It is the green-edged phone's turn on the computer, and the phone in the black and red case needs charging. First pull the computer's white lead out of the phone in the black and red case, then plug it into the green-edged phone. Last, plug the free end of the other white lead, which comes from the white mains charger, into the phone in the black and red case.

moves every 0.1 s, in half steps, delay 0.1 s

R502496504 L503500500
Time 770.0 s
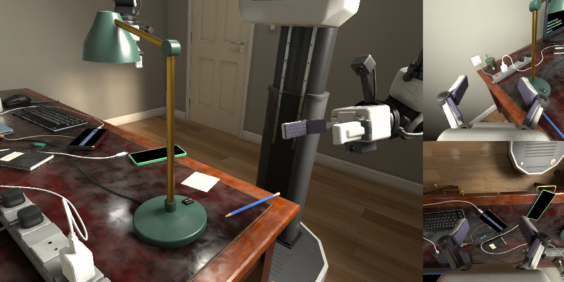C522 R428531498500600500578500437096e426436565 L534531348408507462466530589096e580451349

R484500501498506506500 L503516492495496486500
R456506495496518512500 L506544482484492464500
R433508490493524517500 L512564474479488445500
R420508484490526520500 L520574470480488436500
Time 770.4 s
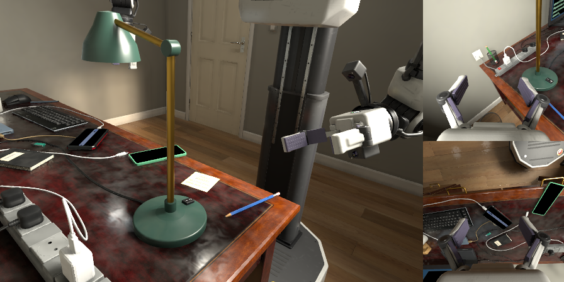C522 R421532497495600499572503431096e425433563 L535537345411519458469542585096e579451349

R419506478487526521500 L529576474482490430500
R419504472485524521500 L541576478486492425500
R420504464481520519500 L552574486491494421500
R420502456481516516500 L564572495498496419500
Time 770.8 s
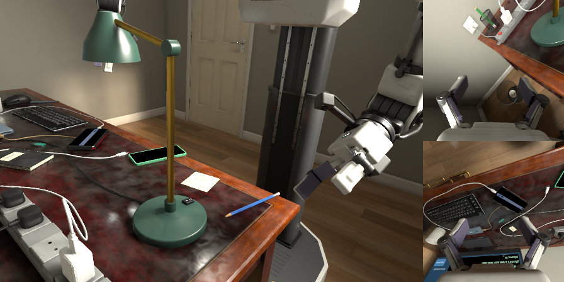C522 R404534492480598492558505419096e422425552 L541553340432552448491564577096e575449350

R429504448479512512500 L570564509505498419500
R439504438478508509500 L575558523514502421500
R455508427478504503500 L575546543523504425500
R469512420478502496500 L573536559531504431500
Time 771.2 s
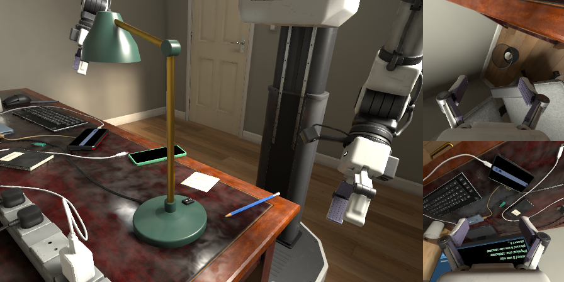C522 R389536480472594481551498414096e418418534 L555567342470582452526556579096e568446353

R490518416481498489500 L564524575541506438500
R507524413483494483500 L550514587548506448500
R522528417487492481500 L531502593549506464500
R533528432494492478500 L513494584544504478500
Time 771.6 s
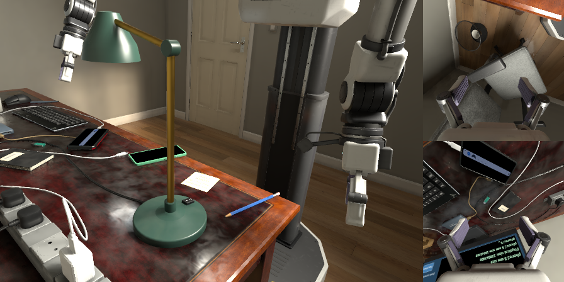C522 R387541462482593469552482416096e417419510 L567571358505597478546517587096e561442356

R539526444498492476500 L503492577541504485500
R552534446501492471500 L489488586545504493500
R571544441508492466500 L470480597550502502500
R575542449509492467500 L464476590546502509500
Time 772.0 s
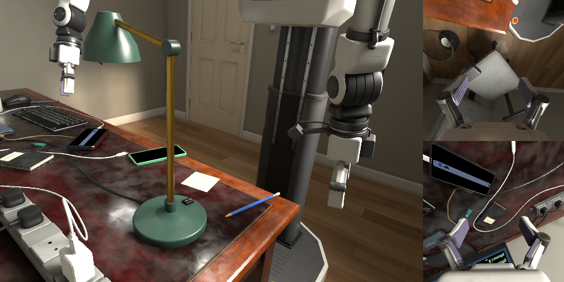C522 R396549450501595468552472419096e419424492 L566569375513599508549487586096e555438359

R562532466511494476500 L464480566533500512500
R547522483507496483500 L467486548522498514500
R542518486508496486500 L469486542518498516500
R542518486509496484500 L472484541517500515500
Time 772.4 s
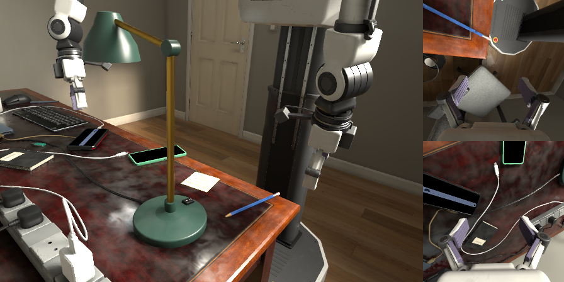C522 R408556442518595476550470419096e423432478 L558566386507595529551472581096e551436363

R555524483514496481500 L459480542520498520500
R583536482523494472500 L429470549523496532500
R606544484533492469500 L404460549525496543500
R612544490537492470500 L394454539519494551500
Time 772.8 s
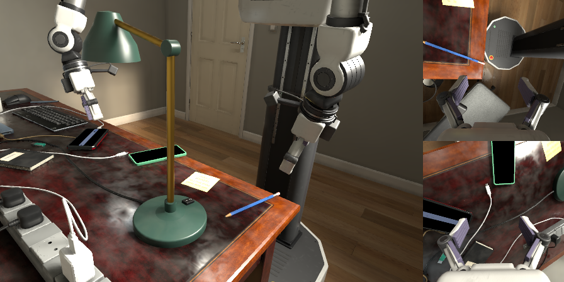C522 R422563439535593490548473417096e428439468 L546560395490590542555469578096e548434365

R607538499539492474500 L396452523512492554500
R602530506541492478500 L398452510505490554500
R597526510540492482500 L404452499499490552500
R587520510537492487500 L413452490494490548500
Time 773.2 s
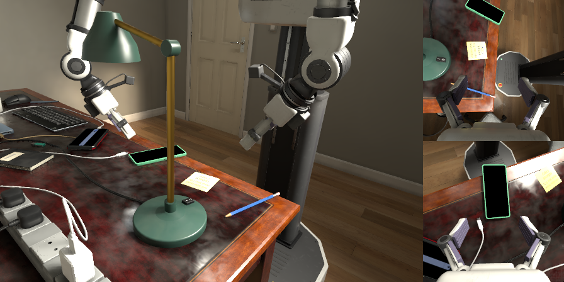C522 R443571438551584519550489414096e439452454 L524551400458578547559484579096e543431369

R566514509527492490500 L435462487493492540500
R535506506515496493500 L466478492496494522500
hold
hold
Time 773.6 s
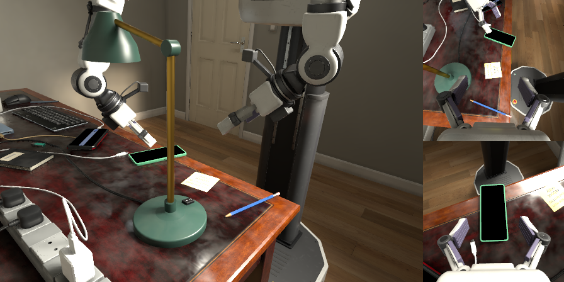C522 R455573439554577534553500415096e448460447 L513545397441569542558500582096e541429372

hold
L502498501499500502500
hold
hold
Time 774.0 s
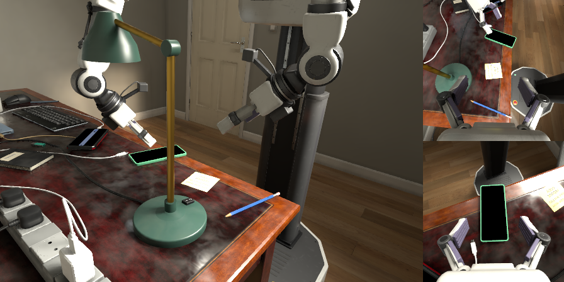C522 R454573439555576534553500415096e447461447 L513545397440568542557500582096e541429372

hold
hold
L502498504
R503496502 L504498505
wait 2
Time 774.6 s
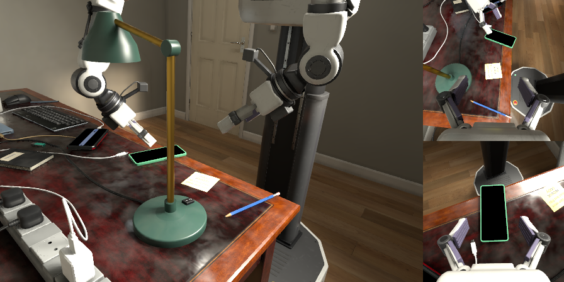C522 R454573439555577534553500415096e447460447 L513545398440568542557500582096e541429372

hold
R514520511
R526542519500498500500
R527550520
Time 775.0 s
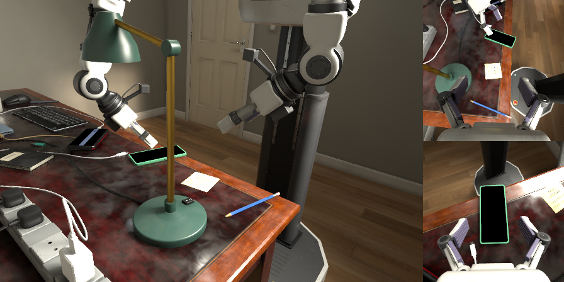C522 R456576441555576534553500415096e448461447 L513545398440568542557500582096e541429372

R519542514
R511534508499500502500
R506528505
R503516502
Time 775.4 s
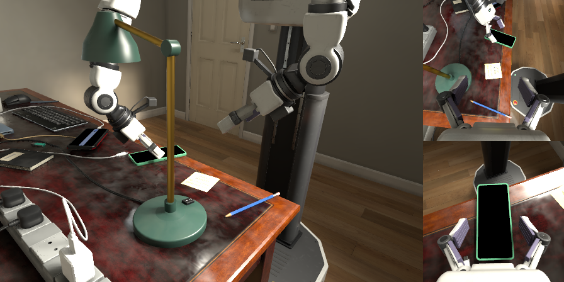C522 R460585443554576535554500416096e450470448 L513545398440568542557500582096e541429372

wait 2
R502498501500500500460
R502498501500500500460
R502498501500500500460
hold
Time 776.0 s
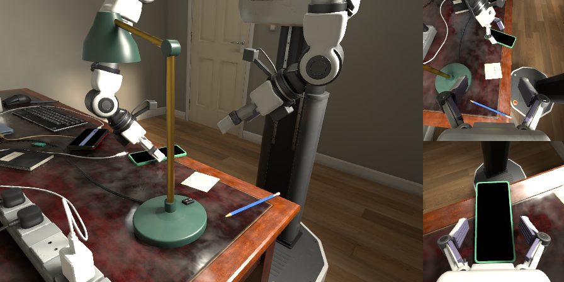C522 R460586443554577535554500416096e450472448 L513545398440568542557500582096e541429372

hold
R502498501500500500460
R502500504500500500490
R502500504499500502490
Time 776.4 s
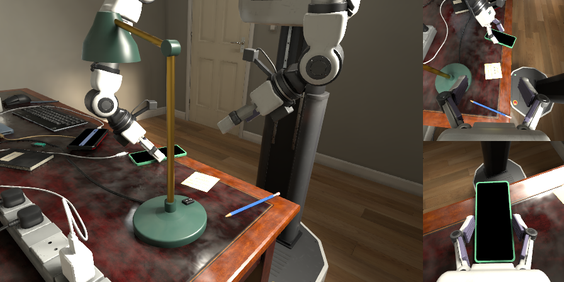C522 R460586443554576535554500416074e450472448 L513545398440568542557500582096e541429372

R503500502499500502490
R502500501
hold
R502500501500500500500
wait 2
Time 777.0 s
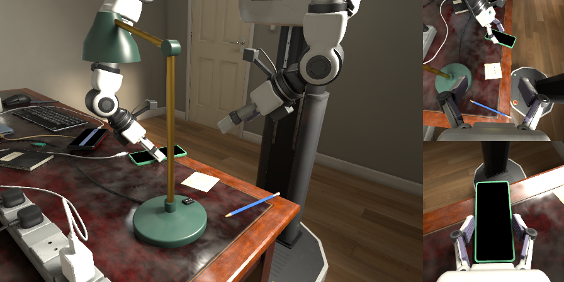C522 R460586443554577534554500416074e450472448 L513545398440568542557500582096e541429372

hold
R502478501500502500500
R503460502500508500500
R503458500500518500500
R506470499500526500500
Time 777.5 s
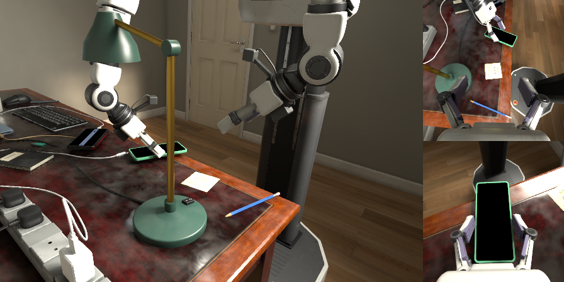C522 R460582443555577532550500413075e449467448 L513545398440568542557500582096e541429372

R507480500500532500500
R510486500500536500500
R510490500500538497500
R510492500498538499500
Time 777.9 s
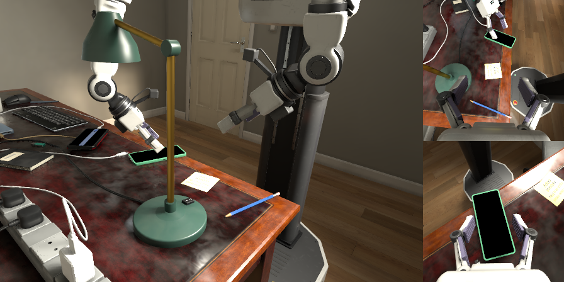C522 R461578442561577518528500404075e445461449 L513545398440568542557500582096e541429372

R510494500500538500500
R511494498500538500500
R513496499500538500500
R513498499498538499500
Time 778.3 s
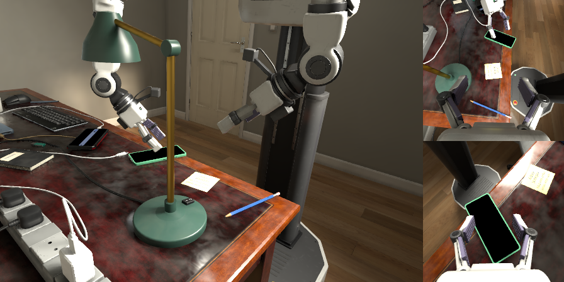C522 R463577442564577501501500400073e441458453 L513545398440568542557500582096e541429372

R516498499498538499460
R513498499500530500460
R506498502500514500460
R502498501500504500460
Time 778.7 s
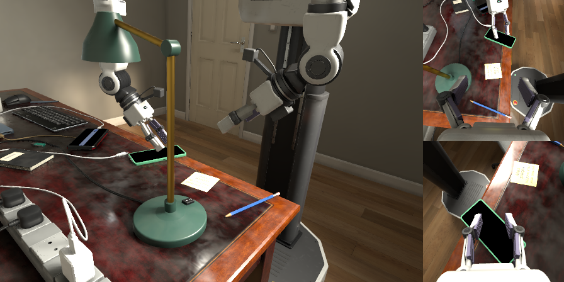C522 R465577442562577486477500403034e439457455 L513545398440568542557500582096e541429372

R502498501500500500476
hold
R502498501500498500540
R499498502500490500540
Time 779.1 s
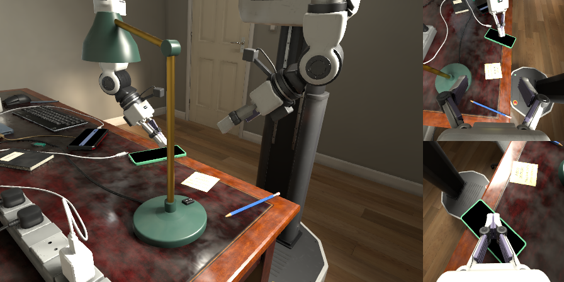C522 R465577442563577486477500403000e438457455 L513545398440568542557500582096e541429372

R494498501500478500540
R487500501500464500540
R483500500500454500540
R481498499500450500540
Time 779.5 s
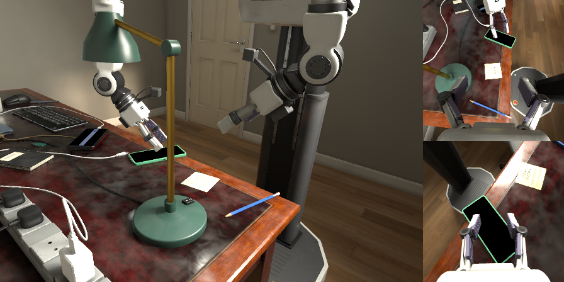C522 R463577442564576498496500400064e440458454 L513545398440568542557500582096e541429372

R481498499499448502520
R480498500499448502500
R481500499502450501500
R486500499502458501500
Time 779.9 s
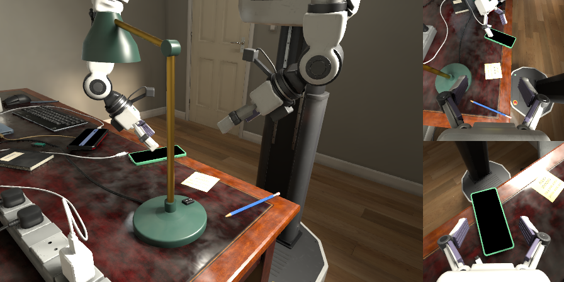C522 R459577441561577521533499405096e444461450 L513545398440568542557500582096e541429372

R490498500500468500500
R494498501500482500500
hold
hold
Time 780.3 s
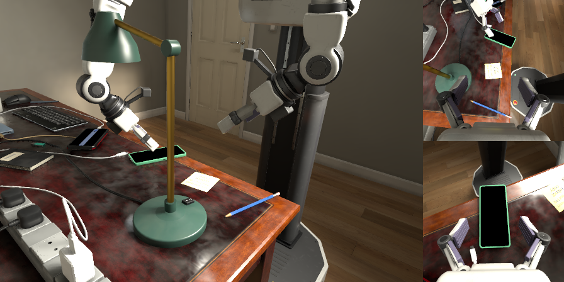C522 R456577441556576533550500414096e447463448 L513545398440568542557500582096e541429372

R502498501
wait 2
R511514508
R521528513
R522532514
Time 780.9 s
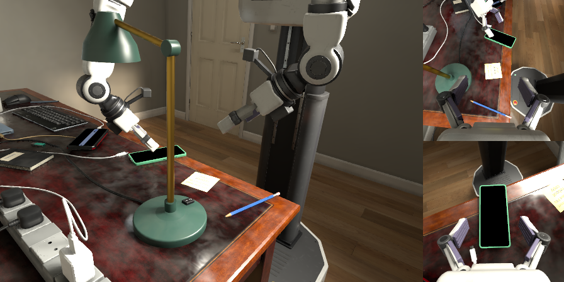C522 R457578441556577532550500414096e448464448 L513545398440568542557500582096e541429372

R514528508
R506526505
R503522502
R503512502
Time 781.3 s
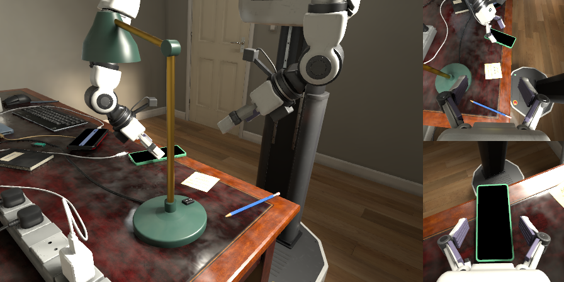C522 R460585443556576533550500414096e449470449 L513545398440568542557500582096e541429372

R502504501
hold
R500498503499500502460
R502498501499500502460
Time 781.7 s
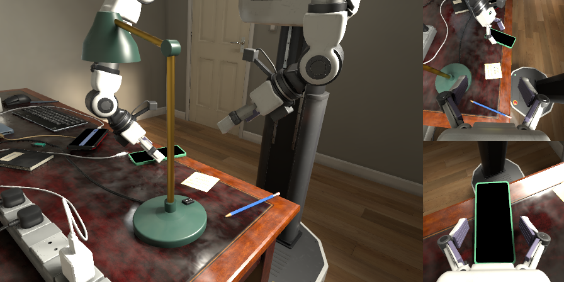C522 R460587443556576533550500414096e450473449 L513545398440568542557500582096e541429372

R502498501500500500460
R503498502500500500460
R502498504500500500490
R502498501500500500490
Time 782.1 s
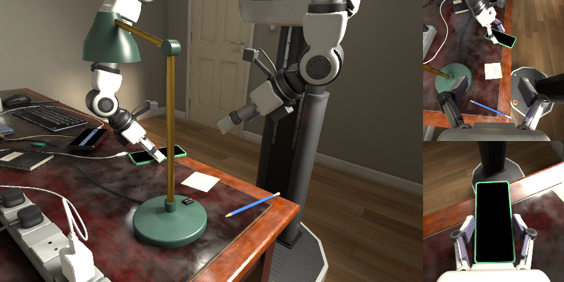C522 R460587443555577532550500414074e450472449 L513545398440568542557500582096e541429372

R502498501500500500490
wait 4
R502478501500502500500
R503460502500506500500
R504458501500516500500
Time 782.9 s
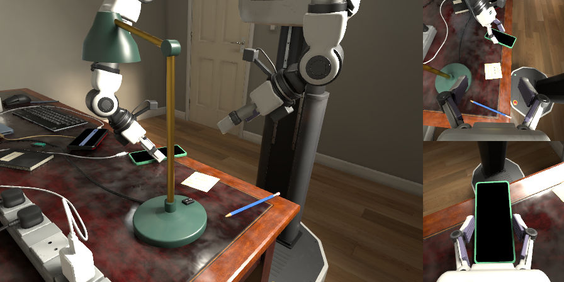C522 R460586443555577532550500413074e449471449 L513545398440568542557500582096e541429372

R506470499500526500500
R507480498501532498500
R508486499500536497500
R508490499498538499500
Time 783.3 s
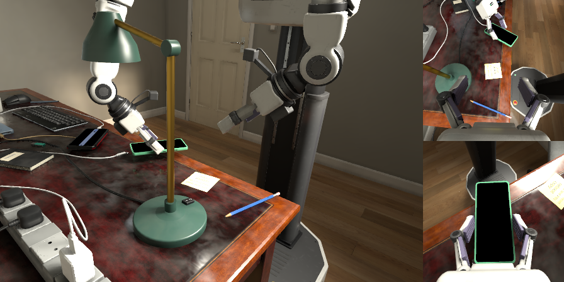C522 R461579443560577523535500406074e446463449 L513545398440568542557500582096e541429372

R510490497500536500500
R511492498500536500500
R514494498500536500500
R514496498500538500500
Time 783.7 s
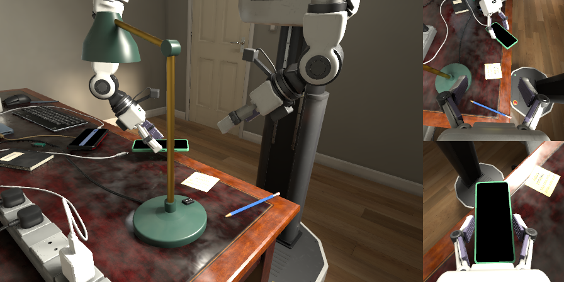C522 R463578442564577506509500400074e442459452 L513545398440568542557500582096e541429372

R514496498498538499500
R514496498498536499500
R514496498500536500500
R513498499500538500500
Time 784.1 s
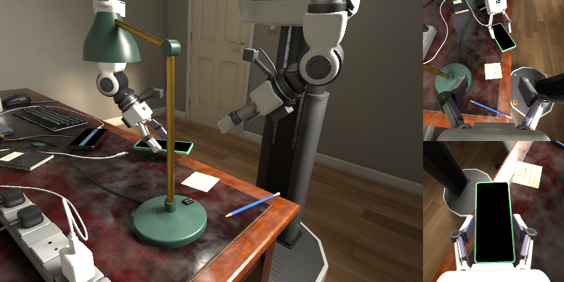C522 R465578441563577488482500402074e439458454 L513545398440568542557500582096e541429372

R513498499500536500500
R512498501498536499500
R510500503498536499500
R506504505500536500500
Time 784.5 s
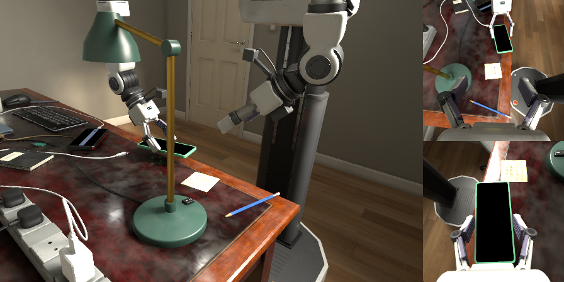C522 R467578441557577472456500410074e438457456 L513545398440568542557500582096e541429372

R504508505500534500500
R503518500500526500500
R502526494500516500500
R502520494
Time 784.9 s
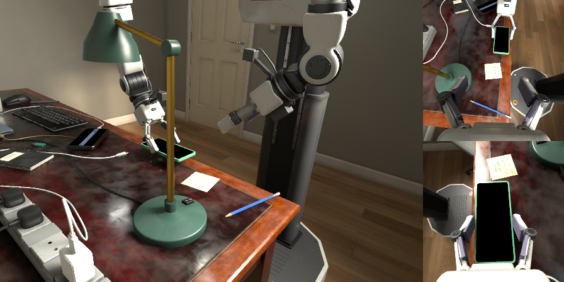C522 R468580441550577459436500423074e437460458 L513545398440568542557500582096e541429372

hold
hold
hold
hold
R503504500
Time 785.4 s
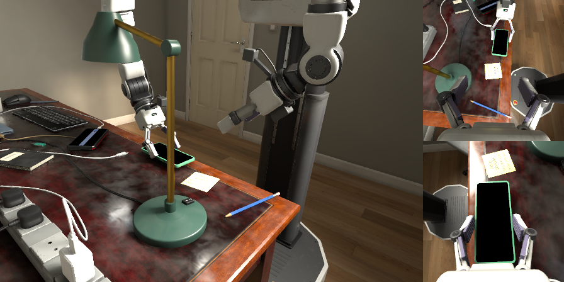C522 R468583440548577458434500425074e438463457 L513545398440568542557500582096e541429372

R503510500
R502514501
R502514501500500500516
R502508501
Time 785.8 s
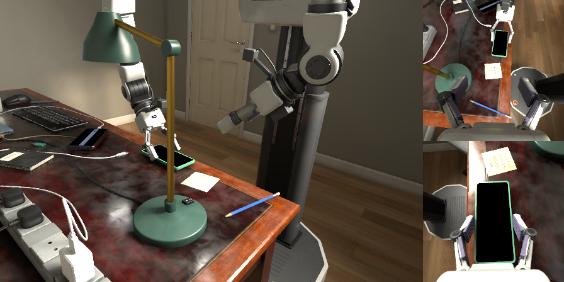C522 R468585440549577458434500424074e438465457 L513545398440568542557500582096e541429372

R503502502
hold
hold
hold
R502472501499504502506
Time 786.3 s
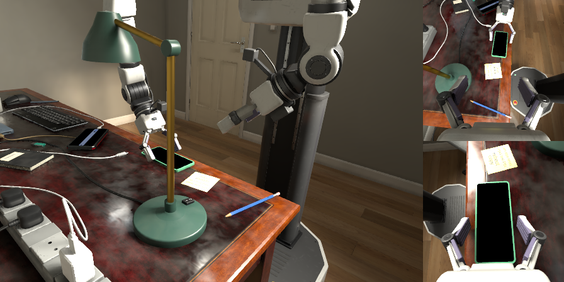C522 R468587440549577458434500424090e439467458 L513545398440568542557500582096e541429372

R495448504499506502500
R468442516500514500500
R441454533498522499500
R419468542498528499500
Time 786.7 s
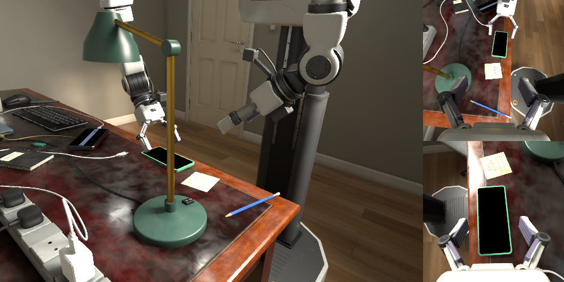C522 R466579441546577456430500428096e435459460 L513545398440568542557500582096e541429372

R411482546500530500500
R408488547500530500500
R411488546500530500500
R411486544500530500500
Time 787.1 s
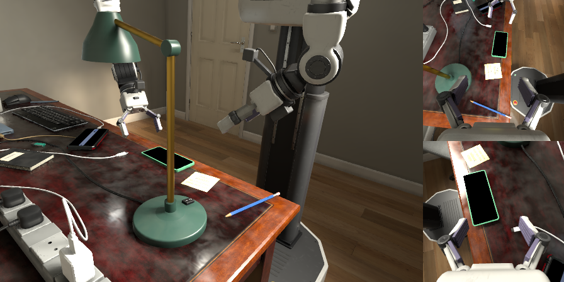C522 R447574451536576446417500444096e423454477 L513545398440568542557500582096e541429372

R411486544502528501500
R410488545502528501500
R410488548502530501500
R411488546500530500500
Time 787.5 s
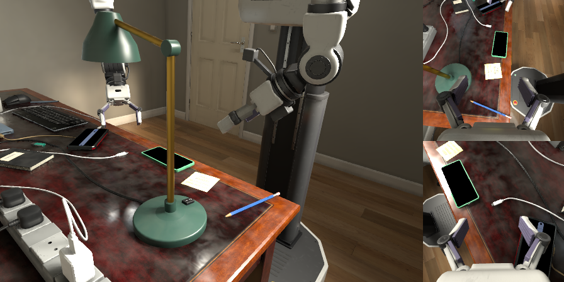C522 R428572460524576440407500463096e417451494 L513545398440568542557500582096e541429372

R410488545500530500500
R410490545502530501500
R416496543502528501500
R440512531500520503500
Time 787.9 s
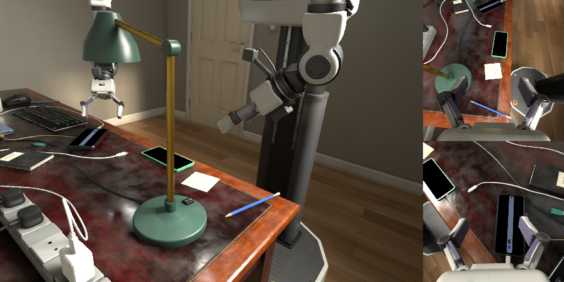C522 R409570470511576436401501483096e414450508 L513545398440568542557500582096e541429372

R467524518500512503500
R489518504
hold
hold
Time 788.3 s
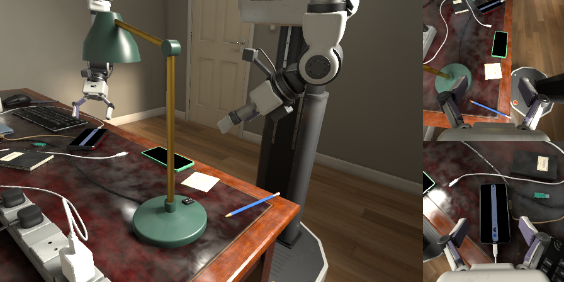C522 R400573475504576436400500493096e414454510 L513545398440568542557500582096e541429371

R503498502
hold
hold
hold
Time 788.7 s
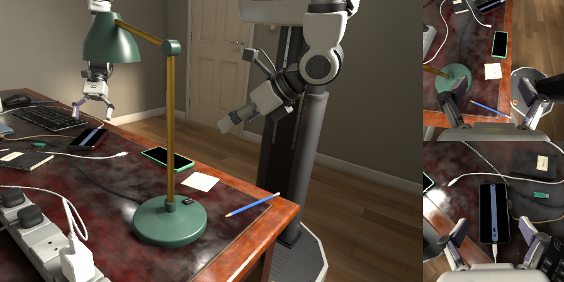C522 R400573475504577436400500494096e414454510 L513545398440568542557500582096e541429371

hold
hold
R504496498
hold
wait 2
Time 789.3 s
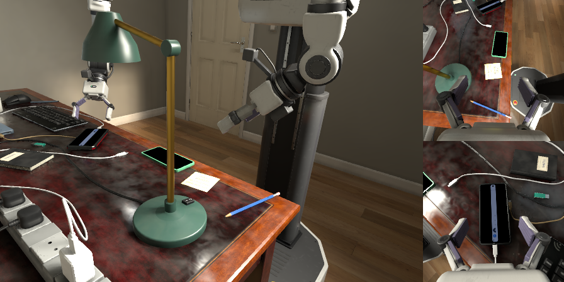C522 R400573475504577436400500494096e414454510 L513545398440568542557500582096e541429372

R505520486
R506540472
R505546469500498500500
R503540475
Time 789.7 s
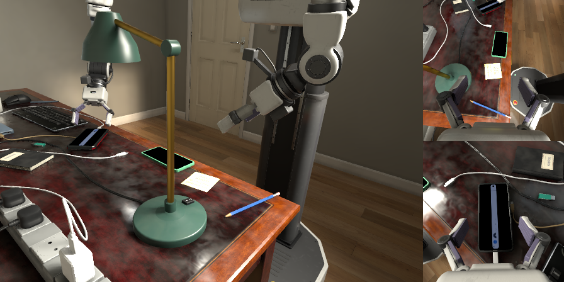C522 R401579471504577436400500493096e415459505 L513545398440568542557500582096e541429371

R502534487
R502526497
R503514502
hold
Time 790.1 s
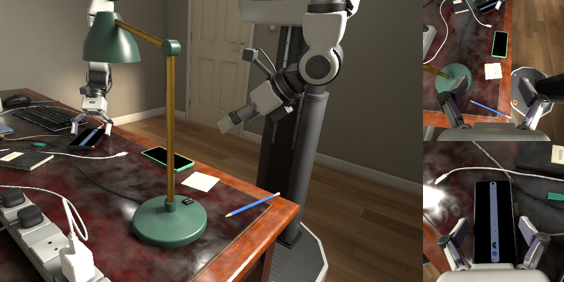C522 R401586469505577436400500492096e418468499 L513545398440568542557500582096e541429372

hold
R503496500500500500460
R503498500500500500460
R502498501500500500460
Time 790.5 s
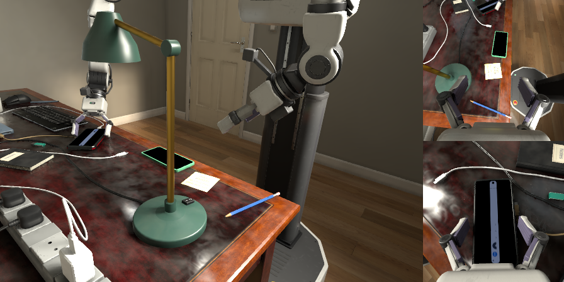C522 R401586469505577436400500493086e418468499 L513545398440568542557500582096e541429372

R503498502500500500490
R502498501500500500490
R503498500500500500490
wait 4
R503478500
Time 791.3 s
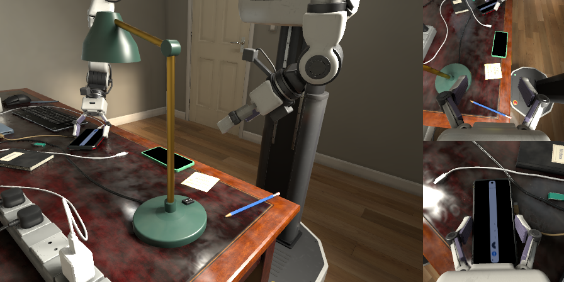C522 R401586469505577436400500492082e418468499 L513545398440568542557500582096e541429372

R503454500500498500500
R502430494500490500500
R504416491500480500500
R503402485500470500500
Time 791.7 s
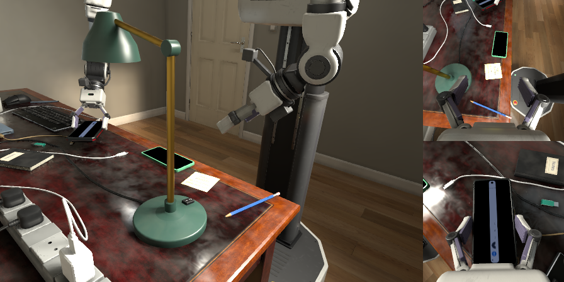C522 R401577468508577437401500488082e416460502 L513545398440568542557500582096e541429371

R503392480498464499500
R504386478498460499500
R508388476498460499500
R511390471500460500500
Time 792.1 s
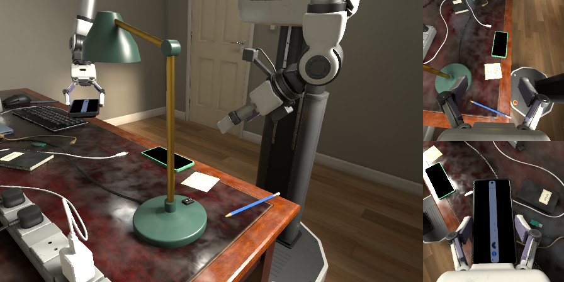C522 R401555464523577440407500463082e414442509 L513545398440568542557500582096e541429371

R518396469500460500500
R528400461500460500500
R536410457500462497500
R534428460500468497500
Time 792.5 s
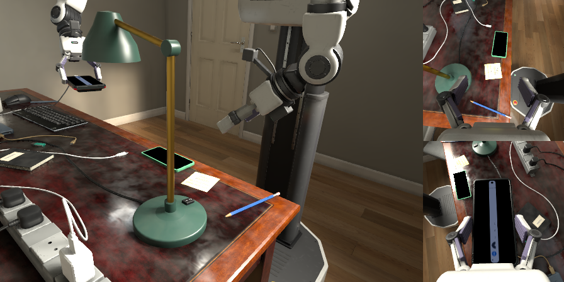C522 R405535457538577449421499439082e415426511 L513545398440568542557500582096e541429371

R528446469500476500500
R517468483500486500500
hold
hold
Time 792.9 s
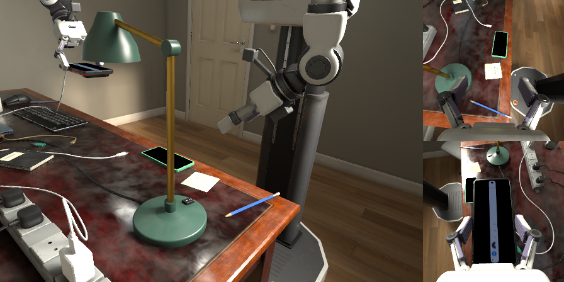C522 R409526451546577456431500428082e418419505 L513545398440568542557500582096e541429372

hold
hold
hold
hold
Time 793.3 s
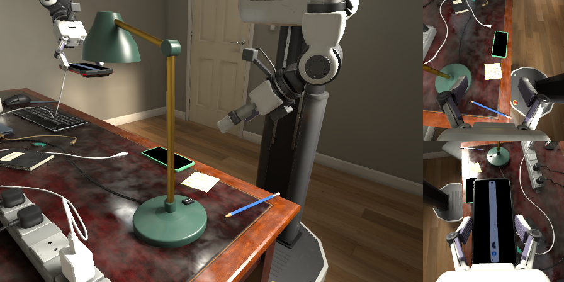C522 R409526451546577456431500428082e418419505 L513545398440568542557500582096e541429372

hold
R525492486500498500500
R548488468498494499500
R572482453500490500500
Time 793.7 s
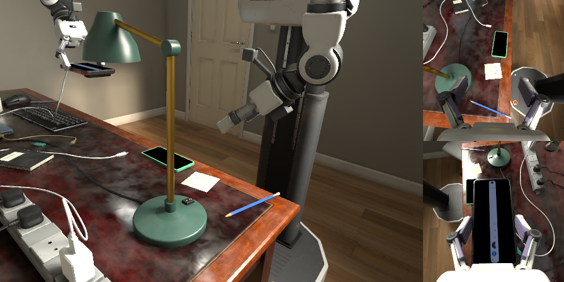C522 R412526449547577456431500427082e418418504 L513545398440568542557500582096e541429372

R583482444500490500500
R590492442500490500500
R588508445498488499500 L502500501
R582530453498490499500 L486510502
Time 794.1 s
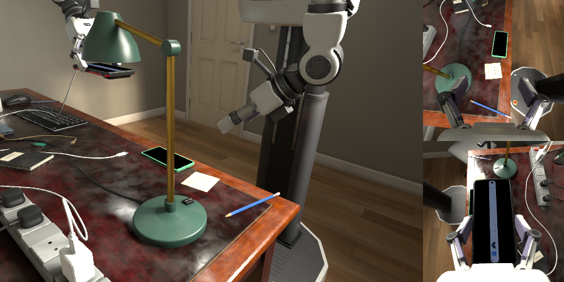C522 R428525437549577460437500422082e423412491 L513545398440568542557500582096e541429372

R575548459498492499500 L469522505
R564566463498494499500 L459530505
R552578464497496500500 L456532505
R538588466497498500500 L456532505
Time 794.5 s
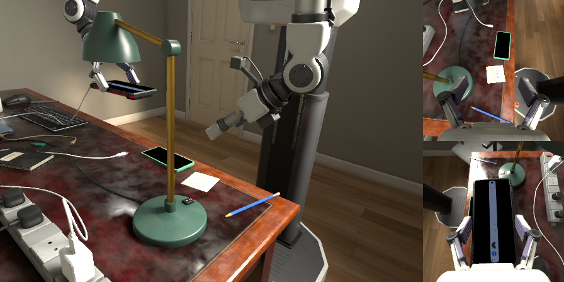C522 R442536428552577463442501419082e430418472 L506550398440568542558500582096e536433375

R525592466 L456532505
R515594466 L458532504
R509594467 L458530504
R508592469 L458530504
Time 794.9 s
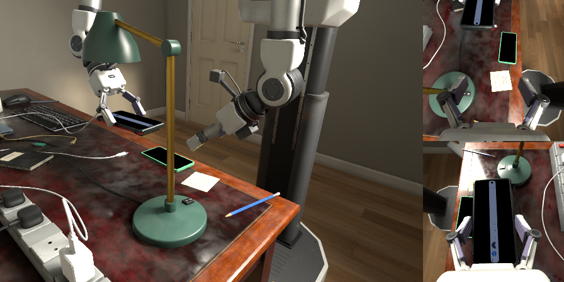C522 R447556421553577463443501418082e435436459 L496557399440568542558500582096e531440380

R509590472499500502500 L456532505
R508578476 L456532505
R507566480 L458530504
R503554485 L462528504
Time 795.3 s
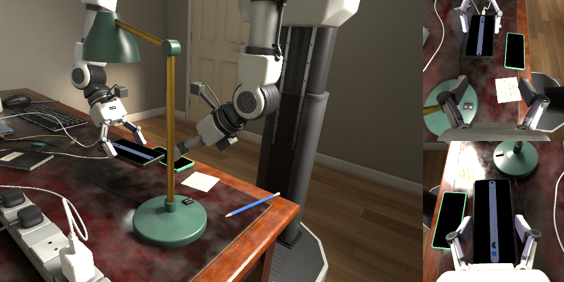C522 R448574415553577464443501418082e440457454 L486564400440568542558500582096e528448384

R504544488 L468524503
R502526494 L482514501
hold
R502496501 L504498501
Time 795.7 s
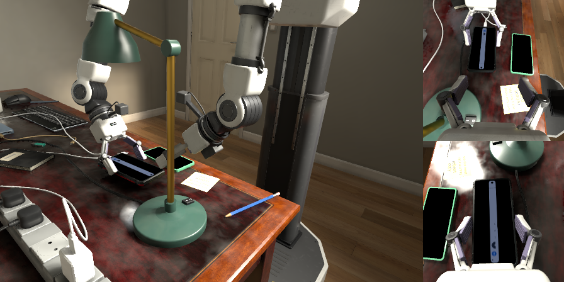C522 R448583413553577463443500418082e443468454 L480569401440568542558500582096e526454387

hold
hold
hold
hold
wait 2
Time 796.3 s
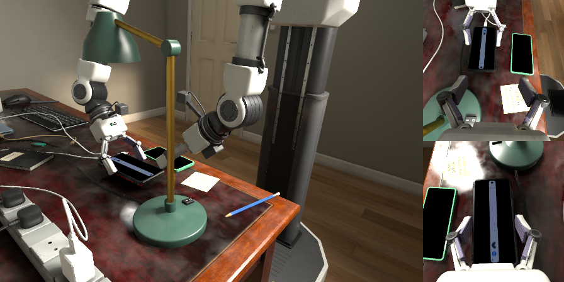C522 R448582413552577463443500418082e443468454 L480569401440568542557500582096e526454387

L504498501
hold
L503498500
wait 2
R502504501
R502512501
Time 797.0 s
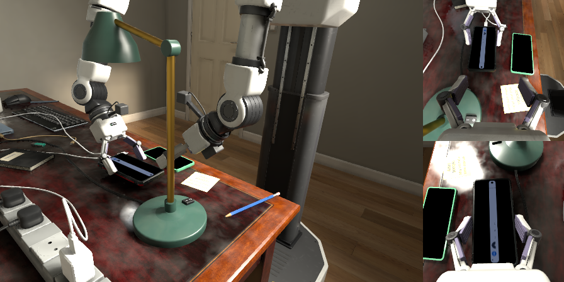C522 R448582413552577463443500418082e443468454 L480569400440568542557500582096e527454387

R502516501
R503514500500500500514
R504508501
hold
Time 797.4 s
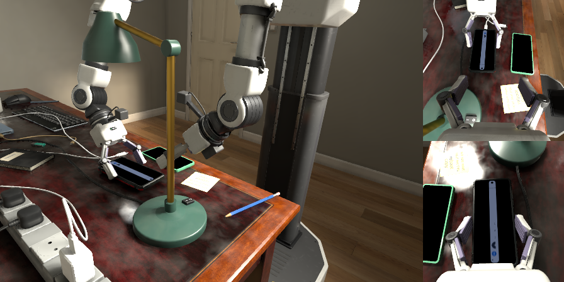C522 R448586412553577463443500418083e444472454 L480569400440568542557500582096e527454387

hold
hold
R502498501
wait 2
R496476505504500508500 L486510502
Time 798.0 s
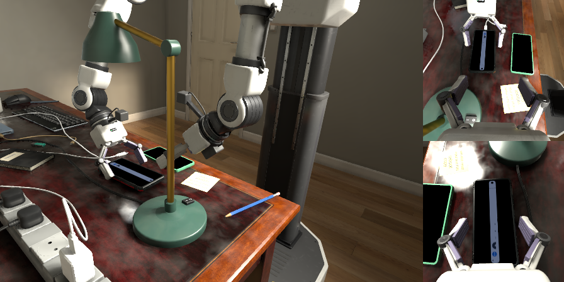C522 R448586412553577463443500418096e444472455 L480569400440568542557500582096e527454387

R489458512510500517460 L467522501
R476456519515500523460 L450534500
R464466528520500527460 L443538500500498500500
R455476534522498531460 L449534502
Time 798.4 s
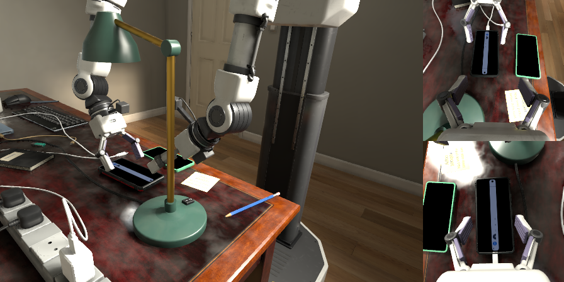C522 R445581415545583468442499418073e442461452 L474573401440568542558500582096e526460389

R451484536522498531479 L464524501
R450492538522498531500 L483512500
R453498537520500530500 L496502499
R463504530517500525500
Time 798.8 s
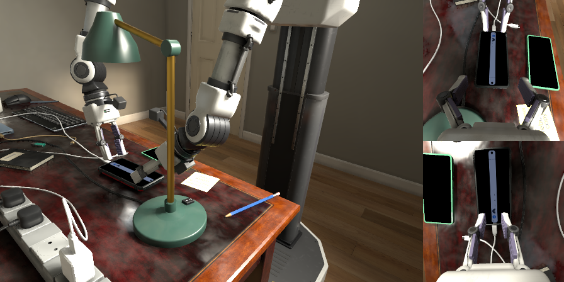C522 R435577422526595481443500418032e441452452 L466579401440568542557499582096e527469392

R473508520513500519500
R484506511509500512500
hold
hold
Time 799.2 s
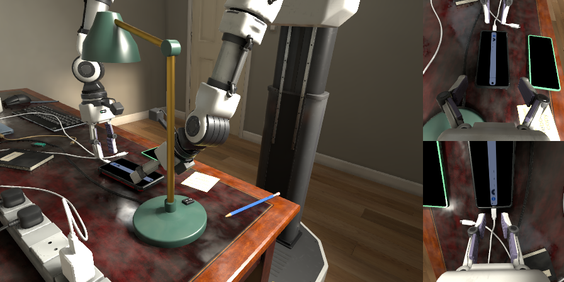C522 R428579426513599490443500418032e441451452 L465579401440568541557500582096e527469392

hold
hold
hold
R503504502496500495496 L492514507
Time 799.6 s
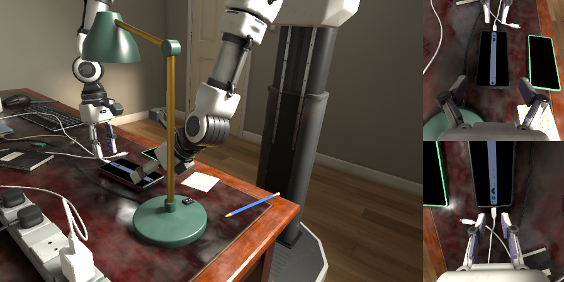C522 R428579427513599491443500418032e441451452 L465579401440568541557500582096e527469392

R504512501493500490500 L484530511
R502516501491500488500 L487534511499498502500
R500516500492498491500 L496528505499498502460
R503516500495500494500 L503516502500498500460
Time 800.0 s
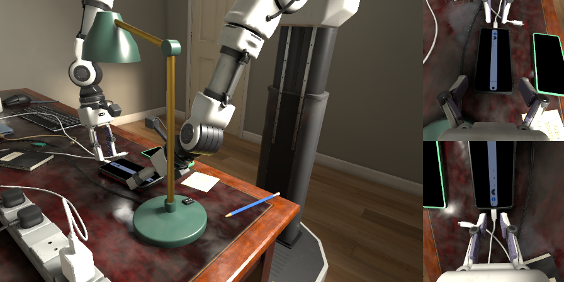C522 R428582426519597487443500418028e440455453 L463585402440568541556500583096e528476394

R504516501 L504504501500500500460
L504498501500500500460
R503502502 L503498502500500500490
L503498502500500500490
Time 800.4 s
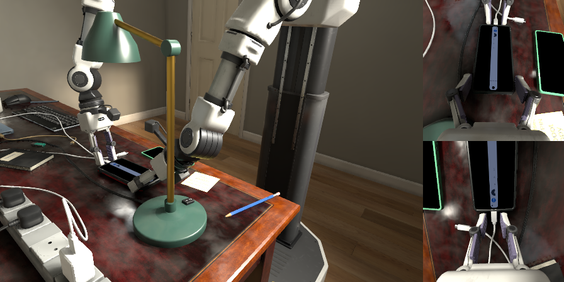C522 R428585426521597485443500418028e439459455 L463586402440568541556500583082e529479394

R504498501500500500472 L503498502499500502490
hold
R502498501 L503498502500500500500
hold
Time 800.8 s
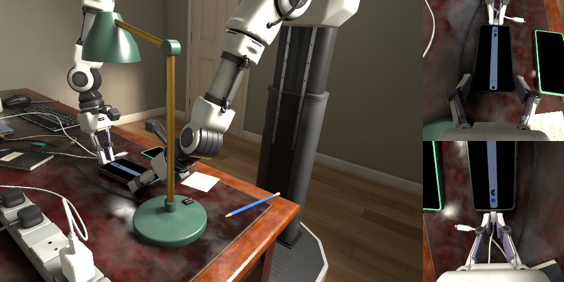C522 R428585426521597485443500418011e439459455 L463586402440568541557500582082e529479394

hold
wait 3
R495498506 L506498499
R486498512
R477496518
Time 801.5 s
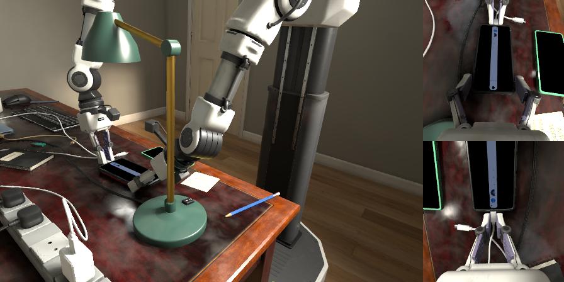C522 R428585427522596485443500418011e439459455 L463586402440568541557500582082e529479394

R476492519
R480482517 L504498501
R482476514 L502498501
R490480510
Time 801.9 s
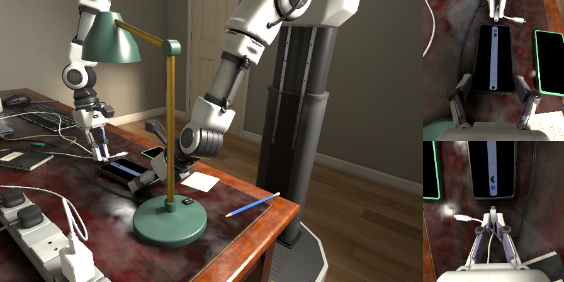C522 R423584430521597485443500418011e436458458 L463586402440568541556500583082e529479394

hold
hold
R503498500
hold
hold
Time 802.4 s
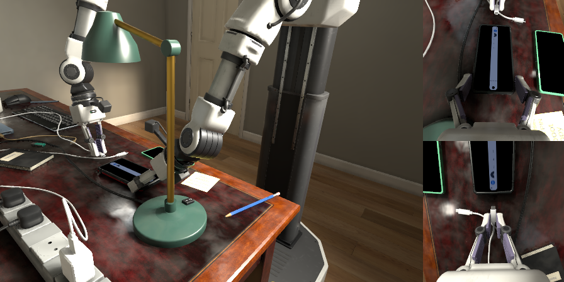C522 R421581431521597485443500418011e435456459 L463586402440568541557500582082e529479394

R515490521496502495500 L503498502500500500514
R528484543491504488500 L503494502
R540478564488506486500 L507474500
R550480574491506486500 L516454502499500502493
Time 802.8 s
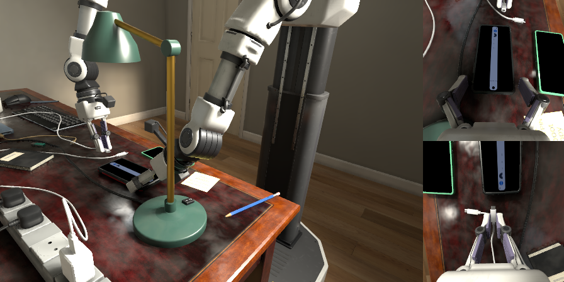C522 R425580437526595481441500419011e433454462 L463586402440568542557500582096e529479394

R559488575496506495500 L533452522504504508500
R562500571504508505500 L548464546509506512500
R556508559511506513500 L551480552511508513500
R545512543514504515500 L543492549511508513500
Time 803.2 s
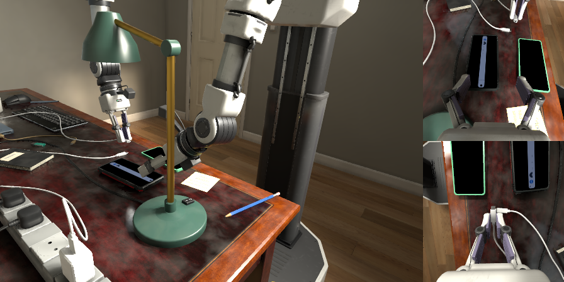C522 R436578452525594478437499422011e428448468 L470578408437564545558501581089e526468392

R540514537514504515500 L542500548511508513500
R537512534512504514500 L547502557512508514500
R533510532512502514500 L554500565513508517500
R523506522 L547502557511508516500
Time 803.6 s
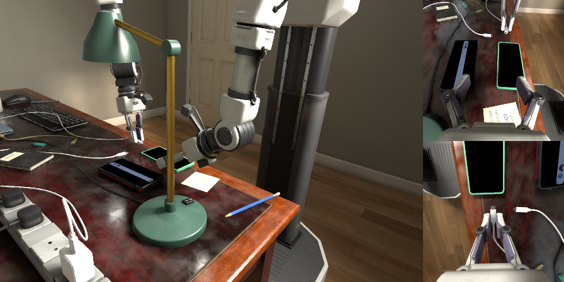C522 R443581459515598486435500424011e430449465 L479578419434554553563500578089e527470392

R513502509504500505500 L535508540508506509500
R503498502 L519508521506504505500
L508504509
hold
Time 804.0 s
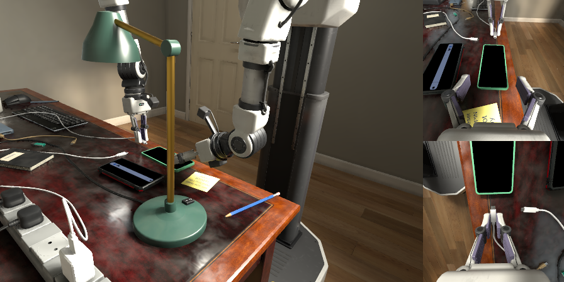C522 R445582461512599489435500424011e432450462 L485579426433547558565500576089e528475392

hold
hold
R512510494500500500500 L492514507
R518522486 L485528514
R519520484 L488534513
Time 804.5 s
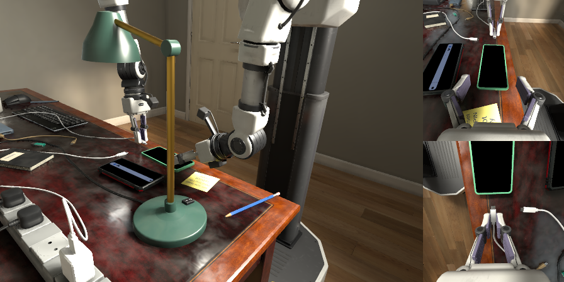C522 R445583460512599489435500424011e432451461 L484580426433547558565500576089e529476393

R517510487 L496528505
L502516501
R507498500
hold
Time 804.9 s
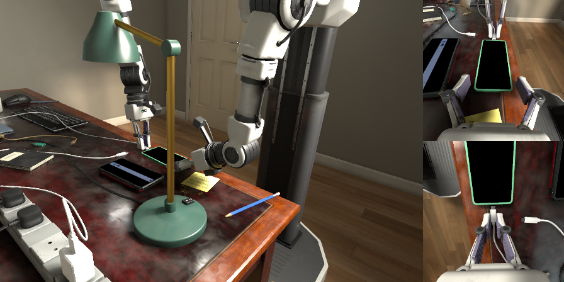C522 R448586457512599489435500424011e436454458 L482586428433547558566500576089e530483395

L502498501497498500460
L503498500499500502460
L503498500500500500460
L504498501500500500490
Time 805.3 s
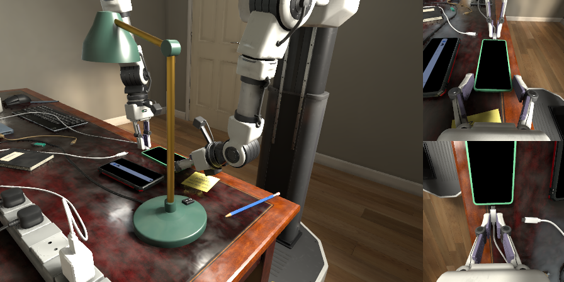C522 R448586457512599489435500424011e436454458 L482586428433547557565501576074e530483395

L504498501500500500490
L503498500500500500490
hold
L502498501
hold
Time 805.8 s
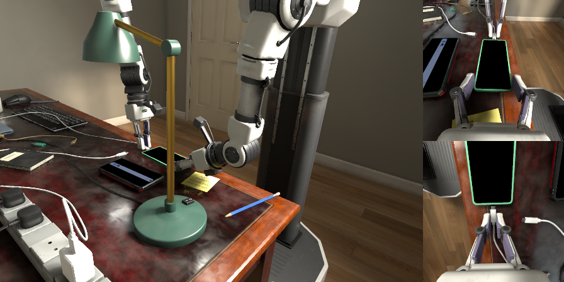C522 R448586457512599489435500424011e436454458 L482586428433547557565501576074e530483395

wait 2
R506496502
hold
R506498502
hold
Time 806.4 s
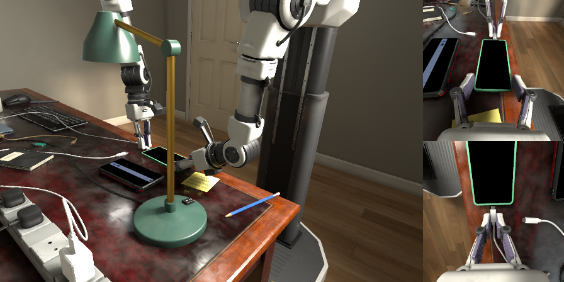C522 R449586457512599489435500424011e436454458 L482586428433547557565501576074e530483395

R503498502
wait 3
R502498501
R500496503
hold
hold
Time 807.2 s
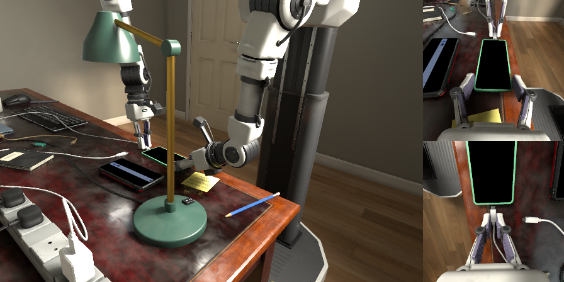C522 R448586458512599489435500424011e436454458 L482586428433547557565501576074e530483395

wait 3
R506500499
R508500496
R510498497
R510498497
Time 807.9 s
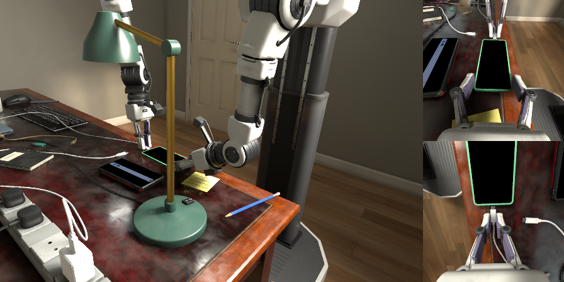C522 R449586457512599489435500424011e436454457 L482586428433547557565501576074e530483395

R511498496 L502498501
R512498494 L500498503
R512498494 L498498503
R512498494 L495498506
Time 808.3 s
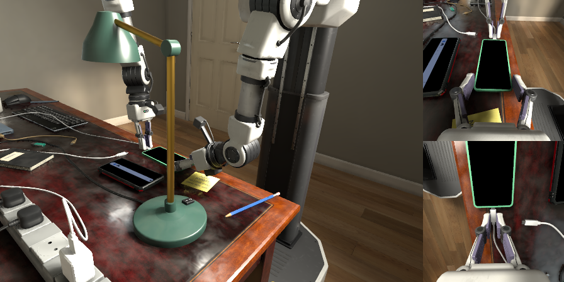C522 R450586456512599490435500424011e437454456 L482586428433547557565501576074e530483395

R511498496
hold
R507498500 L499498504
L500498503
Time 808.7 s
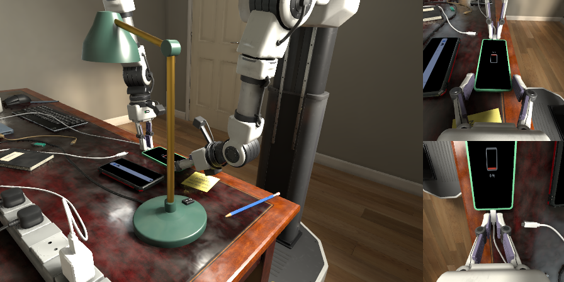C522 R450586456512599490435500424011e438454455 L482586428433548557565501576074e530482395

R506498502
hold
hold
R502498501
R498498503500500500519
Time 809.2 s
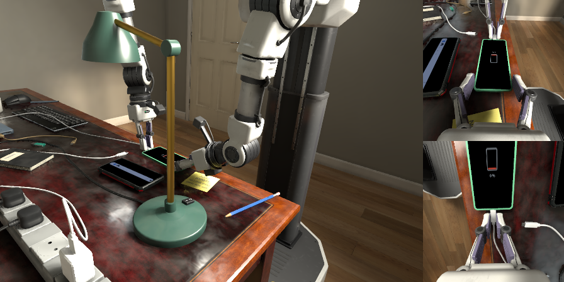C522 R450586456512599489435500424011e438454455 L482586428433548557566501576074e530482395

R500498503
hold
hold
R504494501500498500500 L503498500502500501514
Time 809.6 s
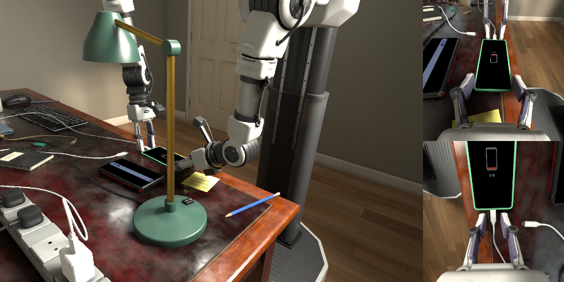C522 R450586456512599489435500424030e437454456 L482586428433548557565501576074e530483395

R500474500500492497500
R495456496498484493500 L504496501
R492462491496476492503 L506484499
R493480490496470489500 L507472498
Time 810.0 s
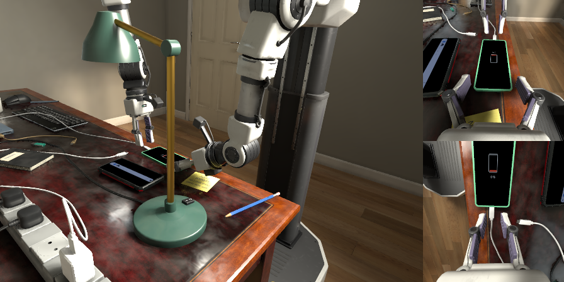C522 R449580455516598489441501419030e436450457 L482586428433547557565500576088e530483395

R493490490497468488500 L506466495
R491490488497464488500 L499468484497498498508
R491492488494460488500 L485474467495496494500
R488492489494454488500 L474476451493496490500
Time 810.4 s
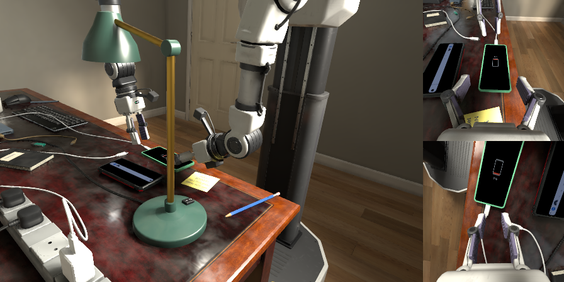C522 R446578452526596491463502407033e434447459 L482580425433549556564501577095e528476394

R485494487496448489500 L463484436491494486500
R480496483496442495500 L453494426487492483500
R480498480496438499500 L451500422487490483500
R479500482494438505500 L453498423486490485500
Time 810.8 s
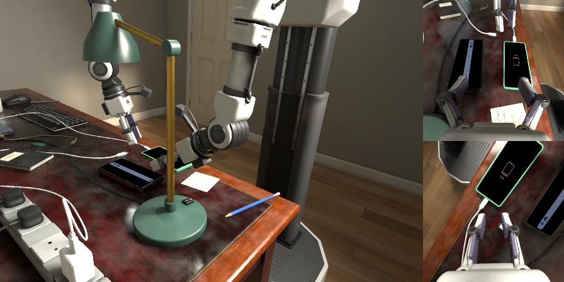C522 R442578449534594500501499400033e434449459 L473578412436560549561500579096e526469392

R480502483493440512500 L464502441488492486500
R480504483493440517500 L475508459492494491500
R479506482493442520500 L490508483495498496500
R479506482493444520500 L499502494497498498500
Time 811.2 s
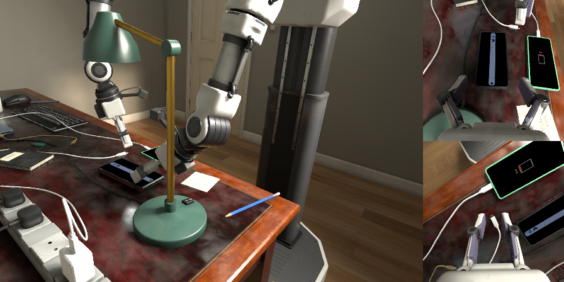C522 R437579445524597508543497410033e438449455 L465579400439568542557500582096e527469391

R483506485493452517500
R488504489495464514500
R495500494497480508500
hold
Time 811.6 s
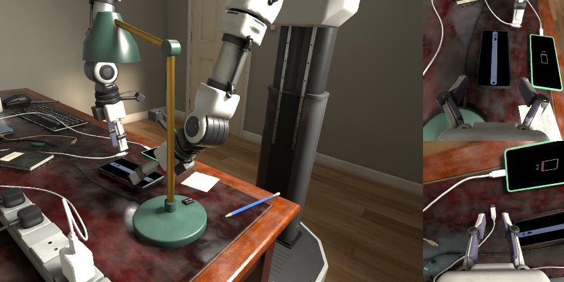C522 R433580442511599510569500428033e441450451 L465579400440569541556500583096e527470392

hold
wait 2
R502516501502500501493
R500530500
R500530500
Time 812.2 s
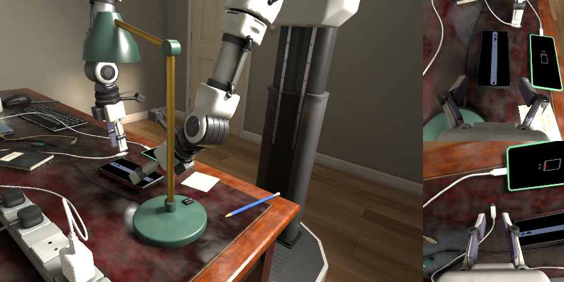C522 R433581442510599510570500429031e442451451 L465579400440569541556501583096e527469392

R502520501
R503510502
hold
hold
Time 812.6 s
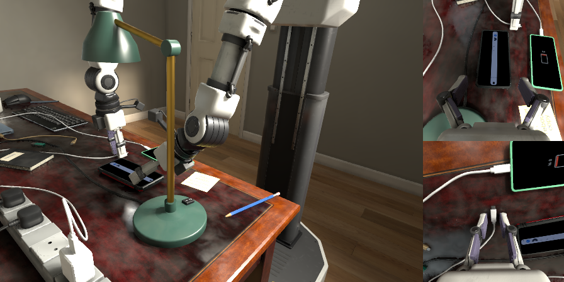C522 R433586442510599510570500429026e442456451 L465579400440569541556501583096e527469392

R503500500500498500474
hold
hold
hold
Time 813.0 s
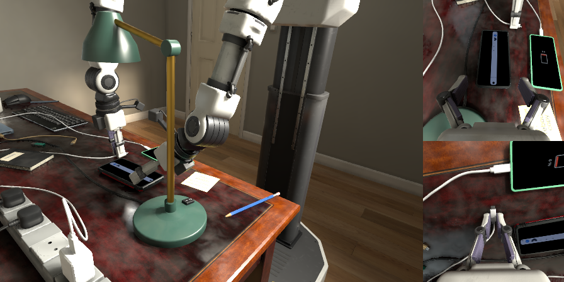C522 R433586441510599510571500429011e442456451 L465579400440569541556501583096e527470392

hold
hold
R500486500500516500500
R500474497500534500500
R494474491500550500500
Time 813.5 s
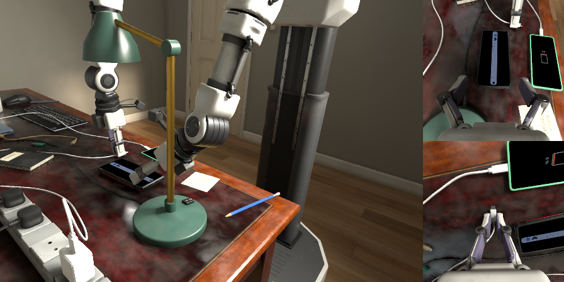C522 R432585441511599509565500424010e442456451 L465579400440569541556500583096e527470392

R491486486500558500500
R487494481498562499500
R487498481498562499500
R487498481500562500500
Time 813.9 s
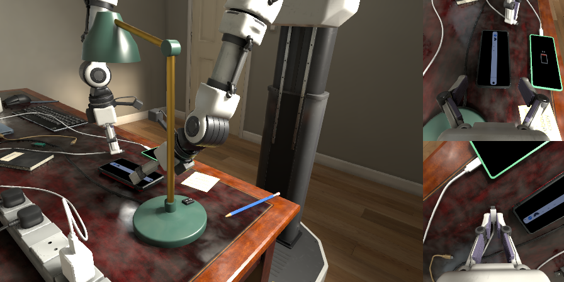C522 R430582438514599504528500404010e440453453 L465579400440569541556501583096e527469392

R488498479500560500500
R488498479500560500500
R487498481498560499500
R487498481498562499500
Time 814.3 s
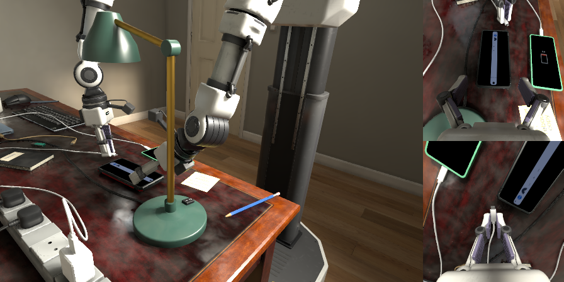C522 R427583434515599498484500401010e439455454 L465579400440569541556501583096e527469392

R489498482500558500500
R491498486500548500500
R494498488499536502500
R498498493499522502500
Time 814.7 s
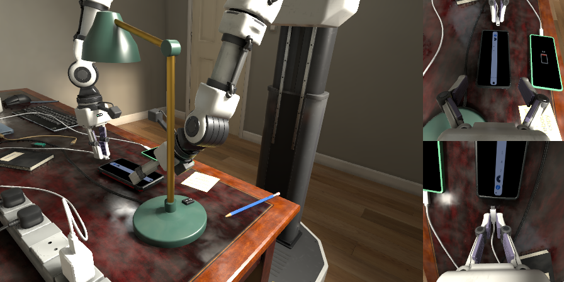C522 R424583430514599492448500414010e439456454 L465579400440569541556501583096e527469392

R501496498
hold
hold
hold
R508506499 L494514508
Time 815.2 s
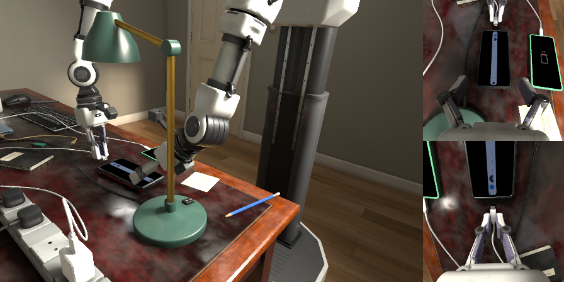C522 R423582429512599491443500418010e439455454 L465579400440569541556501583096e527469392

R514512495500502500500 L487528515
R516510495 L491532513
R513502492 L498526506
R511498496498500499500 L502516501
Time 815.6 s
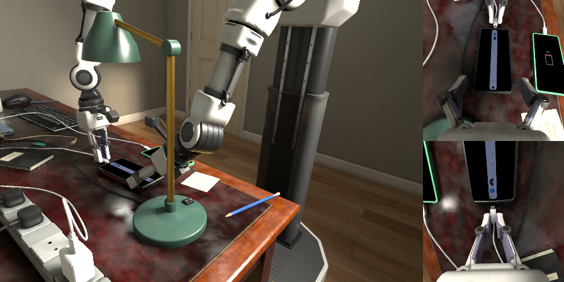C522 R425585428513599491442500418010e440457453 L463584402440569541557500582096e528476394

hold
hold
L505498504500500500460
L503498502500500500460
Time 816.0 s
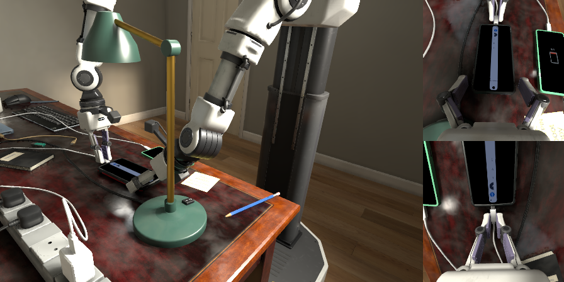C522 R426585428513599490442500419010e440457453 L462586402440569541557500583096e529479394

L504496501502500501460
L504496501502500501460
L504496501500500500490
L503498502499500502490
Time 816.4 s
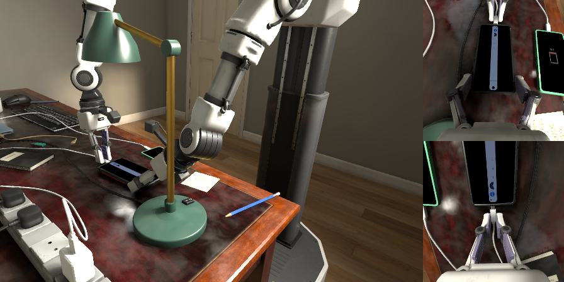C522 R426585428513599490442500418010e440457453 L463586402440568541557500582082e529479394

L503498502499500502490
hold
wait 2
R506498499
R510498497
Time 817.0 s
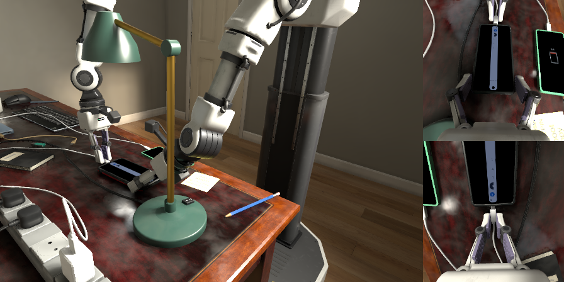C522 R426585428513599490442500418010e440457453 L463586402440569541557501582082e529479394

R510498497
R510498497
R511498496
R514498495 L500498503
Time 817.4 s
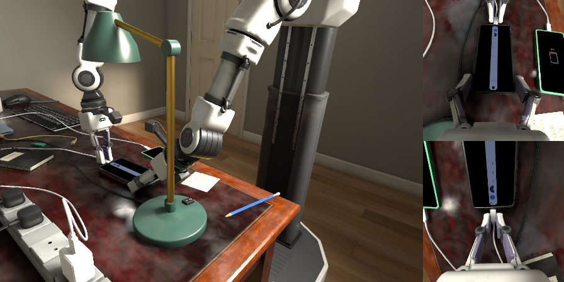C522 R427585427513599490442500418010e441457452 L463586402440569541556501583082e529479394

R514498495 L496498505
R514498495
L495496506502500501500
hold
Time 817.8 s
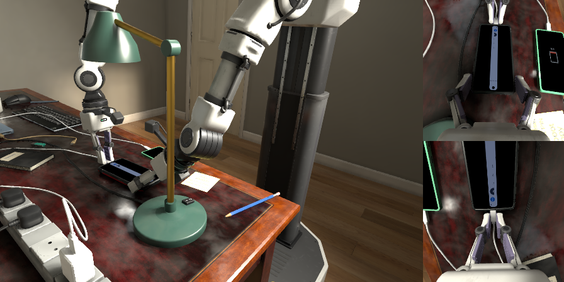C522 R428585426512599491442500419010e442457452 L463586402440569541557500582082e529479394

L498498506
L502498504
R506498499
hold
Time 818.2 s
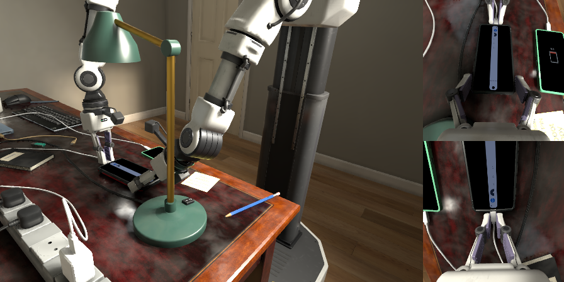C522 R428585426513599491442500418010e442457451 L463586402440569541557500582082e529479394

hold
R508498499 L498498506
R510498497
L497498508
hold
R502498501 L499496504
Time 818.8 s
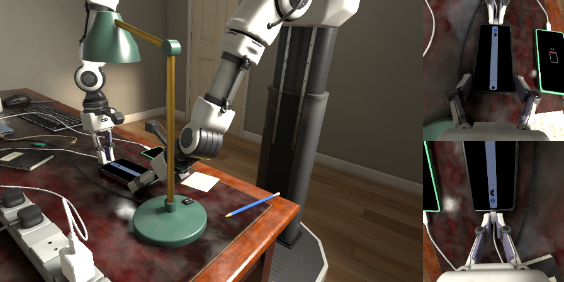C522 R429585426512599491442500419010e442457451 L463586402440569541557500582082e529479394

R496498505500500497521
R498496503500500500500 L502498504
L503498502499500502514
hold
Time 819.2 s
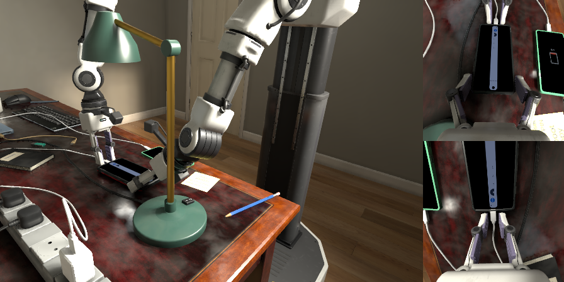C522 R428585426513599491442500419030e442457452 L462586402440569541557500582082e529479394

R504498501 L504496501502500501500
hold
R504494501 L504494501
R503468502498500499500 L508474499
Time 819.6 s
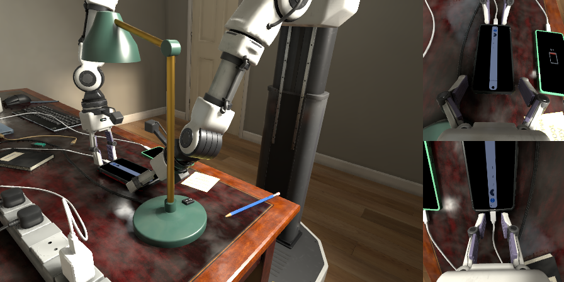C522 R428584426513599491442500418032e442457452 L462586402440568541557500582096e529479394

R508442503496500495540 L518452496
R524446511494502491540 L538436493
R540468520491504486540 L559434494
R548478523489504484540 L575436493
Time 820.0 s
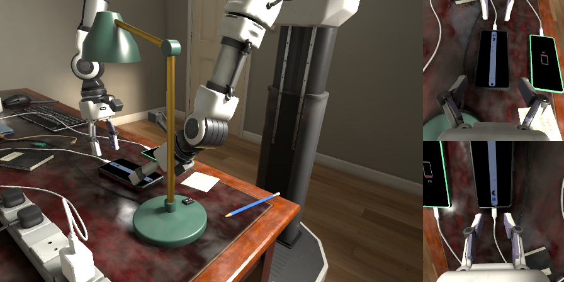C522 R430576427516598488442500419054e440448452 L466579401439568541556501583096e526468392

R548480523487504483524 L581444495
R552488524487504483500 L582448496
R554494525487504483500 L584448494
R557496527486502482500 L582448496
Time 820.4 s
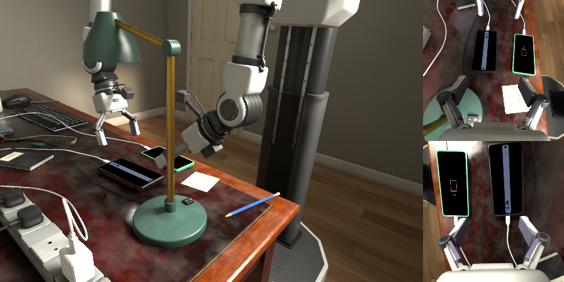C522 R439573431526594480439500421096e438444455 L482567399439568540556501583096e527452386

R560496529484504481500 L581450495
R577496537481504476500 L566460499
R591496545477506471500 L548470498
R580502539480506473500 L527484500
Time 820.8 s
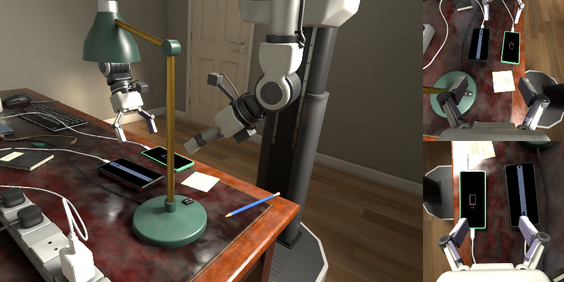C522 R452572437538587468437499422096e435446458 L497557398439568541556501583096e532441380

R556508529486504482500
R531508515493502490500
hold
L503498500
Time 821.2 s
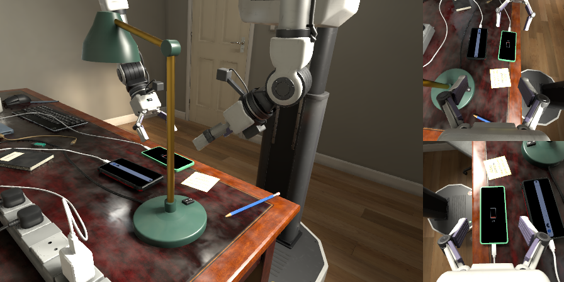C522 R464573443548577458434500425096e433453461 L500555398439568541557500582096e533439378

hold
hold
hold
R512522494
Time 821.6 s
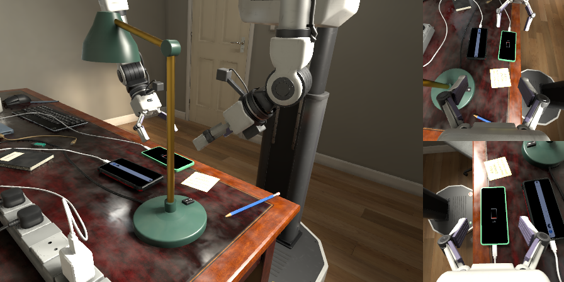C522 R464573443548577458434500425096e433453462 L500555398440568541557500582096e533439378

R521544485
R522548484
R516540489
R511534496
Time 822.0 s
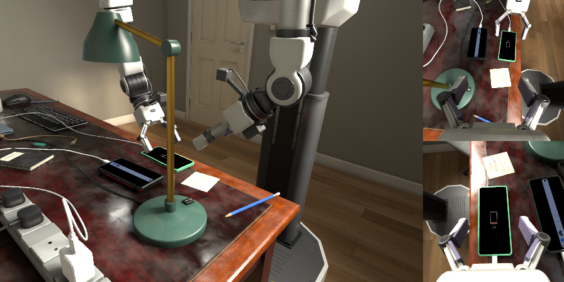C522 R467582440549577458435500424096e436460458 L500555398440568541557500582096e533439378

R506528499
R503516502
R502504501
R502500501500500500500
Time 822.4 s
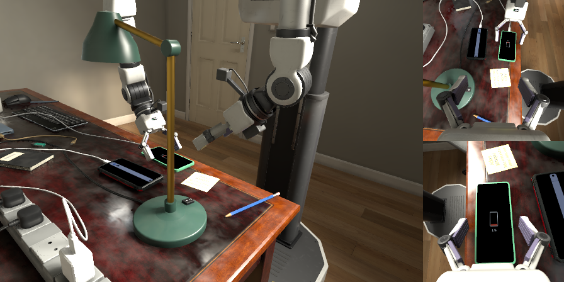C522 R468587440548577458434500424096e439466457 L500555398440568541557500582096e533439378

R502498501500500500460
R503498502500500500460
R502498501500500500460
R502498501500500500460
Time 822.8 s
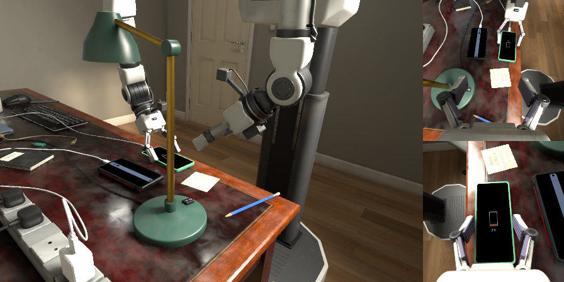C522 R468587440549577458435500424074e439467458 L500555398440568541557500582096e533439378

R503498500499500502490
R503498500500500500490
R503500500500500500490
hold
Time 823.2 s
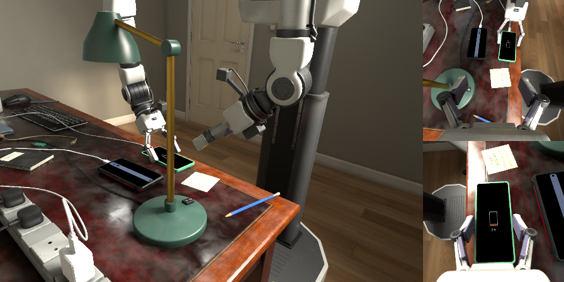C522 R468587440549577458435500424074e439467458 L500555398440568541557500582096e533439378

hold
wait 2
R502478501500496500500
R500458503500492500500
R499456504500482500500
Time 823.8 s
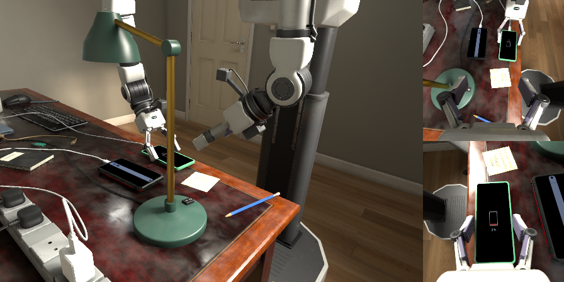C522 R468584440549577459436500423074e438465457 L500555398440568541557500582096e533439378

R498468506500472500500
R494480508500466500500
R490488507500462500500
R488492509500460500500
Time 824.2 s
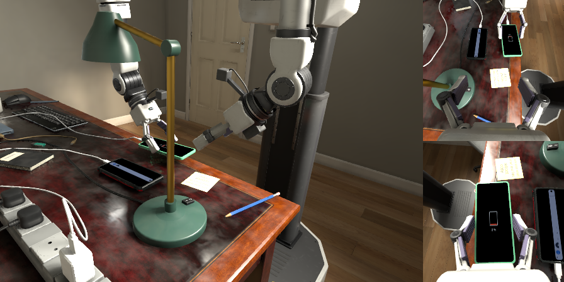C522 R467579441557577470453500412074e437458457 L500555398440568541557500582096e533439378

R487494511500460500500
R486494512500462500500
R486496512500462500500
R486496512500462500500
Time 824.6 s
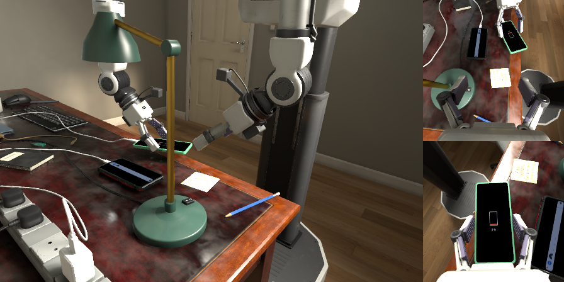C522 R464578443563576487480500402074e437458457 L500555398440568541557500582096e533439378

R483498513502460501500
R483498513500460503500
R484500511499460502500
R487504511500462500500
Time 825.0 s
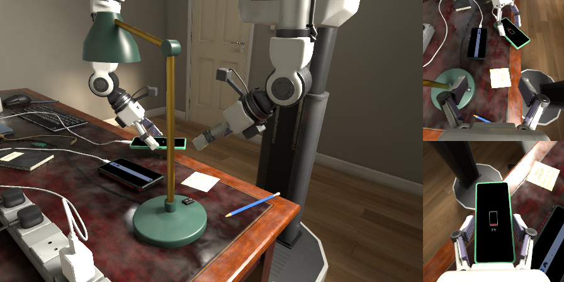C522 R460578446564577505508500400074e439459455 L500555398440568541557500582096e533439378

R488508509500464500500
R499520504500472500500
R508528499500484500500
R508520499
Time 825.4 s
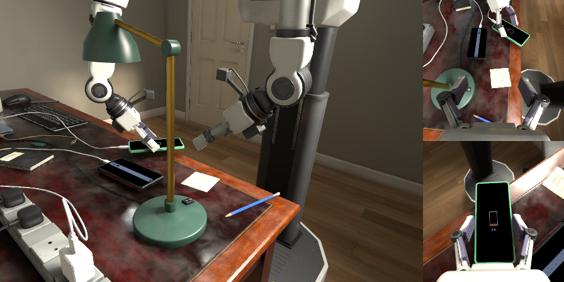C522 R458581447561576520531500405074e442463453 L500555398440568541557500582096e533439378

R506506499499498502500
hold
hold
hold
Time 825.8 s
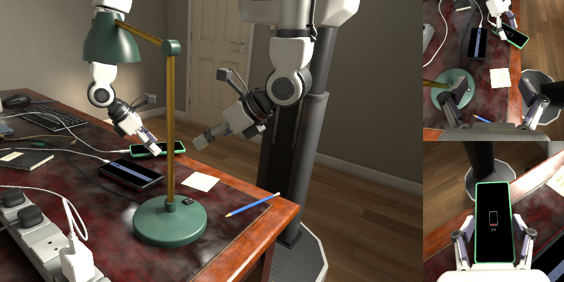C522 R459583447561577521532500405074e443466452 L500555398440568541557500582096e533439378

R502504501
R502510501
R502514501
R502512501500500500516
R502506501
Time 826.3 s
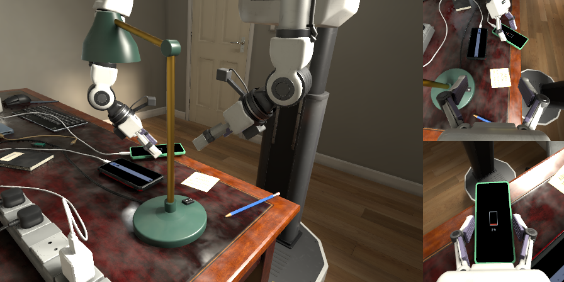C522 R459585447561577521532500405074e444469453 L500555398440568541557500582096e533439378

hold
hold
hold
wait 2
R502474501
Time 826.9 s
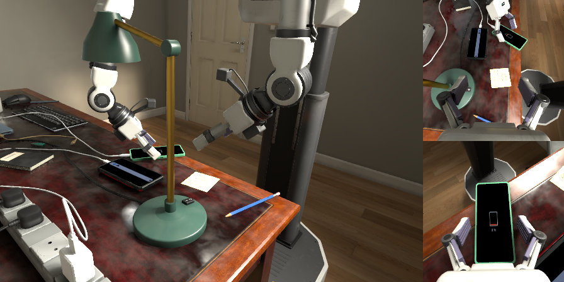C522 R459586447561577521532500405090e444470453 L500555398440568541557500582096e533439378

R503448502
R507426510
R516414519
R521410528
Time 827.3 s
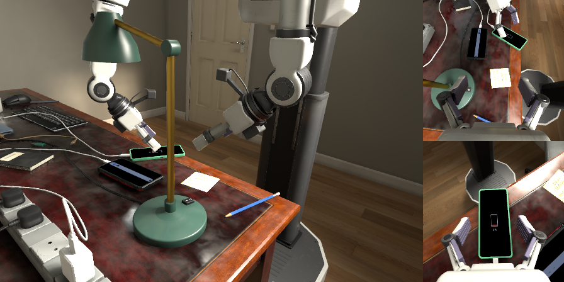C522 R459578448561577520532500405090e442460452 L500555398440568541557500582096e533439378

R525414533
R522432531
R516450522
R509472512
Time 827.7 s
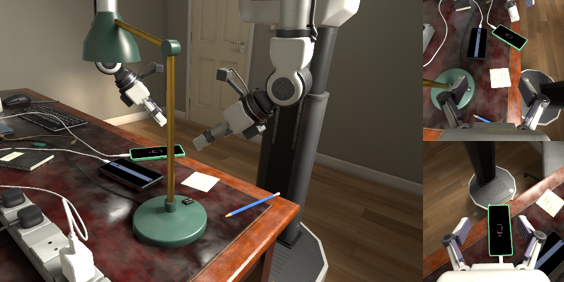C522 R463561454560577520532500405090e439441453 L501555398440568541557500582096e533439378

hold
R503498502
hold
hold
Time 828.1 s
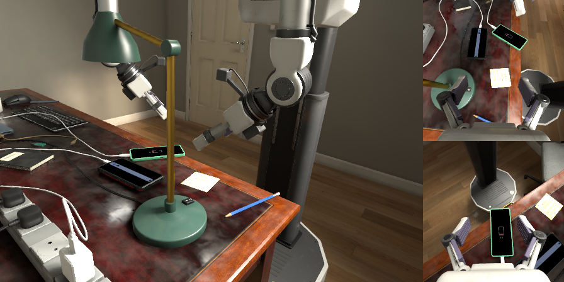C522 R464558455561577521532500405090e439438454 L500555398440568541557500582096e533439378

hold
hold
hold
R502500501
hold
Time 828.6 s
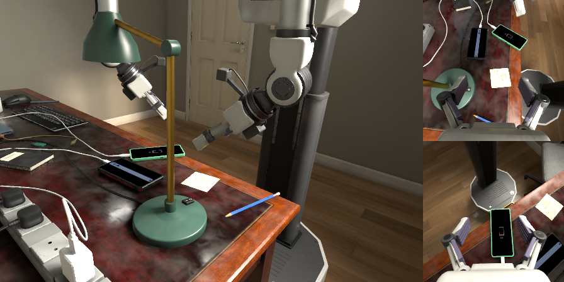C522 R464558455561577521532500405090e439438454 L500555398440568541557500582096e533439378

hold
hold
hold
hold
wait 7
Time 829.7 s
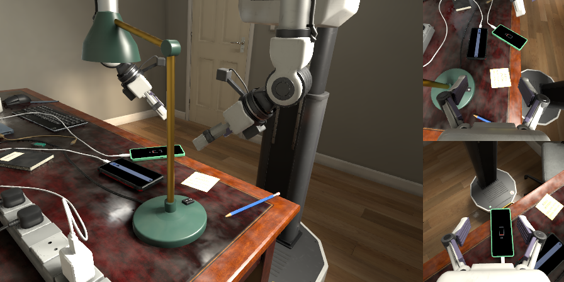C522 R464558455561577521532500405090e439438454 L500555398440568541557500582096e533439378

hold
hold
hold
hold
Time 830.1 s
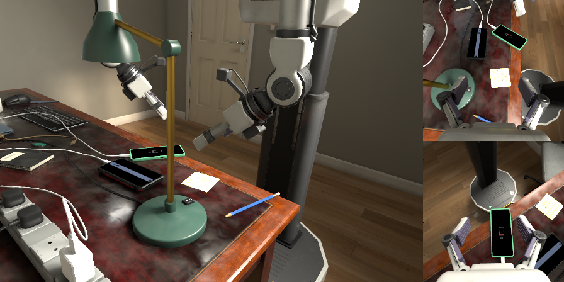C522 R464558455561577521532500405090e439438454 L500555398440568541557500582096e533439378

done
